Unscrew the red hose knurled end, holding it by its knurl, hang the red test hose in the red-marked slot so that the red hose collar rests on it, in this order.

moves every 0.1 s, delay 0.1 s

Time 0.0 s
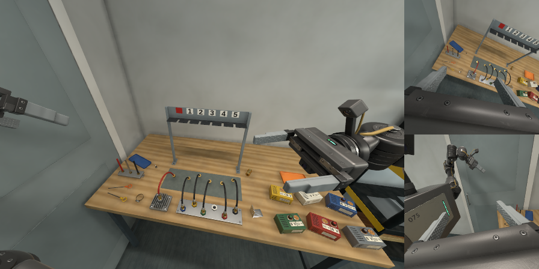C534 R529543300401507490490497599110e633583275 L409533319508573568600492497110e359504232

hold
B500500505
B500500517
B500500533
L498500499 B500500549
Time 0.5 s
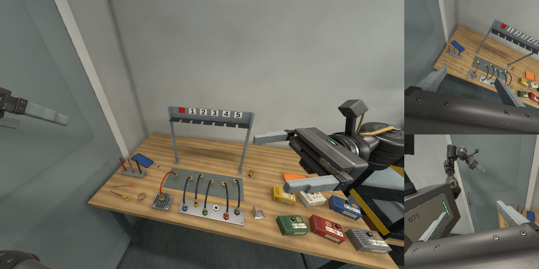C534 R529543300401507490490497599110e632583274 L409533319508573568600493497110e359504232

R497500500 B500500561
B500500569
L499500499 B500500572
B500500570
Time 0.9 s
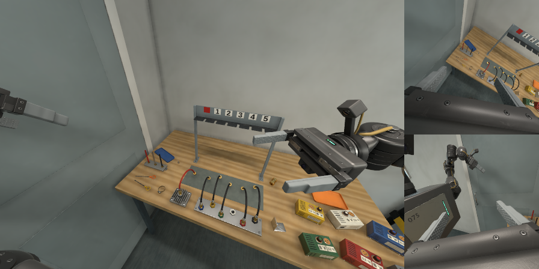C534 R529543300401507490490497599110e633583275 L409533319508573568600492497110e359504232

B500500564
B500500555
B500500541
B500500525
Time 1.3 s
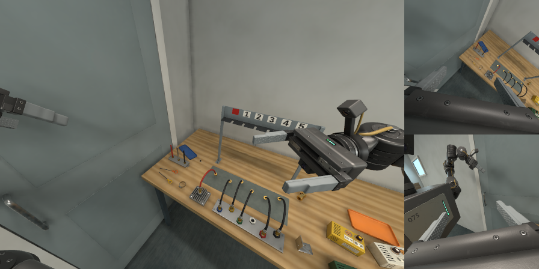C534 R529543300401507490490497599110e633583275 L409533319508573568600492496110e359504232

R502500500 L501500501 B500500510
L502500501
hold
hold
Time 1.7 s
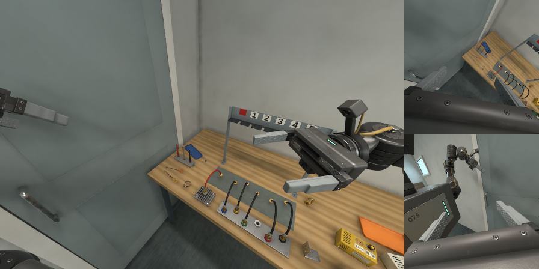C534 R529543300401507490490497599110e633583275 L409533319508573568600492496110e359504232

L500500500
hold
hold
hold
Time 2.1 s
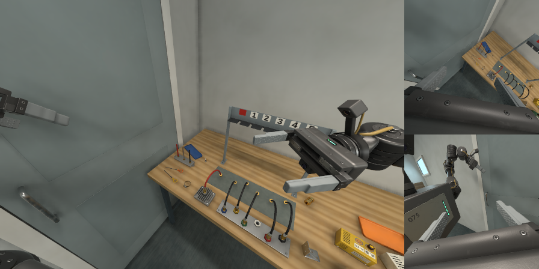C534 R529543300401507490490497599110e633583275 L409534319508573568600492497110e359504232

hold
R500502500 L500502500
R500507500e500507500 L500507500e500507500
R500514500e500515500 L500514500e500514500
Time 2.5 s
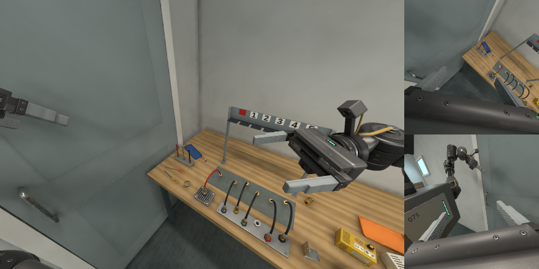C534 R529543300401507490490497599110e633584274 L409534319508573568600492497110e359504233

R500521500e500521500 L500521500e500520500
R500525500e500523498 L500525500e498523501
R500526500e501524498 L500526500e498524501
R500523500e500522499 L500523500e500522501
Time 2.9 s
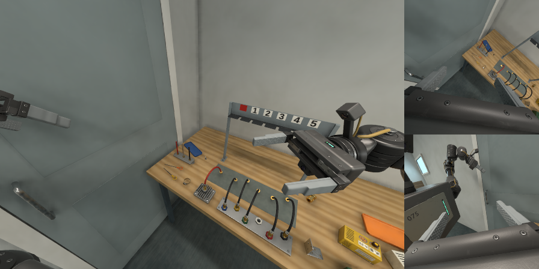C534 R529545300401507490490497599110e633584274 L409535319508573568600492497110e358505233

R500521500e500521500 L500521500e500521500
R500521500e500521500 L500521500e500521500
R500520500e500521501 L500520500e501521500
R500522500e500522500 L500522500e500522500
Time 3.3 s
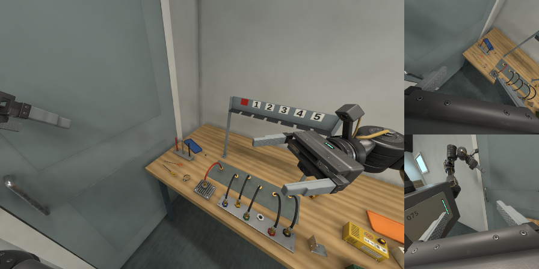C534 R529545300401507490490497599110e633584274 L409535319508573568600492497110e358505233

R500520500e500521500 L500520500e501521500
R500521500e500522500 L500521500e500521500
R500521500e500521500 L500521499e501521500
R500522500e500521500 L500522499e500521500
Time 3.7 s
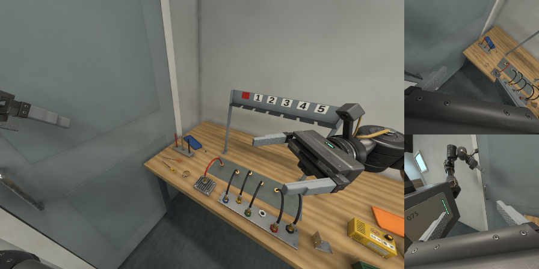C534 R529545300401507490490497599110e633584274 L409535319508573568600492497110e358505233

R500520500e500520500 L500520500e500521500
R500520499e500521500 L500520500e501521500
R500517500e500519502 L500517500e502519499
R500512500e500515503 L500512500e503515498
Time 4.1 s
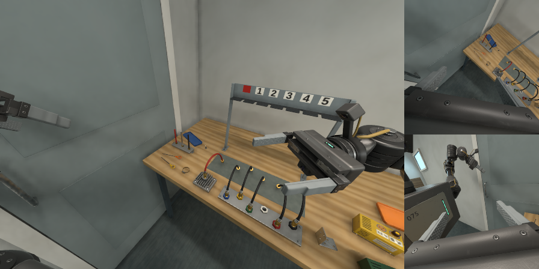C534 R529544300401507490490497599110e633584274 L409535319508573568600492497110e359504233

R500505500 L500505500
hold
hold
hold
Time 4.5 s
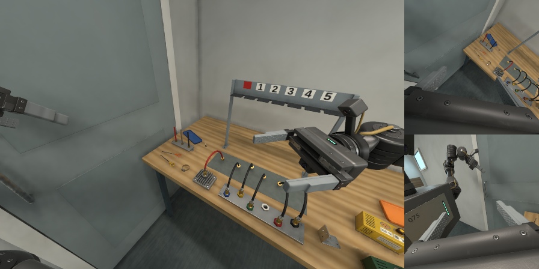C534 R529543300401507490490497599110e633583275 L409533319508573568600492497110e359504232

hold
hold
L502502502500502499500
L503504504500504499500
R500500500 L505507508500507498500
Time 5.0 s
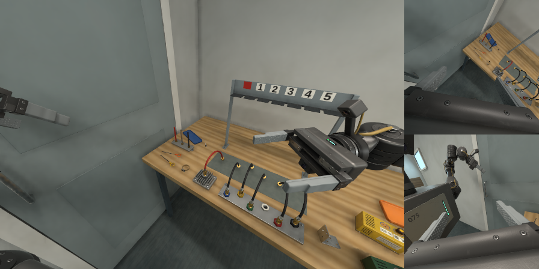C534 R529543300401507490490497599110e633583275 L410534320510573568599492494110e358505234

L508510512499510496496
L512515517500515495500
L515519520500518494493
L518523521501520494500
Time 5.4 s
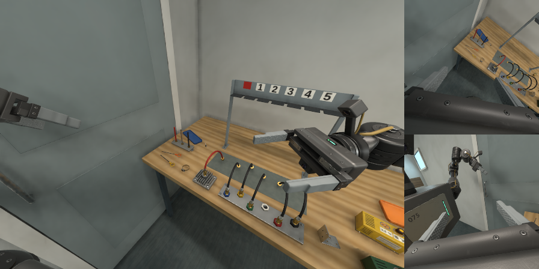C534 R529543300401507491490497599110e633583275 L414540326528572563596485475103e351515245

L521524521501520494500
L525527521502521494500
L528529521503521495494
L532531521504521496500
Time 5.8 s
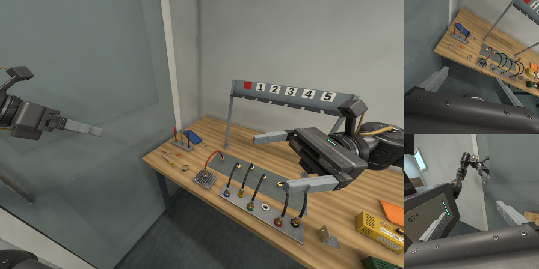C534 R529543300401507491490497599110e633583275 L424551335551567553582479447097e345534265

L533532521503520497497
L535532521503520497500
L537532521503520498497e514546556
L539531521503519499500e522549563
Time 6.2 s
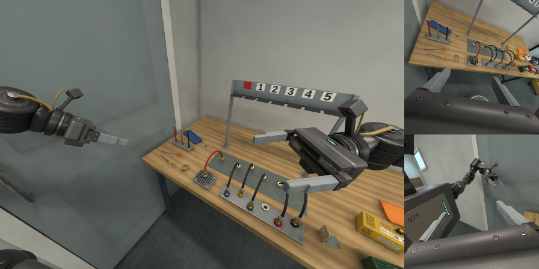C534 R529543300401507491490497599110e633583275 L436562342566564541566478428091e346546279

L539530521503518501497e528542559
L539531520503517502500e528531548
L539530519503517502497e529522543
L538530519503516502500e528516537
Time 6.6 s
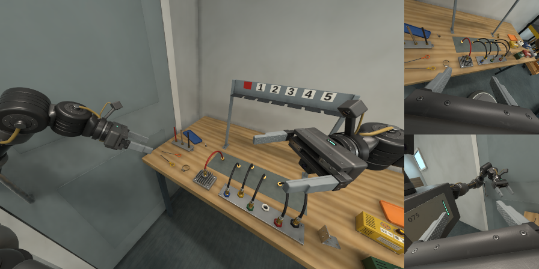C534 R529543300401507491490497599110e633583274 L454577352574563523542483411085e359565307

L538530519504516502497e530512536
L538530519504515503500e531511533
L538530519504515503500e534509533
L538530519504514504500e536505532
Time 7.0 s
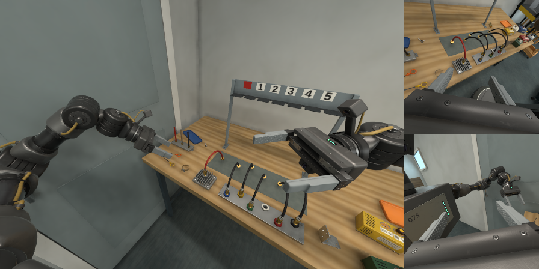C534 R529543300401507490490497599110e633583274 L468587358576565510524488404082e369569318

L539531518504515504494e537502530
L537530518505514504500e538502528
L535531518505513504497
L531532516505511505500
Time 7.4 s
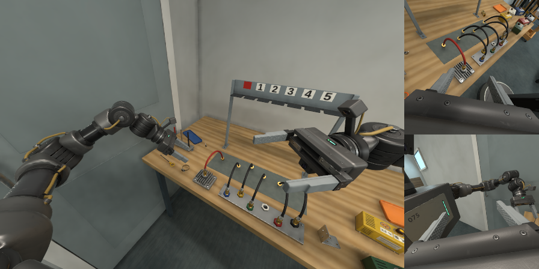C534 R529543300401507490490497599110e633583275 L486602367572569497501495400073e388571333

L526534513504509505495
L517534509503506505500
L511534506502504504497
L505530503502502504500
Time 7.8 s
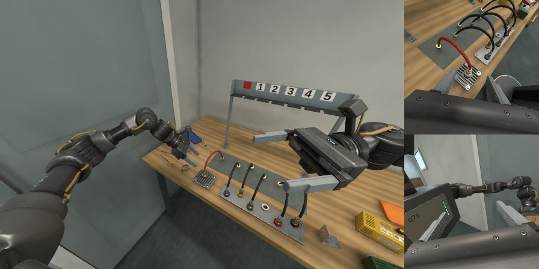C534 R529543300401507490490497599110e633583275 L494616371567574493490499401065e400574339

L501525501501501503500
L499517500501500503500
L499511500
L500505500
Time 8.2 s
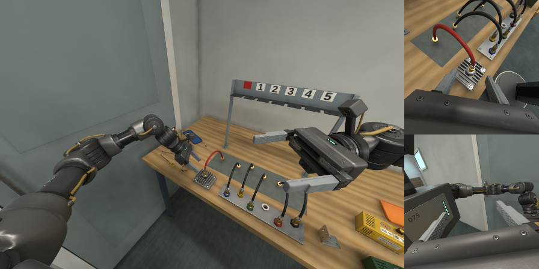C534 R529543300401507490490497599110e633583275 L494623371564577493489500401065e402576339

hold
hold
hold
L501501500500502500495
L504504500500505500485
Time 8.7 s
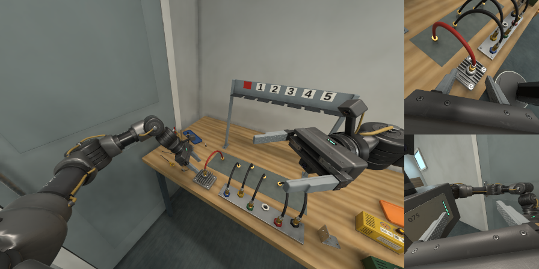C534 R529543300401507490490497599110e633583275 L494624371564577493488500401065e403577339

L508508500500510500500
L511511499500514500485e522493509
L513513499500514500500e525492510
L513515498500513500496e525492509
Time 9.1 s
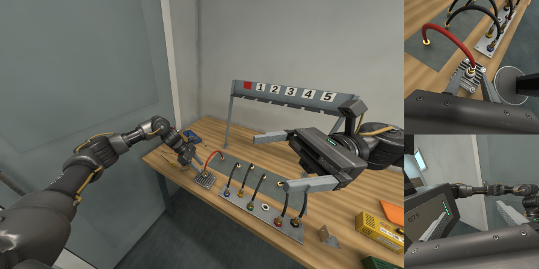C534 R529543300401507490490497599110e633583274 L498629371562576482472500404042e411575342

L513516497500511500500
L512514496500508500500
L509511497500505500500
L505507498500503500500
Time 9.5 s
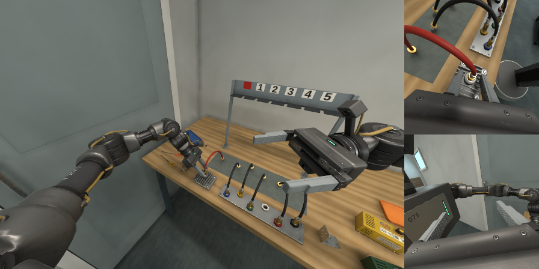C534 R529543300401507490490497599110e633583274 L503635370559576474460500408038e419575344

L502503499
L501501499500500500497
L500500500500500500497
L500500500
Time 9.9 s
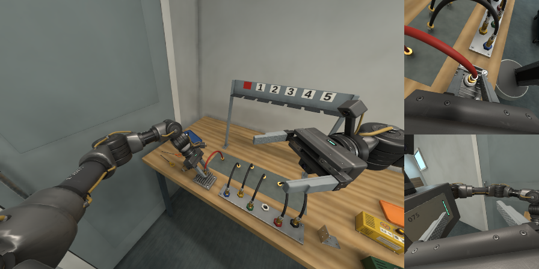C534 R529543300401507490490497599110e633583275 L504636370559576473459500409035e420575344

L500500500500500500465
hold
hold
hold
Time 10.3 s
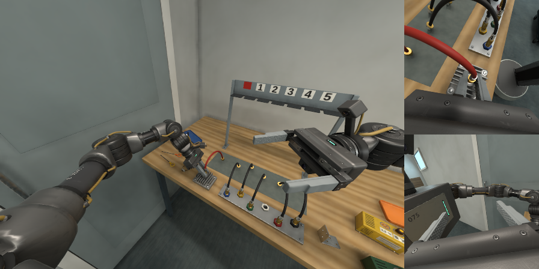C534 R529543300401507490490497599110e633583275 L504636369559576473459500409017e420575344

hold
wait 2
L500500501501493500500
L501500501501486500500
L501500502500478500500
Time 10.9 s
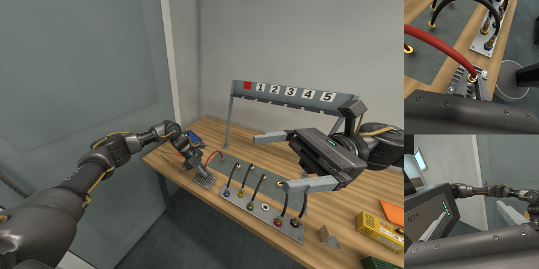C534 R529543300401507490490497599110e633583275 L504636370561577479467500406017e416577343

L500500502500472500500
L500500502500468500500
L500500502499468500500
L500500502499468500500
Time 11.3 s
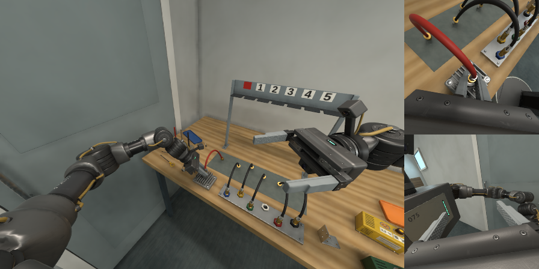C534 R529543300401507490490497599110e633583275 L504636370564577506509500400017e406585338

L500500502500469500500
L500500502500469499500
L500500502499468499500
L500500501499468500500
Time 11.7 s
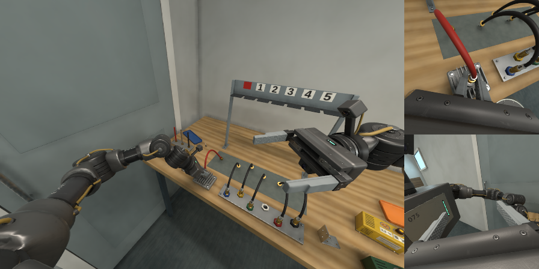C534 R529543300401507490490497599110e633583275 L504636371555577533552500414017e405589336

L499500501500469500500
L499500500499469500500
L500500500499469500500e541481518
L500499500500471500500e547467521
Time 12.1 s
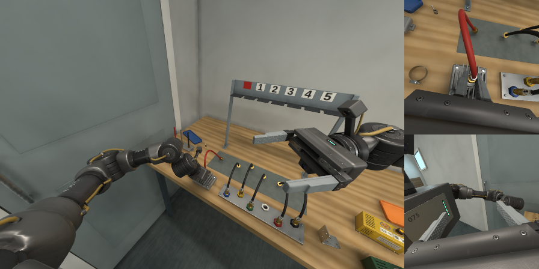C534 R529543300401507490490497599110e633583274 L503636372535577554584500446017e418586340

L501499499500473500500e552453521
L501499498499473500500e561434518
L501499498499471500500e572423511
L500499498500470500500e577430500
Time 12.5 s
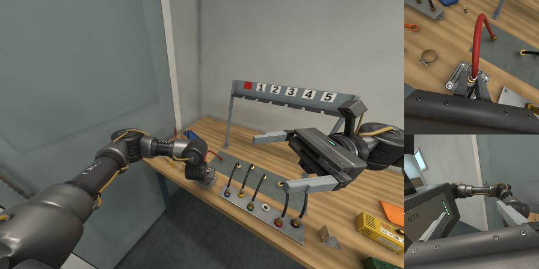C534 R529543300401507490490497599110e633583274 L503636372511577563598500483017e443563347

L499498499500469500500e574445489
L499497499500472500500e561463485
L500496499500477500500e544478486
L501496499500485500500e527487490
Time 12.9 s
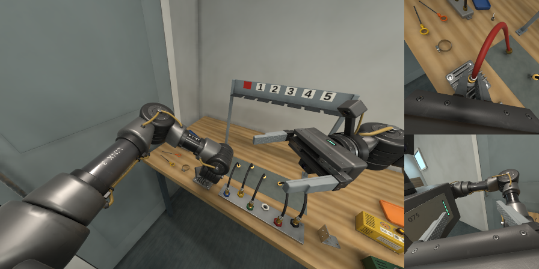C534 R529543300401507490490497599110e633583275 L502635372486577563598500521017e466546343

L501496499500493500500
hold
hold
hold
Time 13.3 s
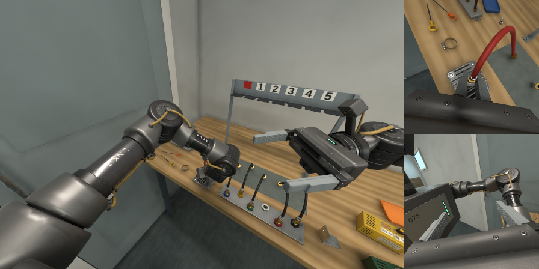C534 R529543300401507490490497599110e633583274 L502635372483577562596500527017e469545341

hold
L502496499500500500515
hold
hold
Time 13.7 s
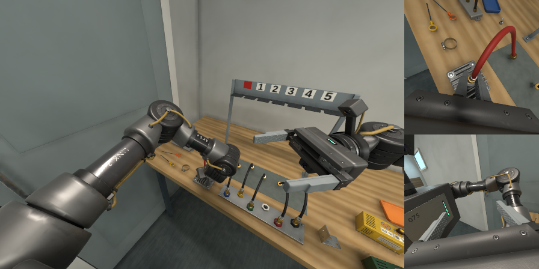C534 R529543300401507490490497599110e633583274 L502635372483577562596500527026e469545341

hold
hold
hold
L499500501500504500500e498494500
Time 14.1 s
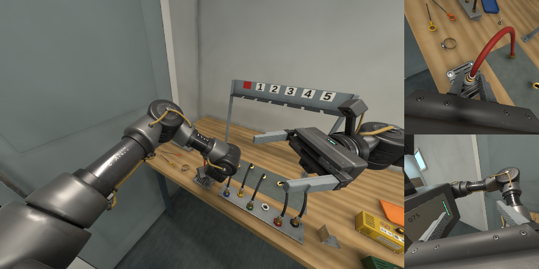C534 R529543300401507490490497599110e633583275 L502634372483577562596500527032e469545341

L500500500500512500500e494483500
L501500500500522500500e483480503
L501501499499531500500
L501501499499538500500e434502516
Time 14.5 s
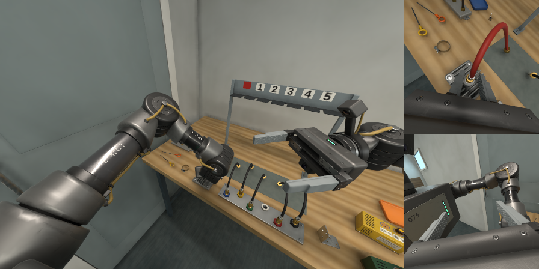C534 R529543300401507490490497599110e632583275 L502635372500577564600500499032e462539343

L501501500499540500500
L500501500500540499500
L501500499500539499500
L502499498500539499500
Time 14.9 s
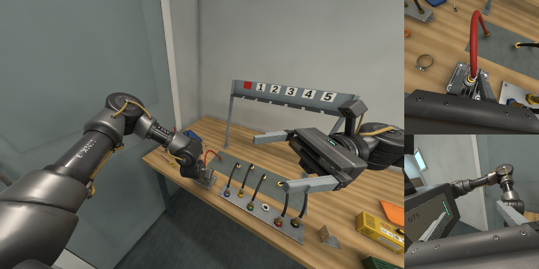C534 R529543300401507491490497599110e633583274 L503635371533577554585501447032e431542347

L503499498500540499500e438519493
L502499499500541498500e446523491
L501500499500542498500
L501500499500542499500
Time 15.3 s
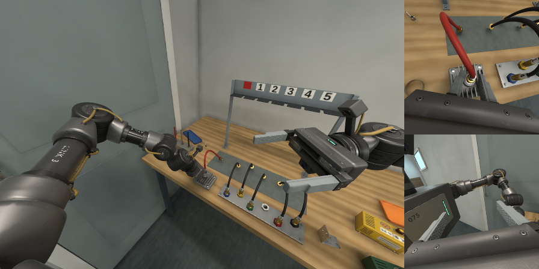C534 R529543300401507491490497599110e633583275 L504635371557577528544500410032e411549344

L501500498500541499500
L501500498499541499500
L500501498499540500500
L500500498500536500500e525500507
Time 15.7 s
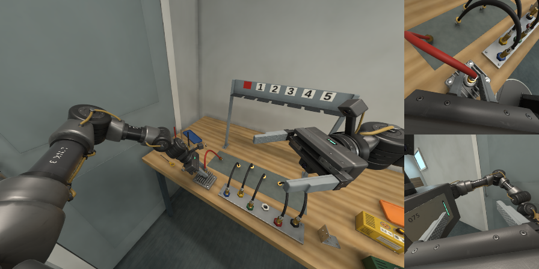C534 R529543300401507490490497599110e633583275 L504635370564577492488500401032e414549345

L500500498500529500500
L500500498500519500468
L500500499500509500500
hold
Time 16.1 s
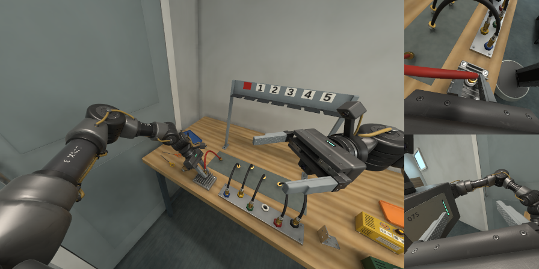C534 R529544300401507490490497599110e633584274 L504636370559577474460500409022e421550347

hold
hold
hold
L500500501500497500500
L500500501500491500500
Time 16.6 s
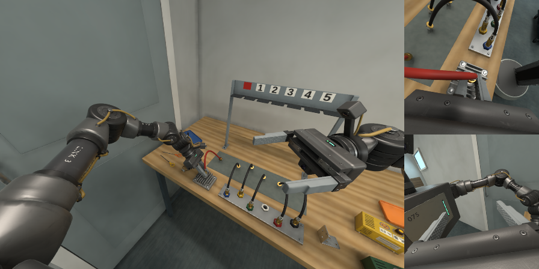C534 R529544300401507490490497599110e633584274 L504636369559577474459500409017e421550347

L500500502500483500500
L500500502500475500500
L500500502500470500500
L500500502500468500500
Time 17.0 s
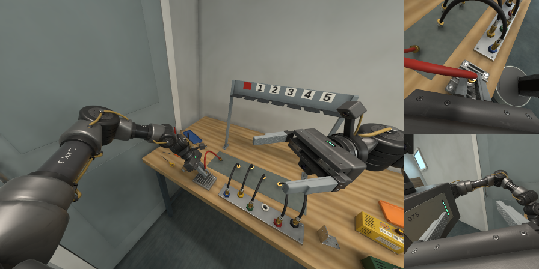C534 R529544300401507490490497599110e633584275 L504636370564577491485500401017e412552345

L500500502499468500500
L500500502499469500500
Re501500500 L500500502499468500500e499501500
L500500502499469500500
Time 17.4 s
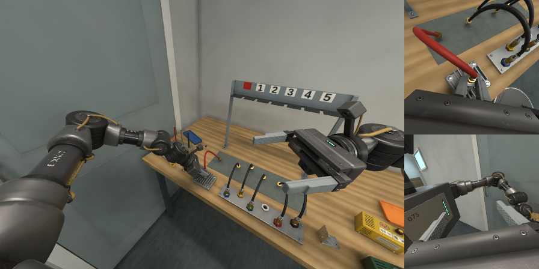C534 R529544300401507490490497599110e633584274 L504636371561577519530500405017e408554344

L499500501500468500500
L499500501500469500500
L499500501499469500500
L499500500499468500500e545492509
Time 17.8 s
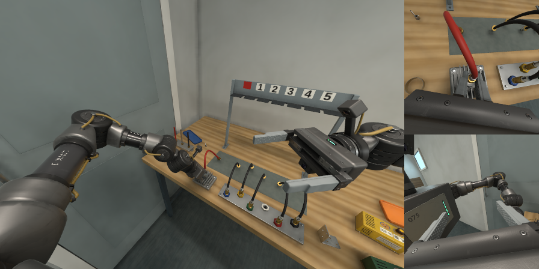C534 R529543300401507490490497599110e633583274 L503636371549577542565501424017e413553345

L499500500500468500500
L499499500500469500500
L499499500500469500500
L499499499500468500500e568487495
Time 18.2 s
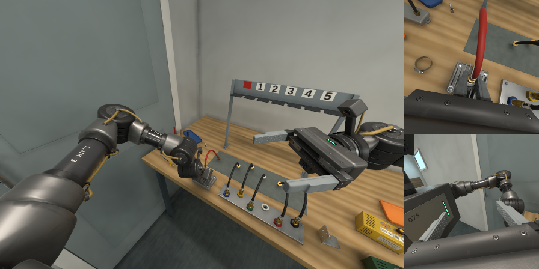C534 R529543300401507490490497599110e633583274 L502635372522577560594500465017e439549347

L499498499500468499500e571478489
L499498499500468500500e568475484
L499497499500471500500e558480482
L500497498500477500500e545484483
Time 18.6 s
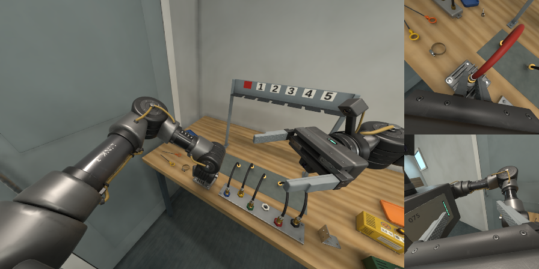C534 R529543300401507490490497599110e633583274 L502635372494577564600500509017e466542342

L500496498500485500500e530489487
L501496498500493500500
hold
hold
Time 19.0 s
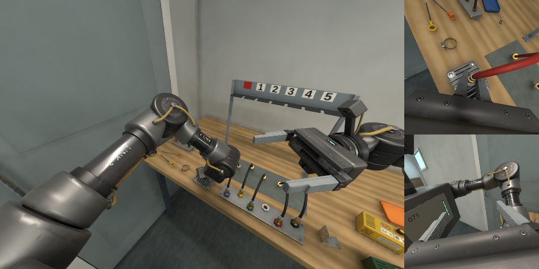C534 R529543300401507490490497599110e633583274 L502635372483577562596500527017e473539339

hold
hold
hold
hold
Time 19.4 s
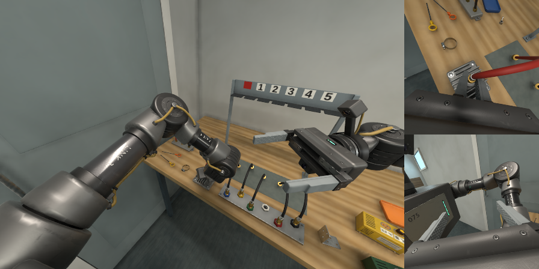C534 R529543300401507490490497599110e633583274 L502635372483577562596500527017e473539339

L502496499500500500515
hold
hold
L500500499500500500500
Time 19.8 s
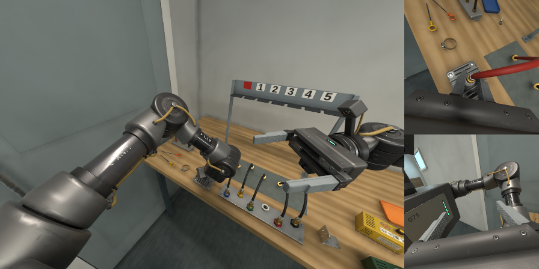C534 R529543300401507490490497599110e633583274 L502634372483577562596500527032e473539339

L499501500500503500500
L499501500500510500500
L500500500500519500500
L501501500500530500500
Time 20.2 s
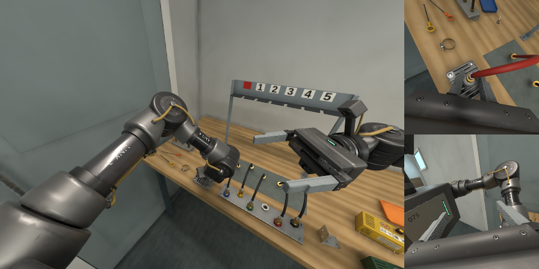C534 R529543300401507490490497599110e633583274 L502635372486577563598500522032e471538340

L502501500500537500500e434508519
L501501500499539500500e416517519
L500501500499538500500
L501500500500538499500
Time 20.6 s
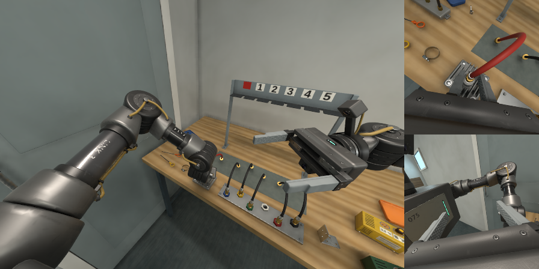C534 R529543300401507491490497599110e633583274 L503635372519577561595501469032e441541347

L503499498500539499500
L503499498500540498500e430522493
L502499499500541498500
L500500499500541498500
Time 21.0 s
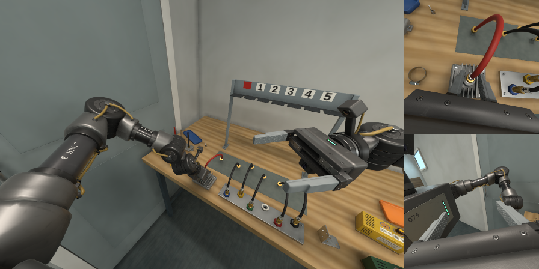C534 R529543300401507491490497599110e633583274 L504635371548577542565500424032e414548345

L501500499500541499500
L502500498500541499500
L501500498500541499500e503504501
L500501498500540500500
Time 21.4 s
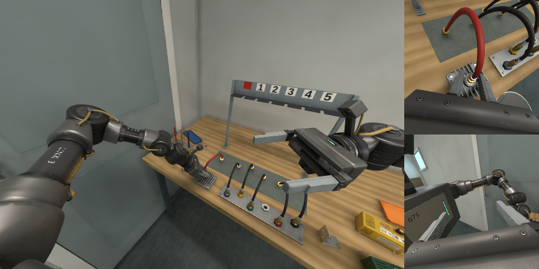C534 R529543300401507490490497599110e633583274 L504635371563577514521500402032e410549344

L499501498499538500500
L500499498499532500500
L500500498500523500468
L500499498500512500500
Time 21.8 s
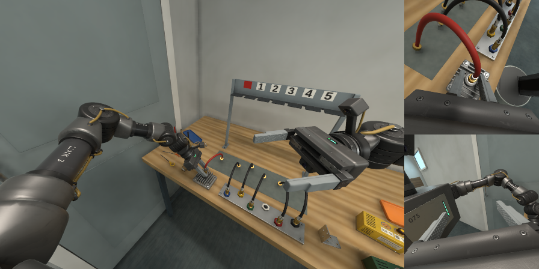C534 R529542300401507490490497599110e633582274 L504635370560577478465500406032e421548346

L500500499
hold
L500500501500498500500
L500500501500493500500
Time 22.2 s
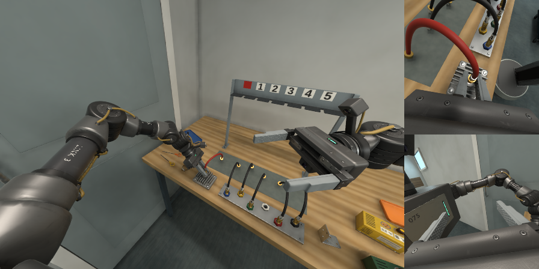C534 R529542300401507490490497599110e633582275 L504635369559577473459500409017e422548347

L500500502500486500500
L500500502500477500500
L500500502500471500500
L500500503500469500500
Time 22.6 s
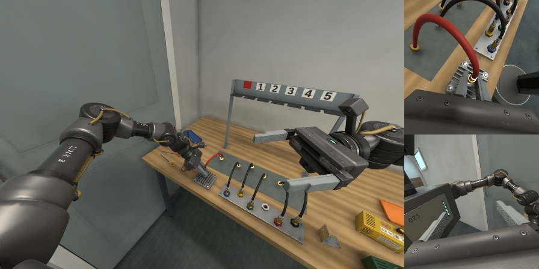C534 R529542300401507490490497599110e633583275 L504635370563577488482500402017e413549345

L500500502500468500500
L500500502500468500500
L499500502499468500500
L499500502499469500500
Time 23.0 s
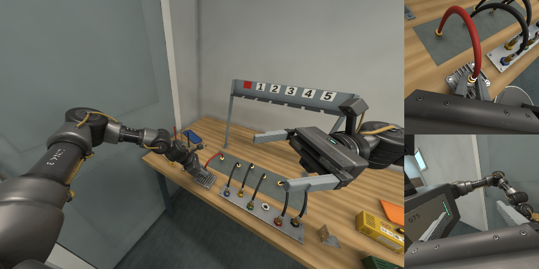C534 R529542300401507490490497599110e633582275 L504635371562577518527501404017e408552344

L499500501499469500500
L499500501500469500500e522496506
L499500501500469500500
L499500500499469500500
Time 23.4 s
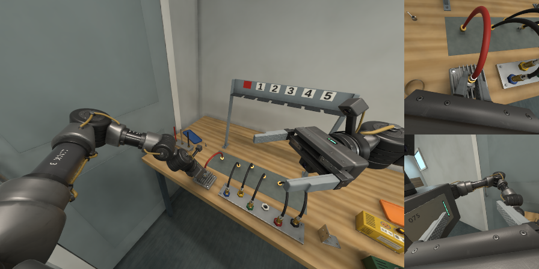C534 R529543300401507490490497599110e633583274 L503635371548577543566500425017e416551345

L499500500499468500500
L499500500499468500500
L499499500500469500500
L499499499500469500500e566490497
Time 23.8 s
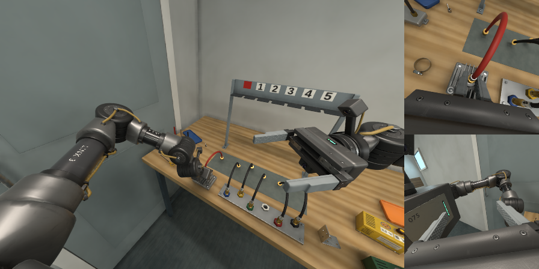C534 R529543300401507490490497599110e633583274 L503635372524577559592500462017e438548347

L499498499500468499500e570481491
L499498499500468500500e571478485
L499497498500469500500e564478481
L499497498500474500500e549483482
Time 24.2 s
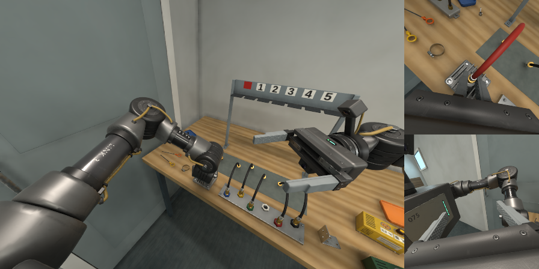C534 R529543300401507490490497599110e633583274 L502635372496577564600500505017e465541343

L500497498500482500500e535488485
L501497498501491500500
hold
L501497498500499500500
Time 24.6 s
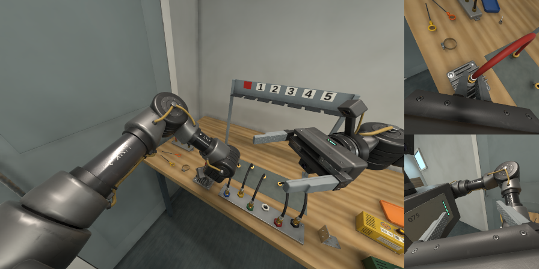C534 R529543300401507490490497599110e633583274 L502635372483577562596500527017e473539339

hold
L502497498500500500500
L502497498500501500515
hold
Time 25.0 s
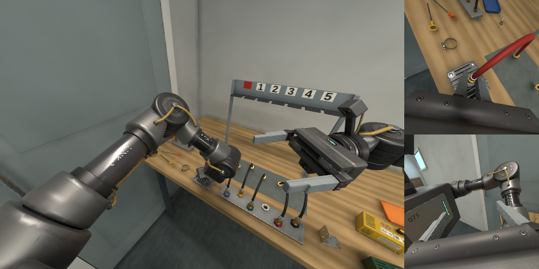C534 R529543300401507490490497599110e633583274 L502635372482577562596500528017e474539339

hold
L501497498500500500500
hold
L499501501500505500500
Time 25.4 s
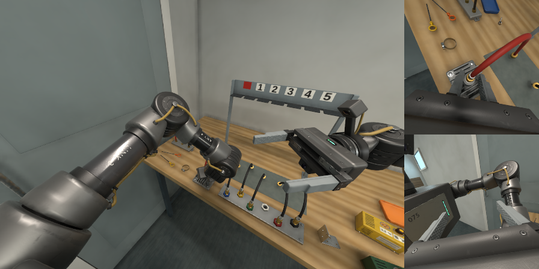C534 R529543300401507490490497599110e633583275 L502634372483576562596500527032e474538339

L500501501500513500500
L501501501500523500500
L501501499499532500500e447501517
L501501499499538500500e424513521
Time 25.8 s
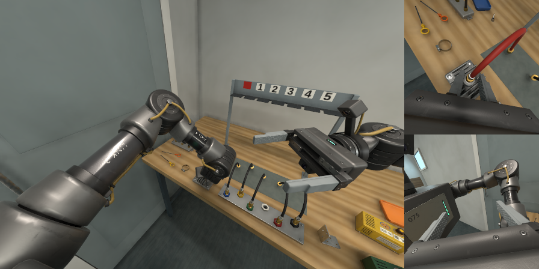C534 R529543300401507490490497599110e633583274 L502635372497576564600500505032e463537343

L501501500500540500500
L501501501500540499500
L502499499500540499500
L502499498500540499500e424519496
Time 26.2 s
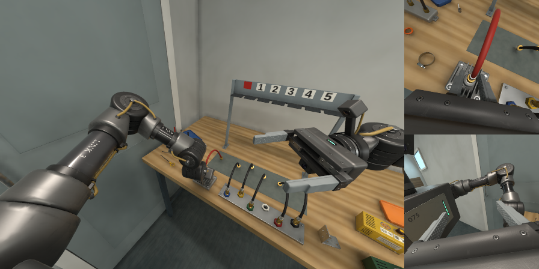C534 R529543300401507491490497599110e633583274 L503635371526577558591501458032e439541347

L502499498500540499500e435521492
L502499500500541498500
L502500499500541498500
L502500498500541499500
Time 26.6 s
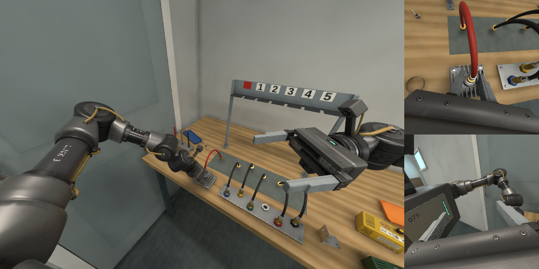C534 R529543300401507491490497599110e633583274 L504635371555577532549500413032e411548344

L501500497500541500500
L500500498499541500500e508503503
L500500498499540499500
L500500498499535499500
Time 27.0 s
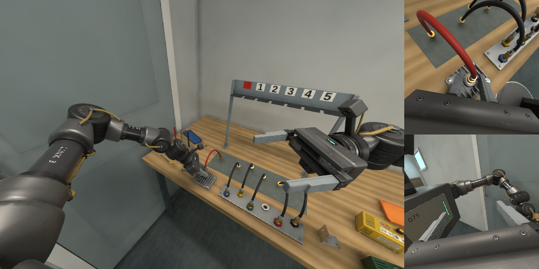C534 R529543300401507490490497599110e633583274 L504636370564577496493500400032e414550345

L500500498500528500500e527501505
L500499499500519500468
L500500499
hold
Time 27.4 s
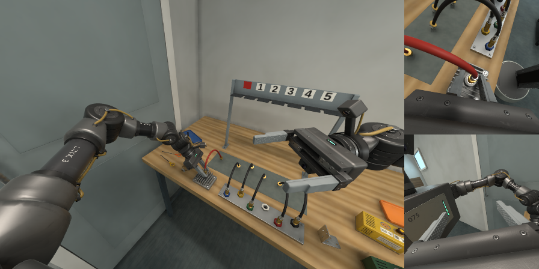C534 R529543300401507490490497599110e633583274 L504635370559576474459500409020e421549346

hold
hold
hold
L500500501500496500500
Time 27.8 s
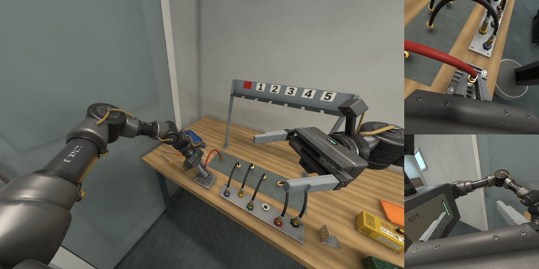C534 R529543300401507490490497599110e633583275 L504635369559576473459500409017e422549347

L500500502500490500500
L500500502500482500500
L500500502500474500500
L500500503500470500500
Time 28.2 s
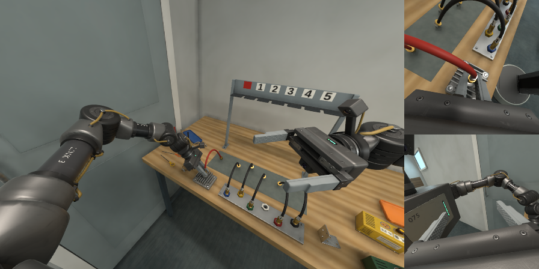C534 R529543300401507490490497599110e633583275 L504635370563576487480500402017e414551345

L500500502500468500500
L500500502500468500500
L500500502499468500500
L499500502499468500500
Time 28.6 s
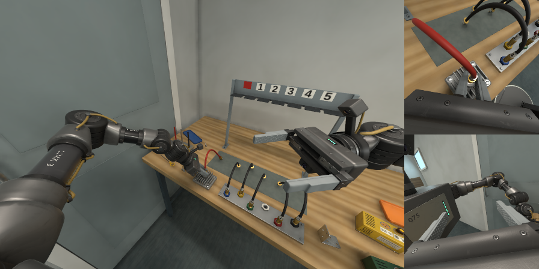C534 R529543300401507490490497599110e633583275 L504635371562576517526500403017e407553343

L499500502499469500500
L499500501500469500500
L499500501500469500500
L499500501499469500500
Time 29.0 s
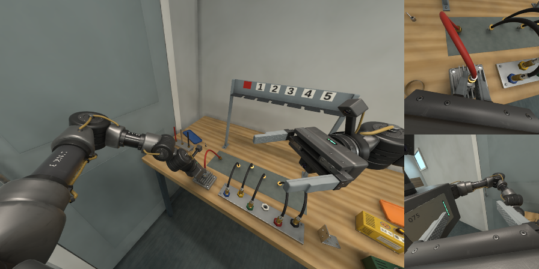C534 R529543300401507490490497599110e633583274 L503635371548576543566501425017e412554345

L499500500499469500500e545490510
L499500500499468500500
L499500500499468500500
L499499500500468500500
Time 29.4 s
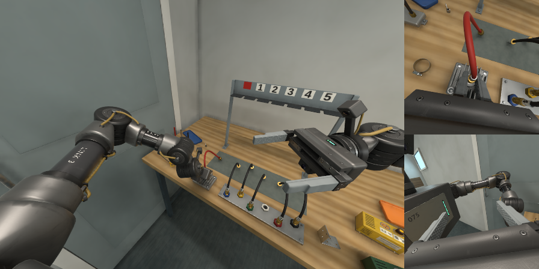C534 R529543300401507490490497599110e633583274 L503636372525577559592500460017e433551348

L499499499500468500500e570489496
L499498499500468500500e569480490
L499498499500468500500e568474484
L499497498500471500500e558477482
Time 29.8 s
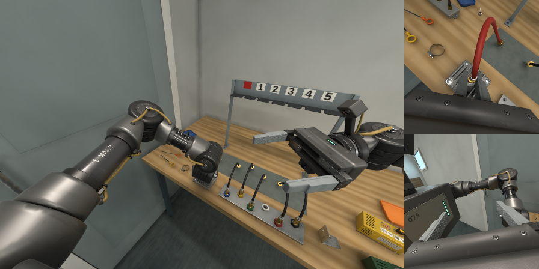C534 R529543300401507490490497599110e633583274 L502636372497577564600500505017e460545344

L500497498500477500500e544482483
L500497498500486500500
hold
L501497498500498500500
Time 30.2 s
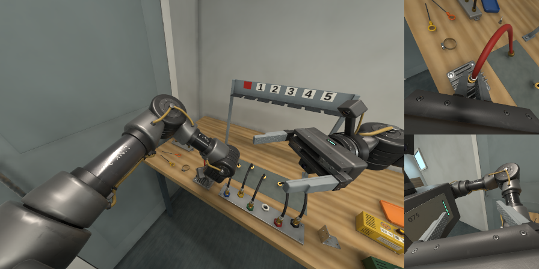C534 R529543300401507490490497599110e633583274 L502635372483577562596500527017e472541340

hold
hold
hold
hold
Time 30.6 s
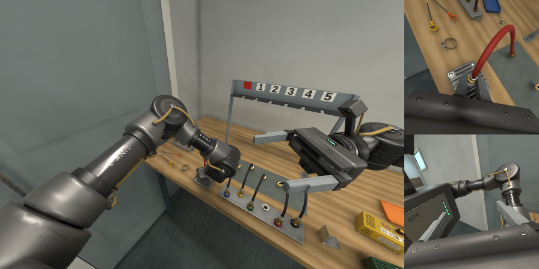C534 R529543300401507490490497599110e633583274 L502635372482577562596500528017e472541340

L502497499500500500515
hold
hold
hold
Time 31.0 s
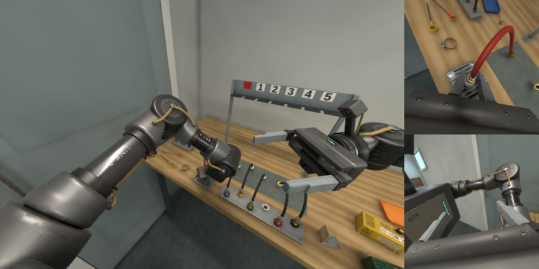C534 R529543300401507490490497599110e633583274 L502635372482577562596500528032e472540340

L499500500500502500500e500495499
L500500500500508500500e496491500
L501500500500517500500
L501501500500527500500
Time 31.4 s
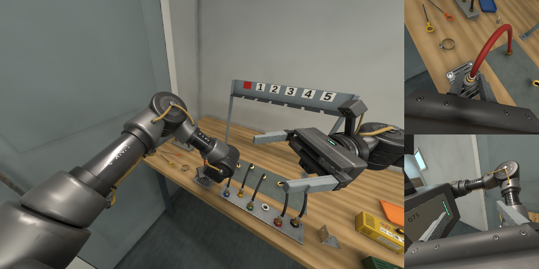C534 R529543300401507490490497599110e633583274 L502635372489577563599500516032e470538340

L500501500499535500500e439503518
L500501500499539500500
L500501500500540499500
L501501499500540499500
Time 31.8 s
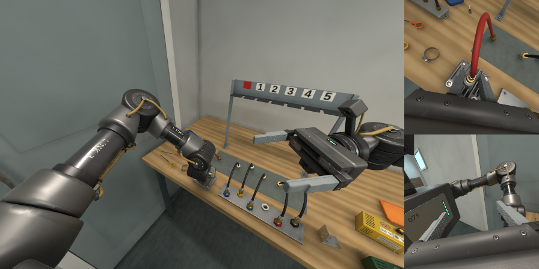C534 R529543300401507490490497599110e633583274 L503635372521577560594501466032e444539346

L502500498500540499500
L503499499500540499500e427521495
L502499499500540499500e437525492
L501500499500541499500e451525491
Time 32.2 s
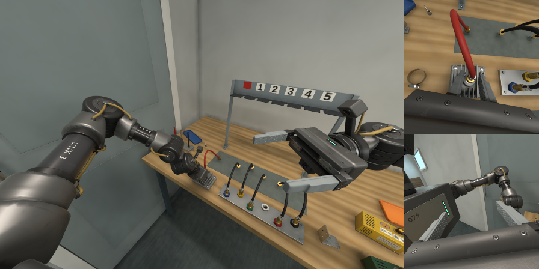C534 R529543300401507491490497599110e633583274 L504635371549577540562501422032e416546345

L501500499500541498500
L501500498500541498500
L501499498500541499500
L501500498499541500500
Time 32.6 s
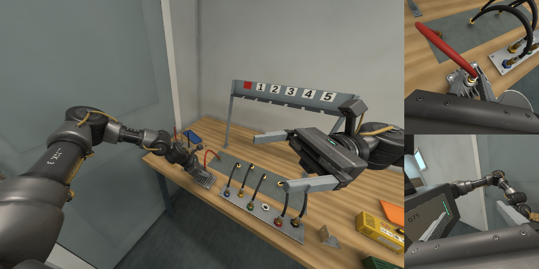C534 R529543300401507491490497599110e633583274 L504635370563577511517501401032e409550344

L500500498499539500500
L500500498500533500500
L500500498500525500468
L500500498500514500500
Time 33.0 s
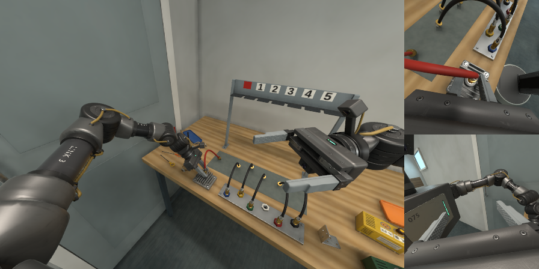C534 R529543300401507490490497599110e633583274 L504635370560577477463500407028e420548346

hold
hold
L500500501500499500500
L500500501500494500500
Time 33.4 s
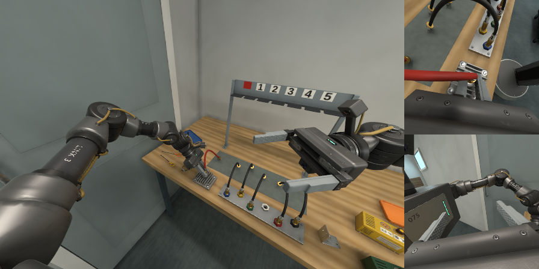C534 R529543300401507490490497599110e633583274 L504635369559577474459500409017e422548347

L500500502500487500500
L500500502500479500500
L500500502500472500500
L500500503500469500500
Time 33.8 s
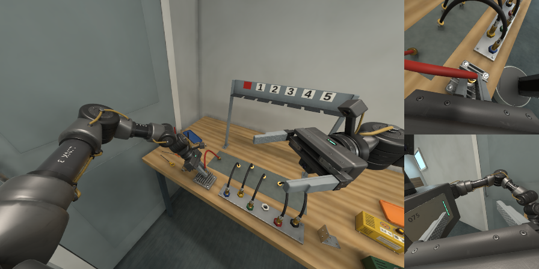C534 R529543300401507490490497599110e633583275 L504635370564577491485500401017e414550345

L500500502500469500500
L499500502499468500500
L499500502499468500500
L499500502499468500500
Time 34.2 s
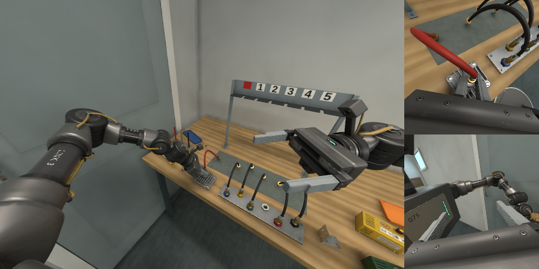C534 R529543300401507490490497599110e633583274 L504635371561577520530500405017e408552344

L499500501500469500500
L499500501500469500500
L499500501499468500500
L499500500499468500500
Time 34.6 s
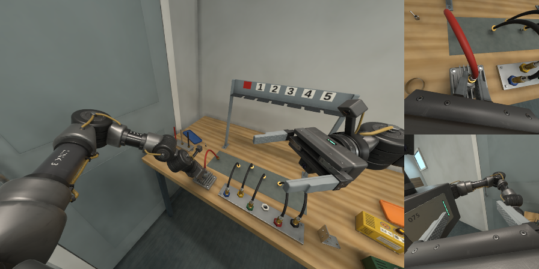C534 R529543300401507490490497599110e633583274 L503635371546577544569500428017e415552345

L499500500499469500500
L499500500500469500500e558489506
L499499500500469500500
L499499499500468500500
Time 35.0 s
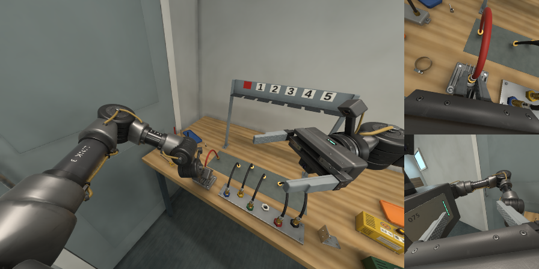C534 R529543300401507490490497599110e633583274 L503635372522577560594500465017e437549348

L499498499500468500500e568488493
L499498498500468499500e568478487
L499498498500469500500e567474481
L499497498500474500500e553478481
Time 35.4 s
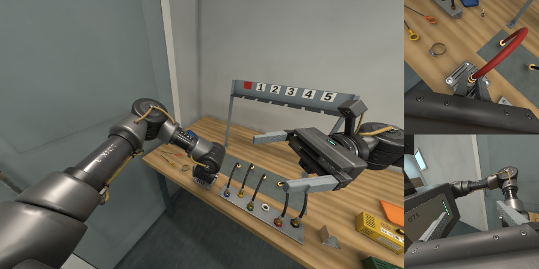C534 R529543300401507490490497599110e633583274 L502635372494577564600500509017e464542343

L500497498500480500500e536486485
L501497498500489500500
hold
hold
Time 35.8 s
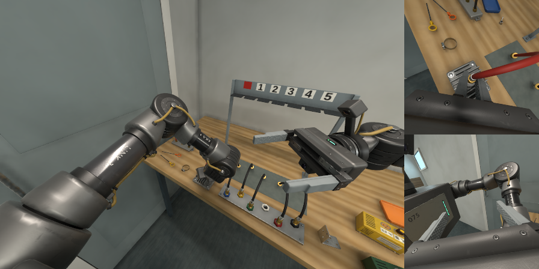C534 R529543300401507490490497599110e633583274 L502635372482577562596500527017e473540339

L502497498500500500500
hold
hold
hold
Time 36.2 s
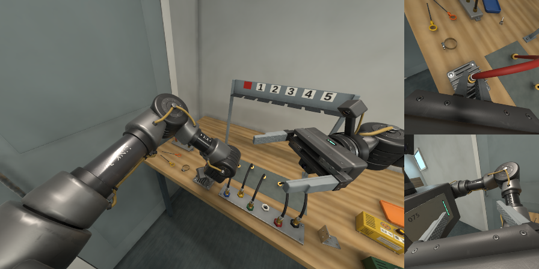C534 R529543300401507490490497599110e633583274 L502635372482577562596500528017e473540339

hold
L502497498500500500515
hold
hold
hold
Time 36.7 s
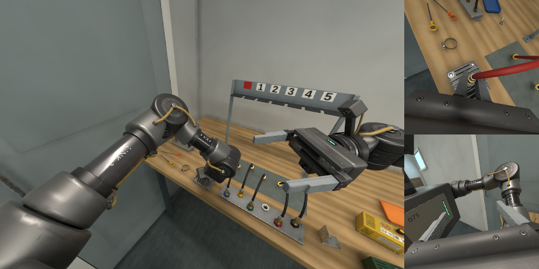C534 R529543300401507490490497599110e633583274 L502635372482577562596500528019e473540339

hold
hold
L499500501500504500500
L500500501500511500500
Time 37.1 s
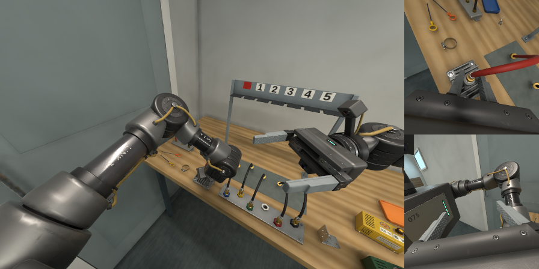C534 R529543300401507490490497599110e633583274 L502635372482577562596500528032e473539339

L501500500500521500500
L501501500500531500500
L501501499499537500500e431508519
L501501499499539500500e415516518
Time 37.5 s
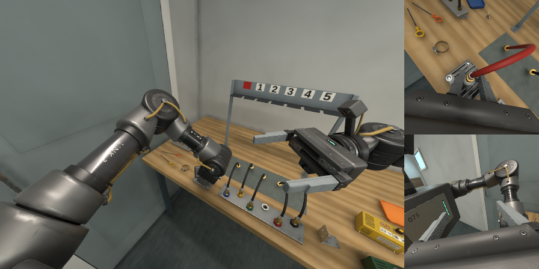C534 R529543300401507490490497599110e633583274 L502635372499577564600500501032e464537342

L500501500500538499500
L501500500500538499500
L502499499500539499500
L503499499500541499500e432522493
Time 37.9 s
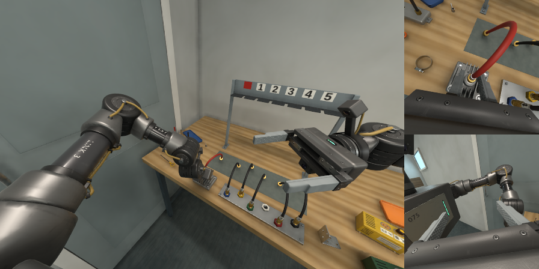C534 R529543300401507491490497599110e633583274 L503635371531577555587501450032e433543347

L502499499500541498500
L501500499500541498500
L501500498500542499500
L501500497500541499500
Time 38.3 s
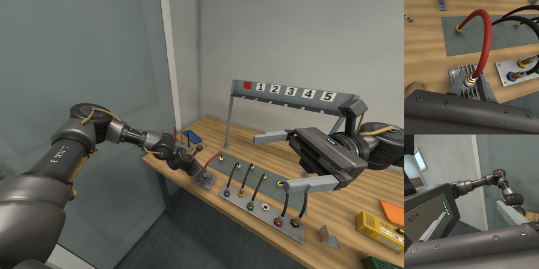C534 R529543300401507491490497599110e633583274 L504635371558577526540500408032e410549344

L501500498499540499500
L500500498499541500500e517502505
L500500498500538500500
L500500498500531499500
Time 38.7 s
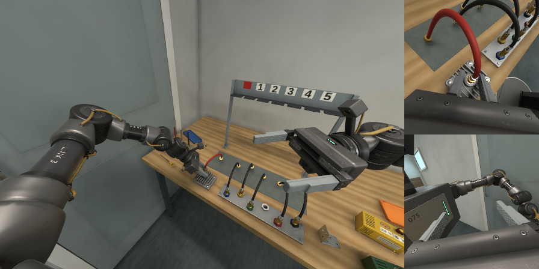C534 R529543300401507491490497599110e633583274 L504635370563577490484500401032e415549345

L500500498500521500468
L500500498500511500500
hold
L500500501500500500500
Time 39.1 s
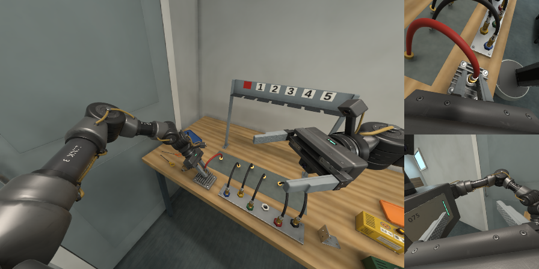C534 R529543300401507490490497599110e633583274 L504635369559577474459500409017e421548347

L500500501500498500500
L500500501500492500500
L500500502500485500500
L500500502500476500500
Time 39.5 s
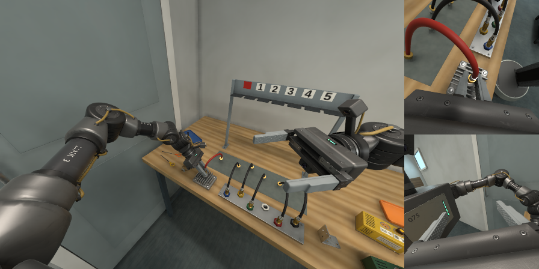C534 R529543300401507490490497599110e633583275 L504635369560577476462500407017e420549347

L500500502500471500500
L500500502500468500500
L500500502499468500500
Re500499500 L500500502499468500500e491502497
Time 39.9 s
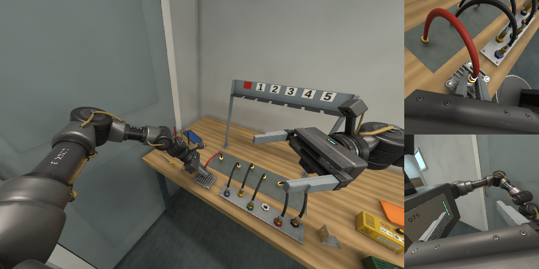C534 R529543300401507490490497599110e633583275 L504635370564577504506501400017e409552344

L499500502499469500500
L499500502499469500500
L499500501500469500500
L499500501500468500500
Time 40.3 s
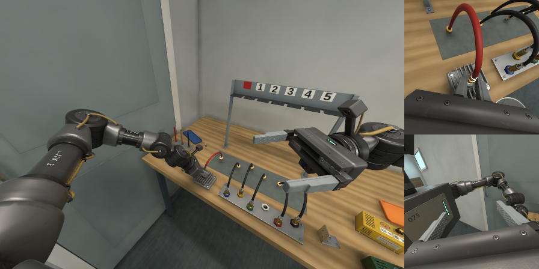C534 R529543300401507490490497599110e633583274 L504635371556577532549500413017e410553344

L499500501499469500500e532494508
L499500500499469500500
L499500500499469500500
L499500500500468500500
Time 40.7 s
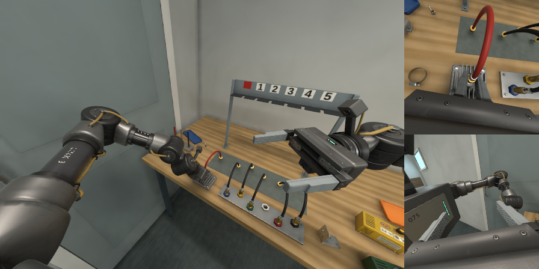C534 R529543300401507490490497599110e633583274 L503635372539577551579500438017e420550346

L499500500500469500500e565492502
L499499499500468500500e567489496
L499499499500468500500e569482490
L499498499500468500500e570477484
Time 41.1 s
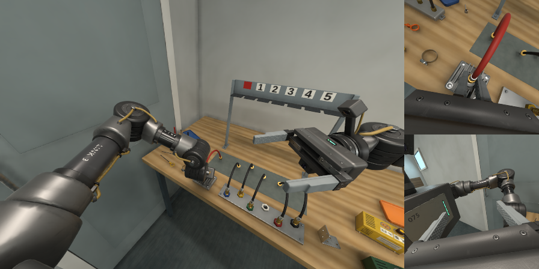C534 R529543300401507490490497599110e633583274 L502635372510577563599500484017e453545346

L499498499500470500500e562478481
L499497498500475500500e546485483
L500498498500482500500e530490487
hold
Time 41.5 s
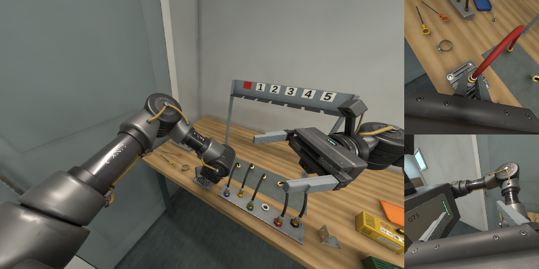C534 R529543300401507490490497599110e633583274 L502635372486576563597500522017e472539340

L499500500500497500500
L499500500
hold
hold
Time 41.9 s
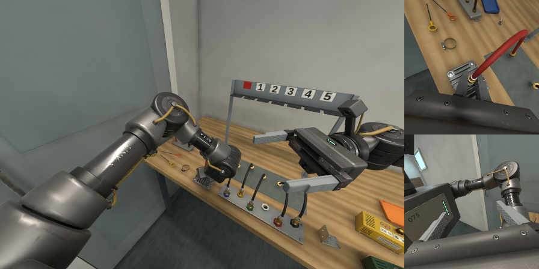C534 R529543300401507490490497599110e633583274 L502635372483576562596499527017e473539339

L500498500
L500497500
L500493500
L500489501500501500500
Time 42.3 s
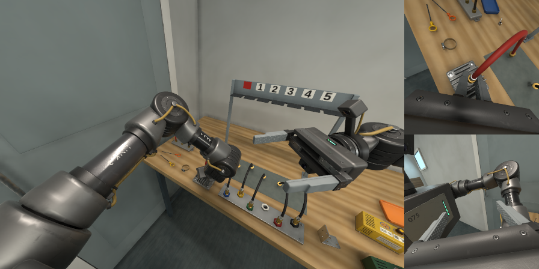C534 R529543300401507490490497599110e633583274 L502634372483577562596500527017e473538339

L500481503500503500500
L501473505500506500500e489474498
L502465508500510500500e482469498
L503459511500513500500e473466499
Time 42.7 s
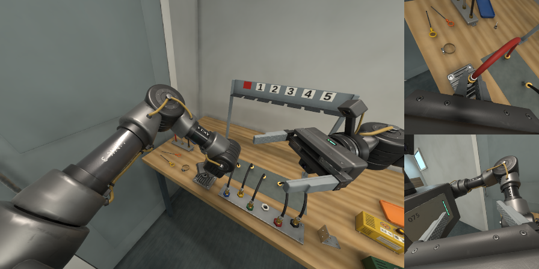C534 R529543300401507490490497599110e633583274 L502627373485577563597500523017e470532339

L503454513500516500500e465465499
L504450515500519500500e459464497
L504450515500520500500e456468496
L504450514500520500500e456471494
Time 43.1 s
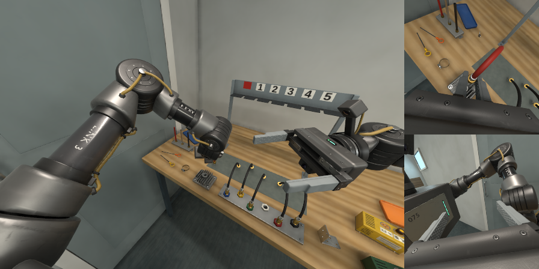C534 R529543300401507490490497599110e633583274 L504606379501577564600500498017e453515337

L504452512500520500500e459474492
L504456508500519501500
L504461504500519502500
L504465500500520503500
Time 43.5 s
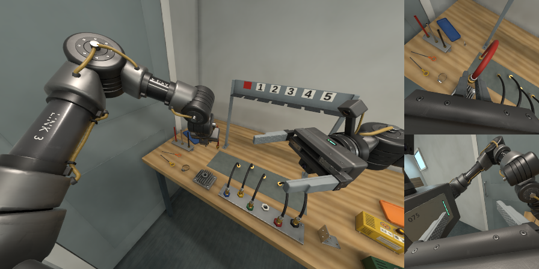C534 R529543300401507490490497599110e633583274 L506587383518577561595502470017e438505334

L503471496500520504500
L503473493500519504500
L503476491500519505500
L504476490500519505500
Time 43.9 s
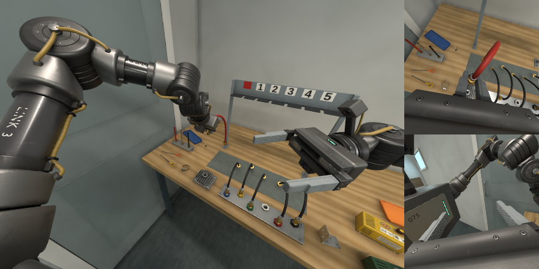C534 R529543300401507490490497599110e633583274 L507576381529579555584507445017e429501331

L503476490500519505500
L502476490500519505500
L502477490500519505500e490489490
L502477491501518505500e493488490
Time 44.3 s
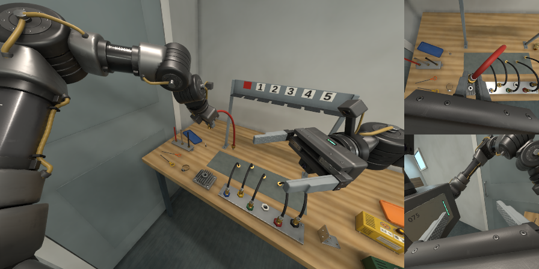C534 R529543300401507490490497599110e633583274 L508566377537581546565513425017e424497327

L502479492500516504500e495490491
L502483493500513503500
L501488495500509502500
L501493497500506501500
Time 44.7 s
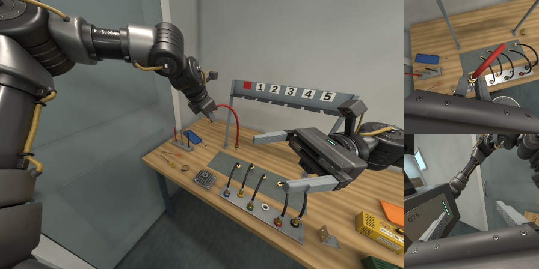C534 R529543300401507490490497599110e633583274 L509559374541583538548516414017e423494325

L500496498
L500498499500501500500
hold
L500500500
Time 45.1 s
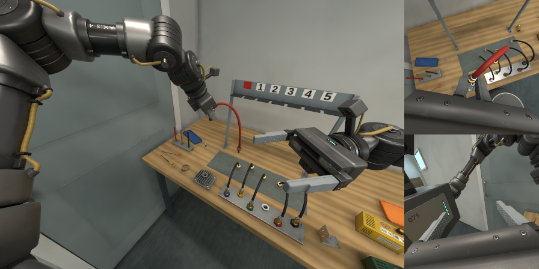C534 R529543300401507490490497599110e633583274 L509557373542583536543517411017e422493324

hold
hold
hold
hold
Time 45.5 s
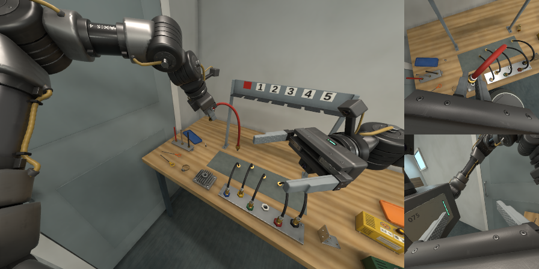C534 R529543300401507490490497599110e633583274 L509557373542583536543517411017e422493324

hold
hold
R499500500499501500500
R497499503497502501500
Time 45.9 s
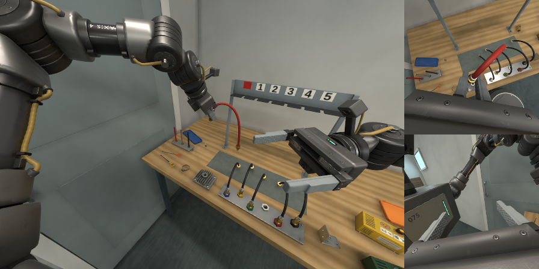C534 R529543300401507490490497599110e633583274 L509557373542583536543517411017e422493324

R493498508493504503500e498503501
R490497513488507505500e498504500
R487496517482509507500e499504499
R485494521477511510500e498506499
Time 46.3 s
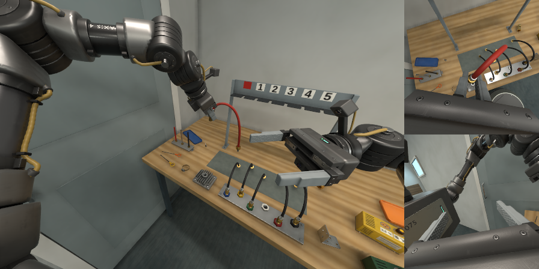C534 R526542304400501497497510600110e632584275 L509557373542583536543517411017e422493324

R485493524472512513500e498507499
R487493528467513517500e497510498
R490494531462513521500e497511498
R495495533458513525500e496511498
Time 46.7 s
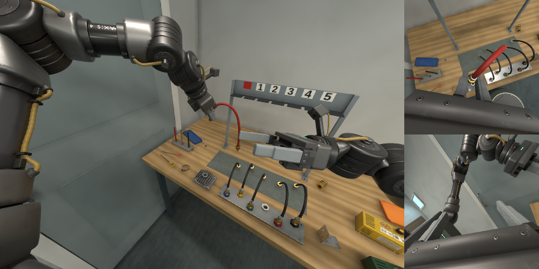C534 R520540315403485517507550586110e631587274 L509557373542583536543517411017e422493324

R501499534454512529500e497512497
R507505535452511532500e496512497
R513512535450510535500e496512497
R519520534449510538500e496512496
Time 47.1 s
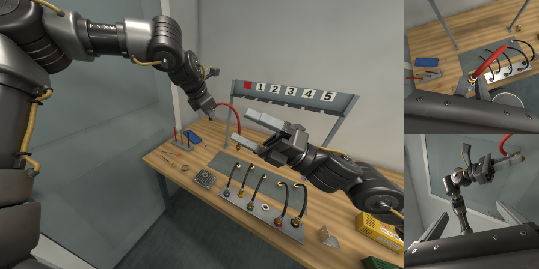C534 R520539327415470543492588546110e630590274 L509557373542583536543517411017e422493324

R523529531451510540500e496512496
R526537527452511541500e496511497
R527543522455511540500e496512497
R526547516459511538500e496511497
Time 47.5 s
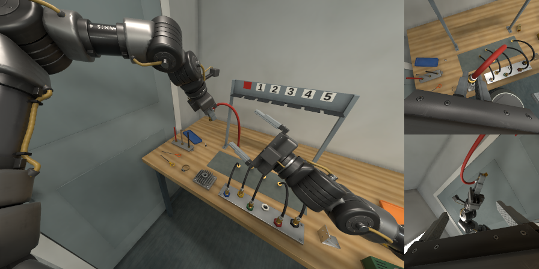C534 R531553341444474579438576481110e629596272 L509557373542583536543517411017e422493324

R524550510463511536500e496510497
R522547505467511532500e497509497
R518542501472510526500e497508497
R514535499478509520500e497506498
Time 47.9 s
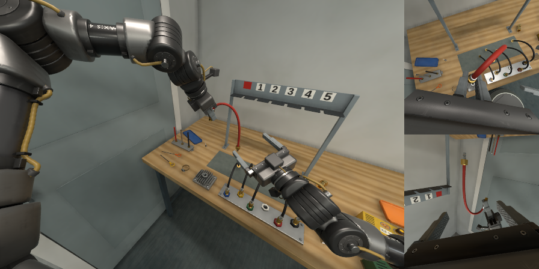C534 R539570345463493593411529466110e628598271 L509557373542583536543517411017e422493324

R510526498485507514500e498503500
R506516499491504509500
R502506500496502504500
R501501500
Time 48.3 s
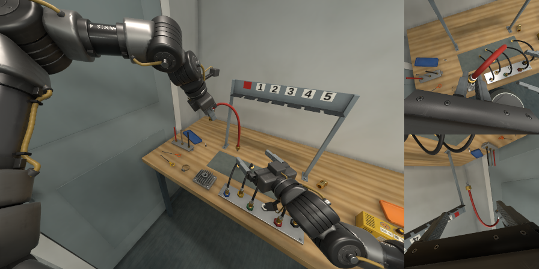C534 R544581344472508596404500472110e628599270 L509557373542583536543517411017e422493324

hold
hold
hold
R498499504500500500491
R497499510500500500467
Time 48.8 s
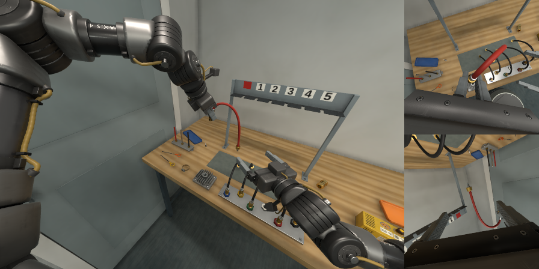C534 R544581344473509596404500472110e627599270 L509557373542583536543517411017e422493324

R495498520
R493498527500500499460
R491498531500500499462
R491499532500500500466
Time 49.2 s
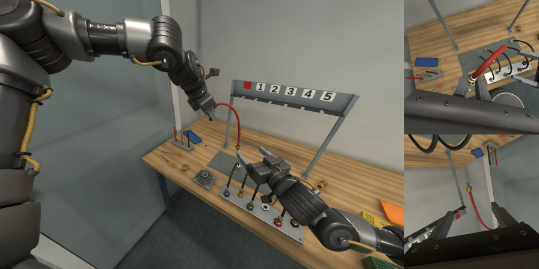C534 R542581352473509596404500473079e628591276 L509557373542583536543517411017e422493324

R492500530
R492501527500500500488
R493501523
R493501521e492491511
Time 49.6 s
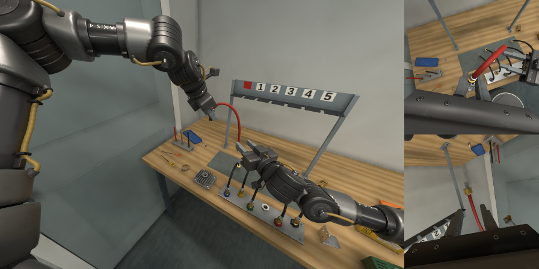C534 R539581364473508596404500473038e625585283 L509557373542583536543517411017e422493324

R496501516
R497501510
hold
R500500501500500500497
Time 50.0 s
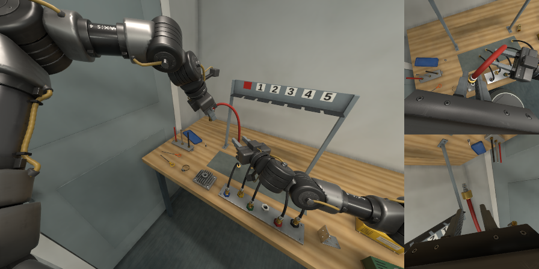C534 R537582371473508596404500473038e622583286 L509557373542583536543517411017e422493324

hold
hold
R499500499500500500463
hold
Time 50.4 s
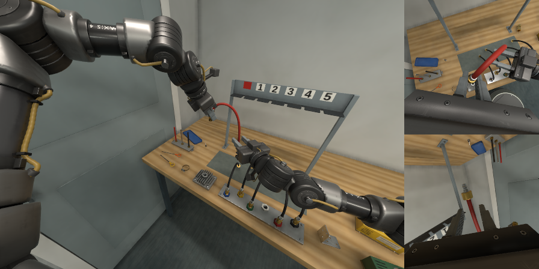C534 R537582371473508596404500473028e621583286 L509557373542583536543517411017e422493324

hold
R500499500
hold
hold
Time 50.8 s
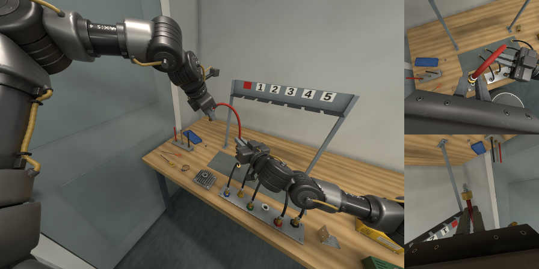C534 R536582371473508596404500473008e621583286 L509557373542583536543517411017e422493324

hold
R501499500500500498500
R501497500501500495500 L500501500
R502493499503499491500 L500502500
R503490499505499488500 L500504499
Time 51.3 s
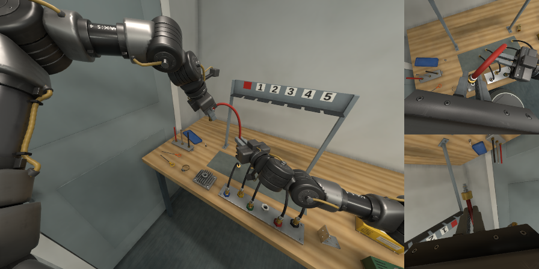C534 R537581371473509596404505473008e622581287 L509557374542583536543517411017e422494324

R505487499506499483500 L500505499
R505484499507499479500 L500506500
R506481499508499475500e507472502 L500507500
R506480499509499473500 L500509499
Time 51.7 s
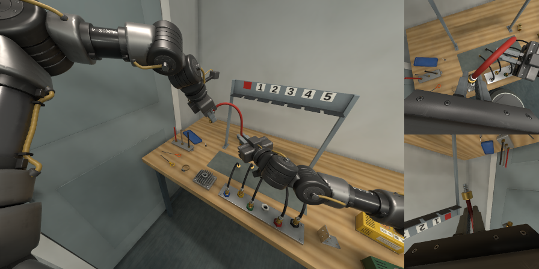C534 R539575371474507596409532473008e624573287 L509560374542583536543517411017e422495325

R506479499509499472500 L499510499
R506479499509499473500 L499511500
R506479499509499473500 L500513500499500499500
R506479499510499472500e505472498 L500515499
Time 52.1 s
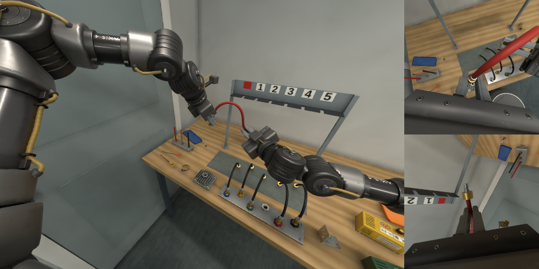C534 R541568371474505597426563477008e626565287 L509563373542583536543517411017e422496326

R506480499509499472500 L500514500
R506479499509498472500 L500514500
R506479498509498472500 L500515499
R505480498509499472500 L501515499
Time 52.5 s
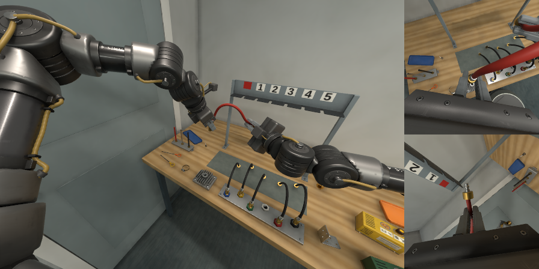C534 R544558370474502596462592488008e629552285 L509570373543583535543516411017e421500329

R502481499509500473500 L500515499
R499482500509500473500e498476499 L500514500500500499500
R495482501509500472500e495475501 L499514500
R491483501509500472500e492475503 L500514500
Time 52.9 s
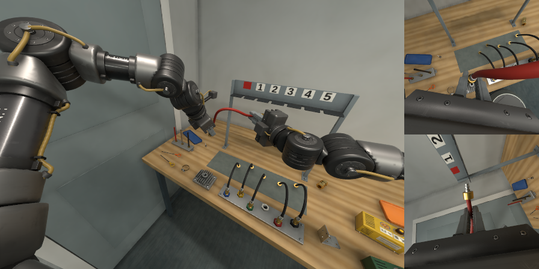C534 R544551370473500596500600500008e629542284 L509576373543583535543515411017e421504332

R488485502509501472500e489478506 L500515499
R486486502510501473500e487478507 L500514500
R484486502510501473500 L500515500
R483486502509501472500 L500514500499500499500
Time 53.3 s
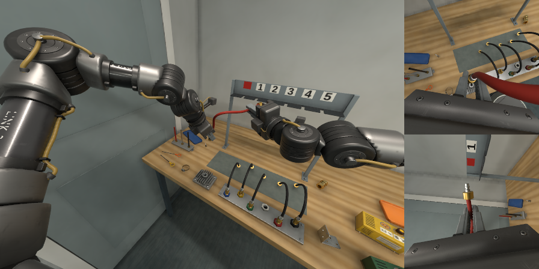C534 R540544371474497596539591513008e623533287 L509583373543583535543515411017e421507334

R482486502509501472500 L500514499
R482486502509502472500 L499514499
R483486501509502473500e479474505 L500513500e502505503
R483486501509501472500e479472503 L500512500e502504503
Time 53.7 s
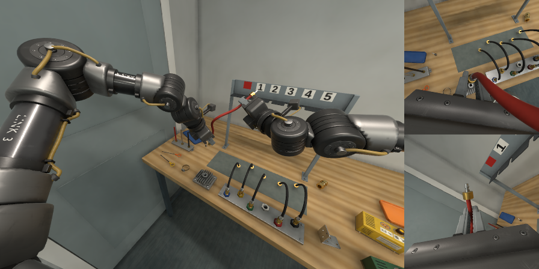C534 R532539372474495597571567522008e615523290 L509588373544583535543514411017e421511336

R483486502510501472500e479473502 L500511499e501505503
R483486502510501473500e478474501 L500509499500500499500e500506503
R484487502509501475500 L500508500
R486488501507502477500 L500506500
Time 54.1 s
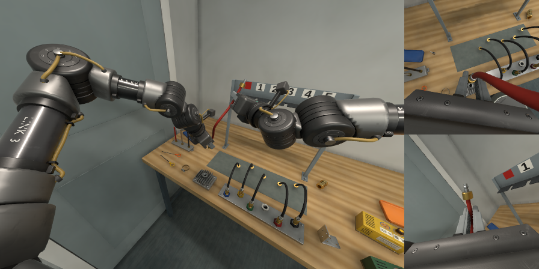C534 R526533373473492596591531528008e607512290 L509593373545582535543514411017e421513337

R488491501506501480500 L500505499
R491492500505501485500 L500504499
R494494500504501489500 L500503500
R496496500502500493500 L500502500500500500528
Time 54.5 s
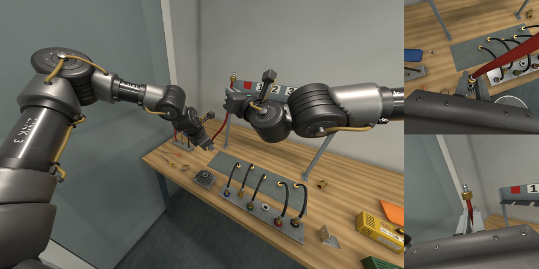C534 R521529373473491596596504527008e601506290 L509595373545582535543514411017e422514338

R498499500501500497500
hold
hold
R500499500
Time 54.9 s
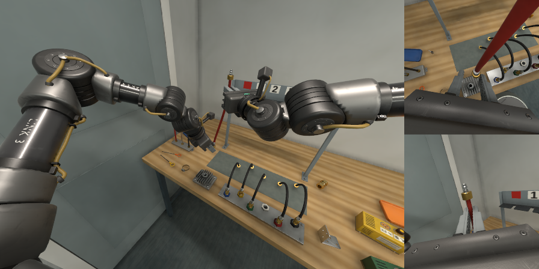C534 R520529373473491596596500527008e600506290 L509596373545582535543514411045e422514338

hold
hold
hold
hold
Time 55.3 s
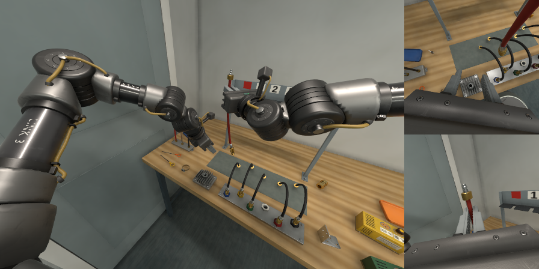C534 R520529373473491596596500527008e600506290 L509596373545582535543514411045e422514338

hold
hold
hold
R501500502 L499496498500499500503
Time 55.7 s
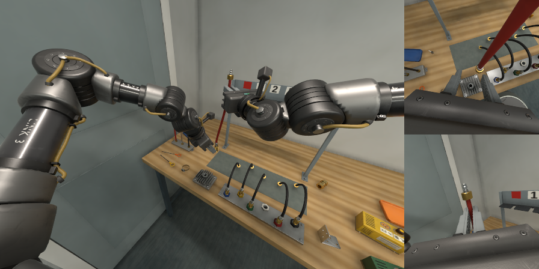C534 R520529373473491596596500527008e600506290 L509596373545582535543514411045e422514338

R503501505500501500500 L497492496500498500508
R506503510500503500500 L493485492501496500500
R508504515500505500500e494502505 L489480489501494500505
R511506522500506500500e492504507 L488476488501493499500
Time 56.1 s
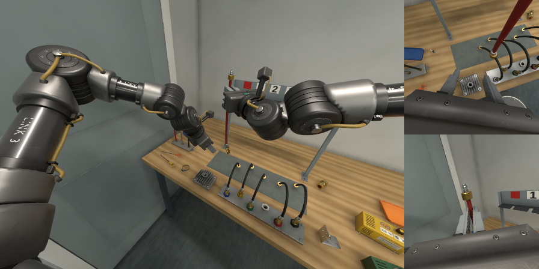C534 R522530377475491597597500525008e599507291 L507592371544582537547514413058e419510335

R512507527500507500500 L488477489501493499500
R515509532500509500500 L491483491501495500500
R518509535500510500500 L495489494500497500500
R519511536499510500500 L498495498500498500500
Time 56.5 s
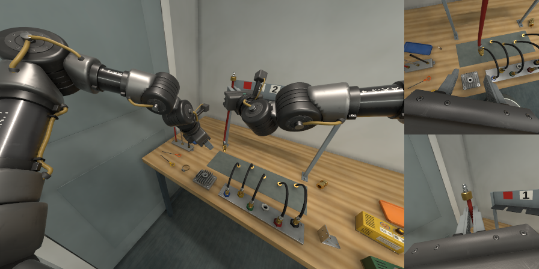C534 R528533388486491599599500514008e596511296 L503583367541581542554515417058e417505331

R519510535499510500500 L499498499500499500503
R517509533500510500500
R515508529500509500500e484511511
R512506524500507500500 L500500500
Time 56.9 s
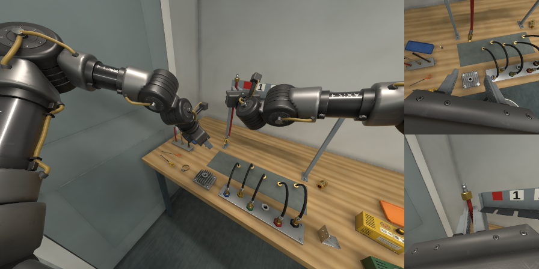C534 R535537402500492600600500500008e590517301 L502582367541581542555515418061e417504331

R510504518500505500500
R507503512500504500500
R505502507
R502501503500501500500
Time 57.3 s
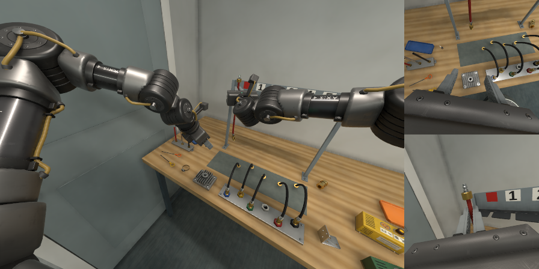C534 R538539409506492600600500494008e587519302 L502583367541581542555515418061e417504331

hold
hold
hold
hold
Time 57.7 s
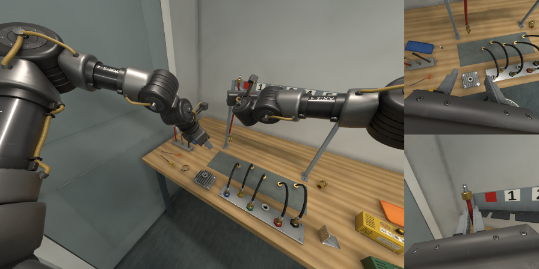C534 R539539410507492599600500493008e586520303 L502583367541581542555515418061e417504331

hold
hold
hold
hold
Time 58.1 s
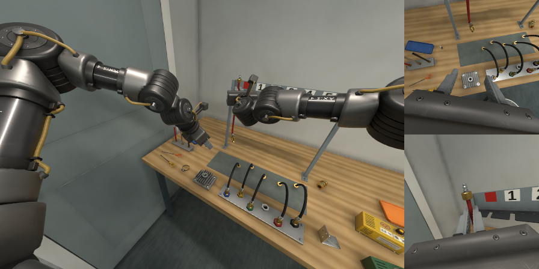C534 R539539410507492599600500493008e586520303 L502583367541581542555515418061e417504331

hold
hold
hold
hold
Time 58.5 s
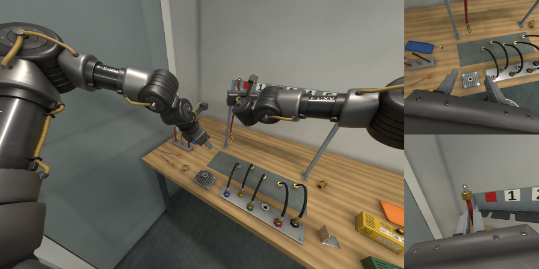C534 R539539410507492599600500493008e586520303 L502583367541581542555515418061e417504331

hold
hold
hold
hold
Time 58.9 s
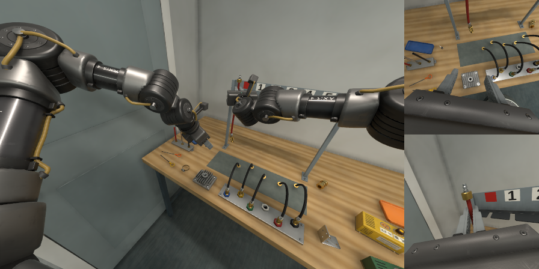C534 R539539410507492599600500493008e586520303 L502583367541581542555515418061e417504331

hold
hold
hold
hold
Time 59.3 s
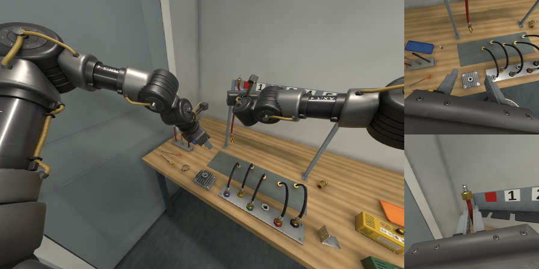C534 R539539410507492599600500493008e586520303 L502583367541581542555515418061e417504331

hold
hold
hold
hold
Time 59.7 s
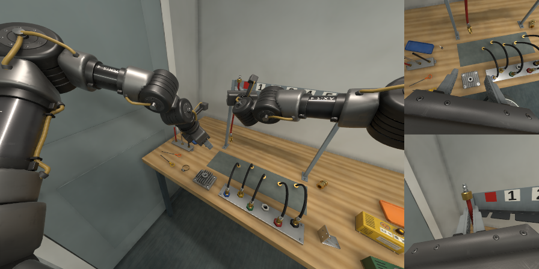C534 R539539410507492599600500493008e586520303 L502583367541581542555515418061e417504331

hold
hold
hold
hold
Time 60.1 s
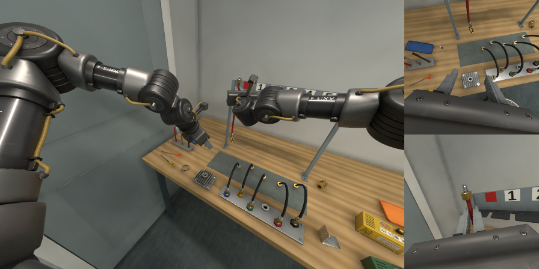C534 R539539410507492599600500493008e586520303 L502583367541581542555515418061e417504331

hold
hold
hold
hold
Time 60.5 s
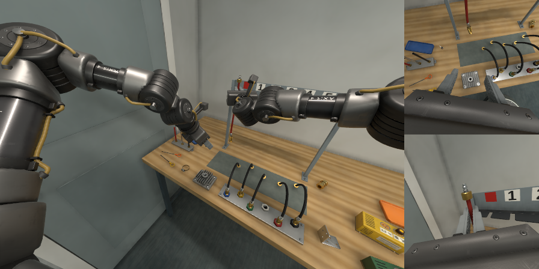C534 R539539410507492599600500493008e586520303 L502583367541581542555515418061e417504331

hold
hold
hold
hold
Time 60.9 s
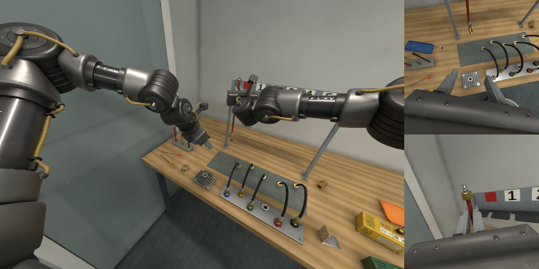C534 R539539410507492599600500493008e586520303 L502583367541581542555515418061e417504331

hold
hold
hold
hold
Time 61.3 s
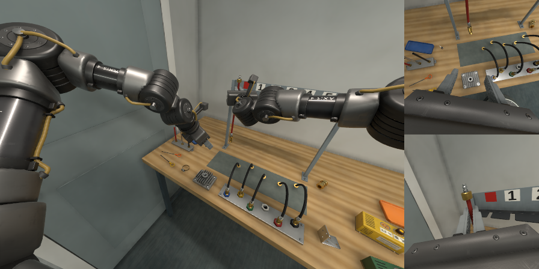C534 R539539410507492599600500493008e586520303 L502583367541581542555515418061e417504331

hold
hold
hold
hold
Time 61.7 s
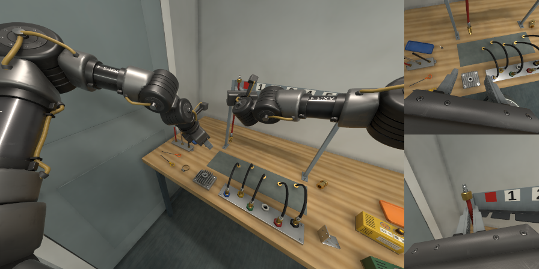C534 R539539410507492599600500493008e586520303 L502583367541581542555515418061e417504331

hold
hold
hold
hold
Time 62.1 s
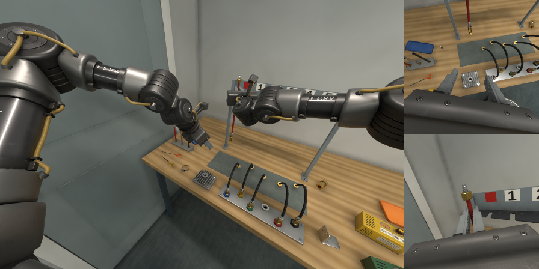C534 R539539410507492599600500493008e586520303 L502583367541581542555515418061e417504331

hold
hold
hold
hold
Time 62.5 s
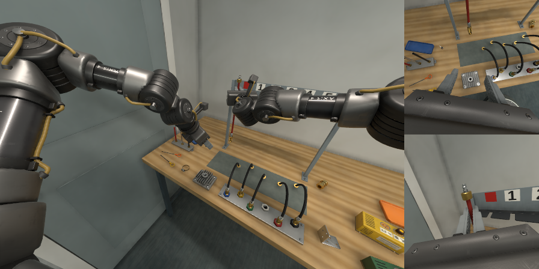C534 R539539410507492599600500493008e586520303 L502583367541581542555515418061e417504331

hold
hold
hold
hold
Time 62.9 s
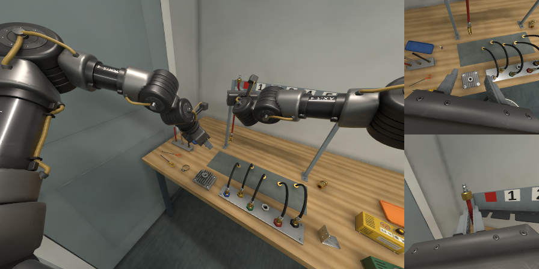C534 R539539410507492599600500493008e586520303 L502583367541581542555515418061e417504331

hold
hold
hold
hold
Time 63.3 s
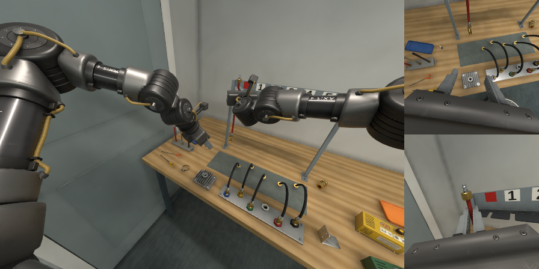C534 R539539410507492599600500493008e586520303 L502583367541581542555515418061e417504331

hold
R501504502
R504510505
R507520509
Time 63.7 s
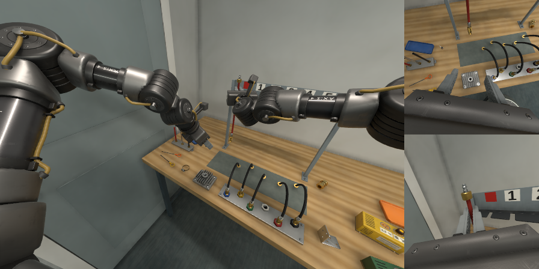C534 R539540411507492599600500493008e586521304 L502583367541581542555515418061e417504331

R509526513
R510530515
R510530515
R510527514
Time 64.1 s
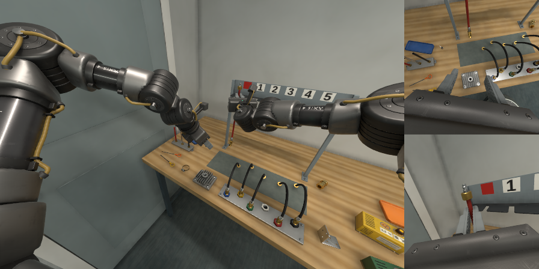C534 R543551416507492599600500493008e584527306 L502583367541581542555515418061e417504331

R511523514
R512515515
R512507516
R511502516
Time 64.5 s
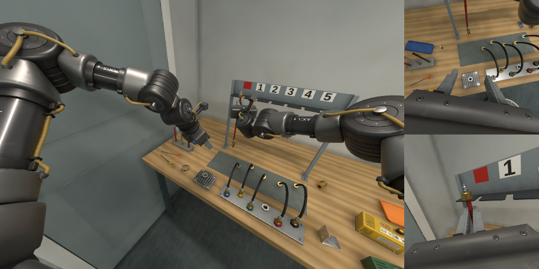C534 R548559422507492599600500493008e583533308 L502583367541581542555515418061e417504331

R510501515
R509500513e500514503
R509500512
R508503509
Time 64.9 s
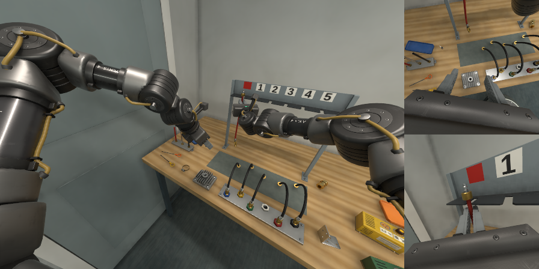C534 R552560429507493599600500493008e582538309 L502582367541581542555515418061e417504331

R505503506500500500500
R501504502
R499502500
R500501499
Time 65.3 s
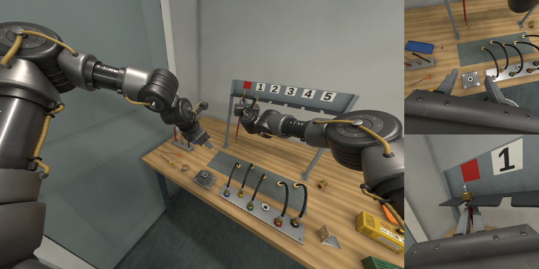C534 R553561431507493599600500493008e581539310 L502582367541581542555515418061e417504331

hold
hold
hold
hold
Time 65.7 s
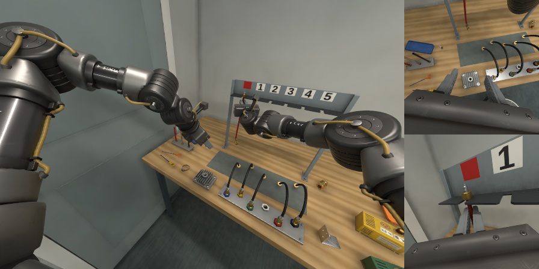C534 R553561431507493599600500493008e581540310 L502582367541581542555515418061e417504331

hold
hold
hold
hold
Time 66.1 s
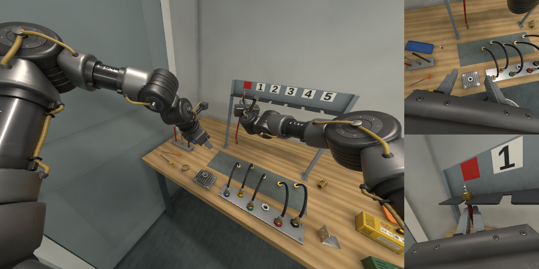C534 R553561431507493599600500493008e581540310 L502582367541581542555515418061e417504331

R499499500
hold
hold
R500499499
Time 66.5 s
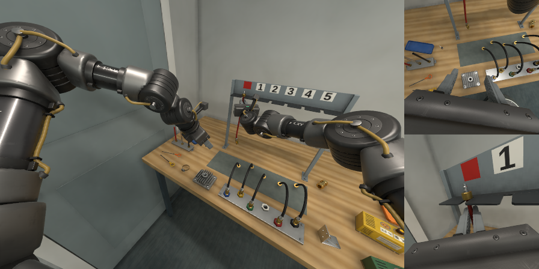C534 R553561431507493599600500493008e581540310 L502582367541581542555515418061e417504331

hold
hold
hold
hold
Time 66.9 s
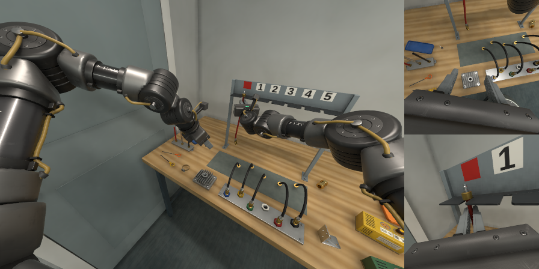C534 R553561431507493599600500493008e581540310 L502582367541581542555515418061e417504331

hold
hold
hold
R500500500500500500526
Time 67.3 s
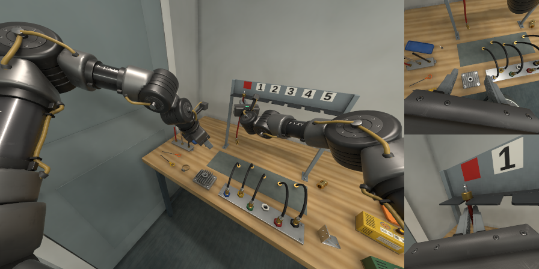C534 R553561431507493599600500493008e581540310 L502582367541581542555515418061e417504331

hold
hold
hold
hold
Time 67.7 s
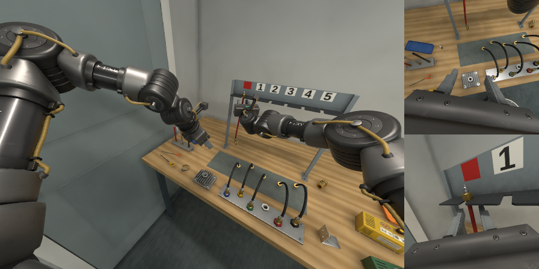C534 R553561431507493599600500493034e581540310 L502582367541581542555515418061e417504331

hold
R500500497500500500504
R500500492
R499501484500500500513
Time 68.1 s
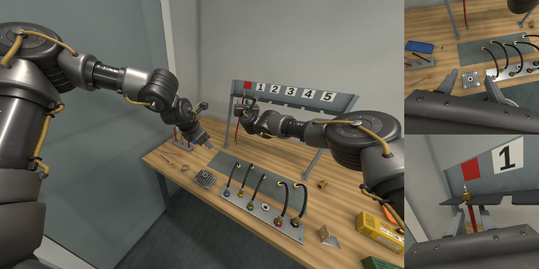C534 R553561430507493599600500493034e582539309 L502582367541581542555515418061e417504331

R499502474
R498503466500500500511
R498503462
R497504462500500500509
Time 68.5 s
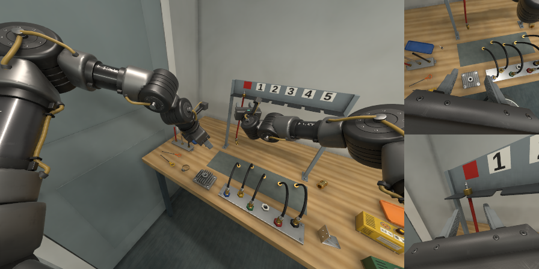C534 R552562421507493599600500493058e588534307 L502582367541581542555515418061e417504331

R497504464
R498504470500500500503
R499502479
R499501488
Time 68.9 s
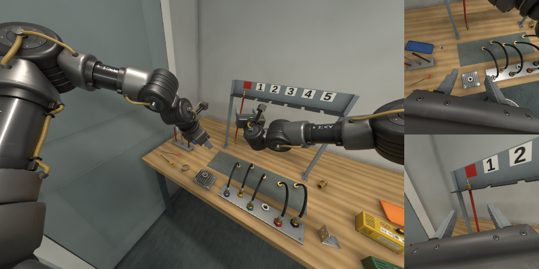C534 R551564405507493599600500493070e596529303 L502582367541581542555515418061e417504331

R500500495
hold
hold
R500500500
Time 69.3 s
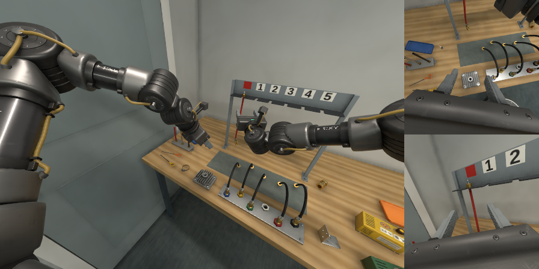C534 R551564403507493599600500493070e596529303 L502582367541581542555515418061e417504331

hold
hold
R500501500
hold
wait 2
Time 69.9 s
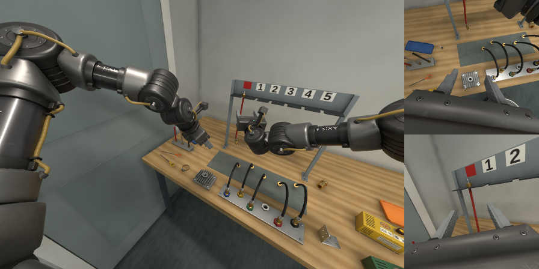C534 R551565403507493599600500493070e596529303 L502582367541581542555515418061e417504331

hold
hold
hold
hold
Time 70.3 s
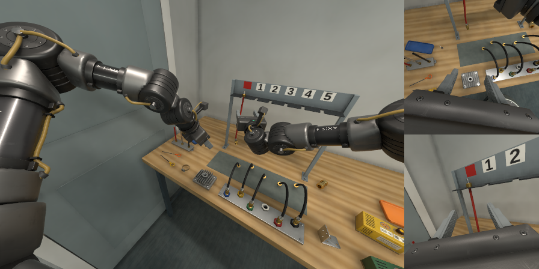C534 R551564403507493599600500493070e596529303 L502582367541581542555515418061e417504331

hold
hold
hold
hold
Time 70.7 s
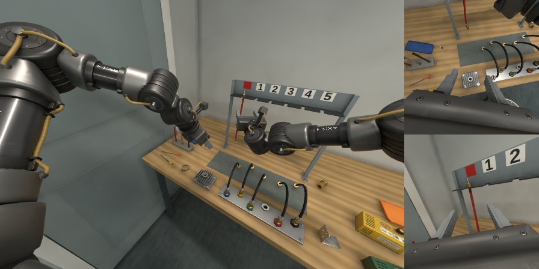C534 R551564403507493599600500493070e596529303 L502582367541581542555515418061e417504331

done
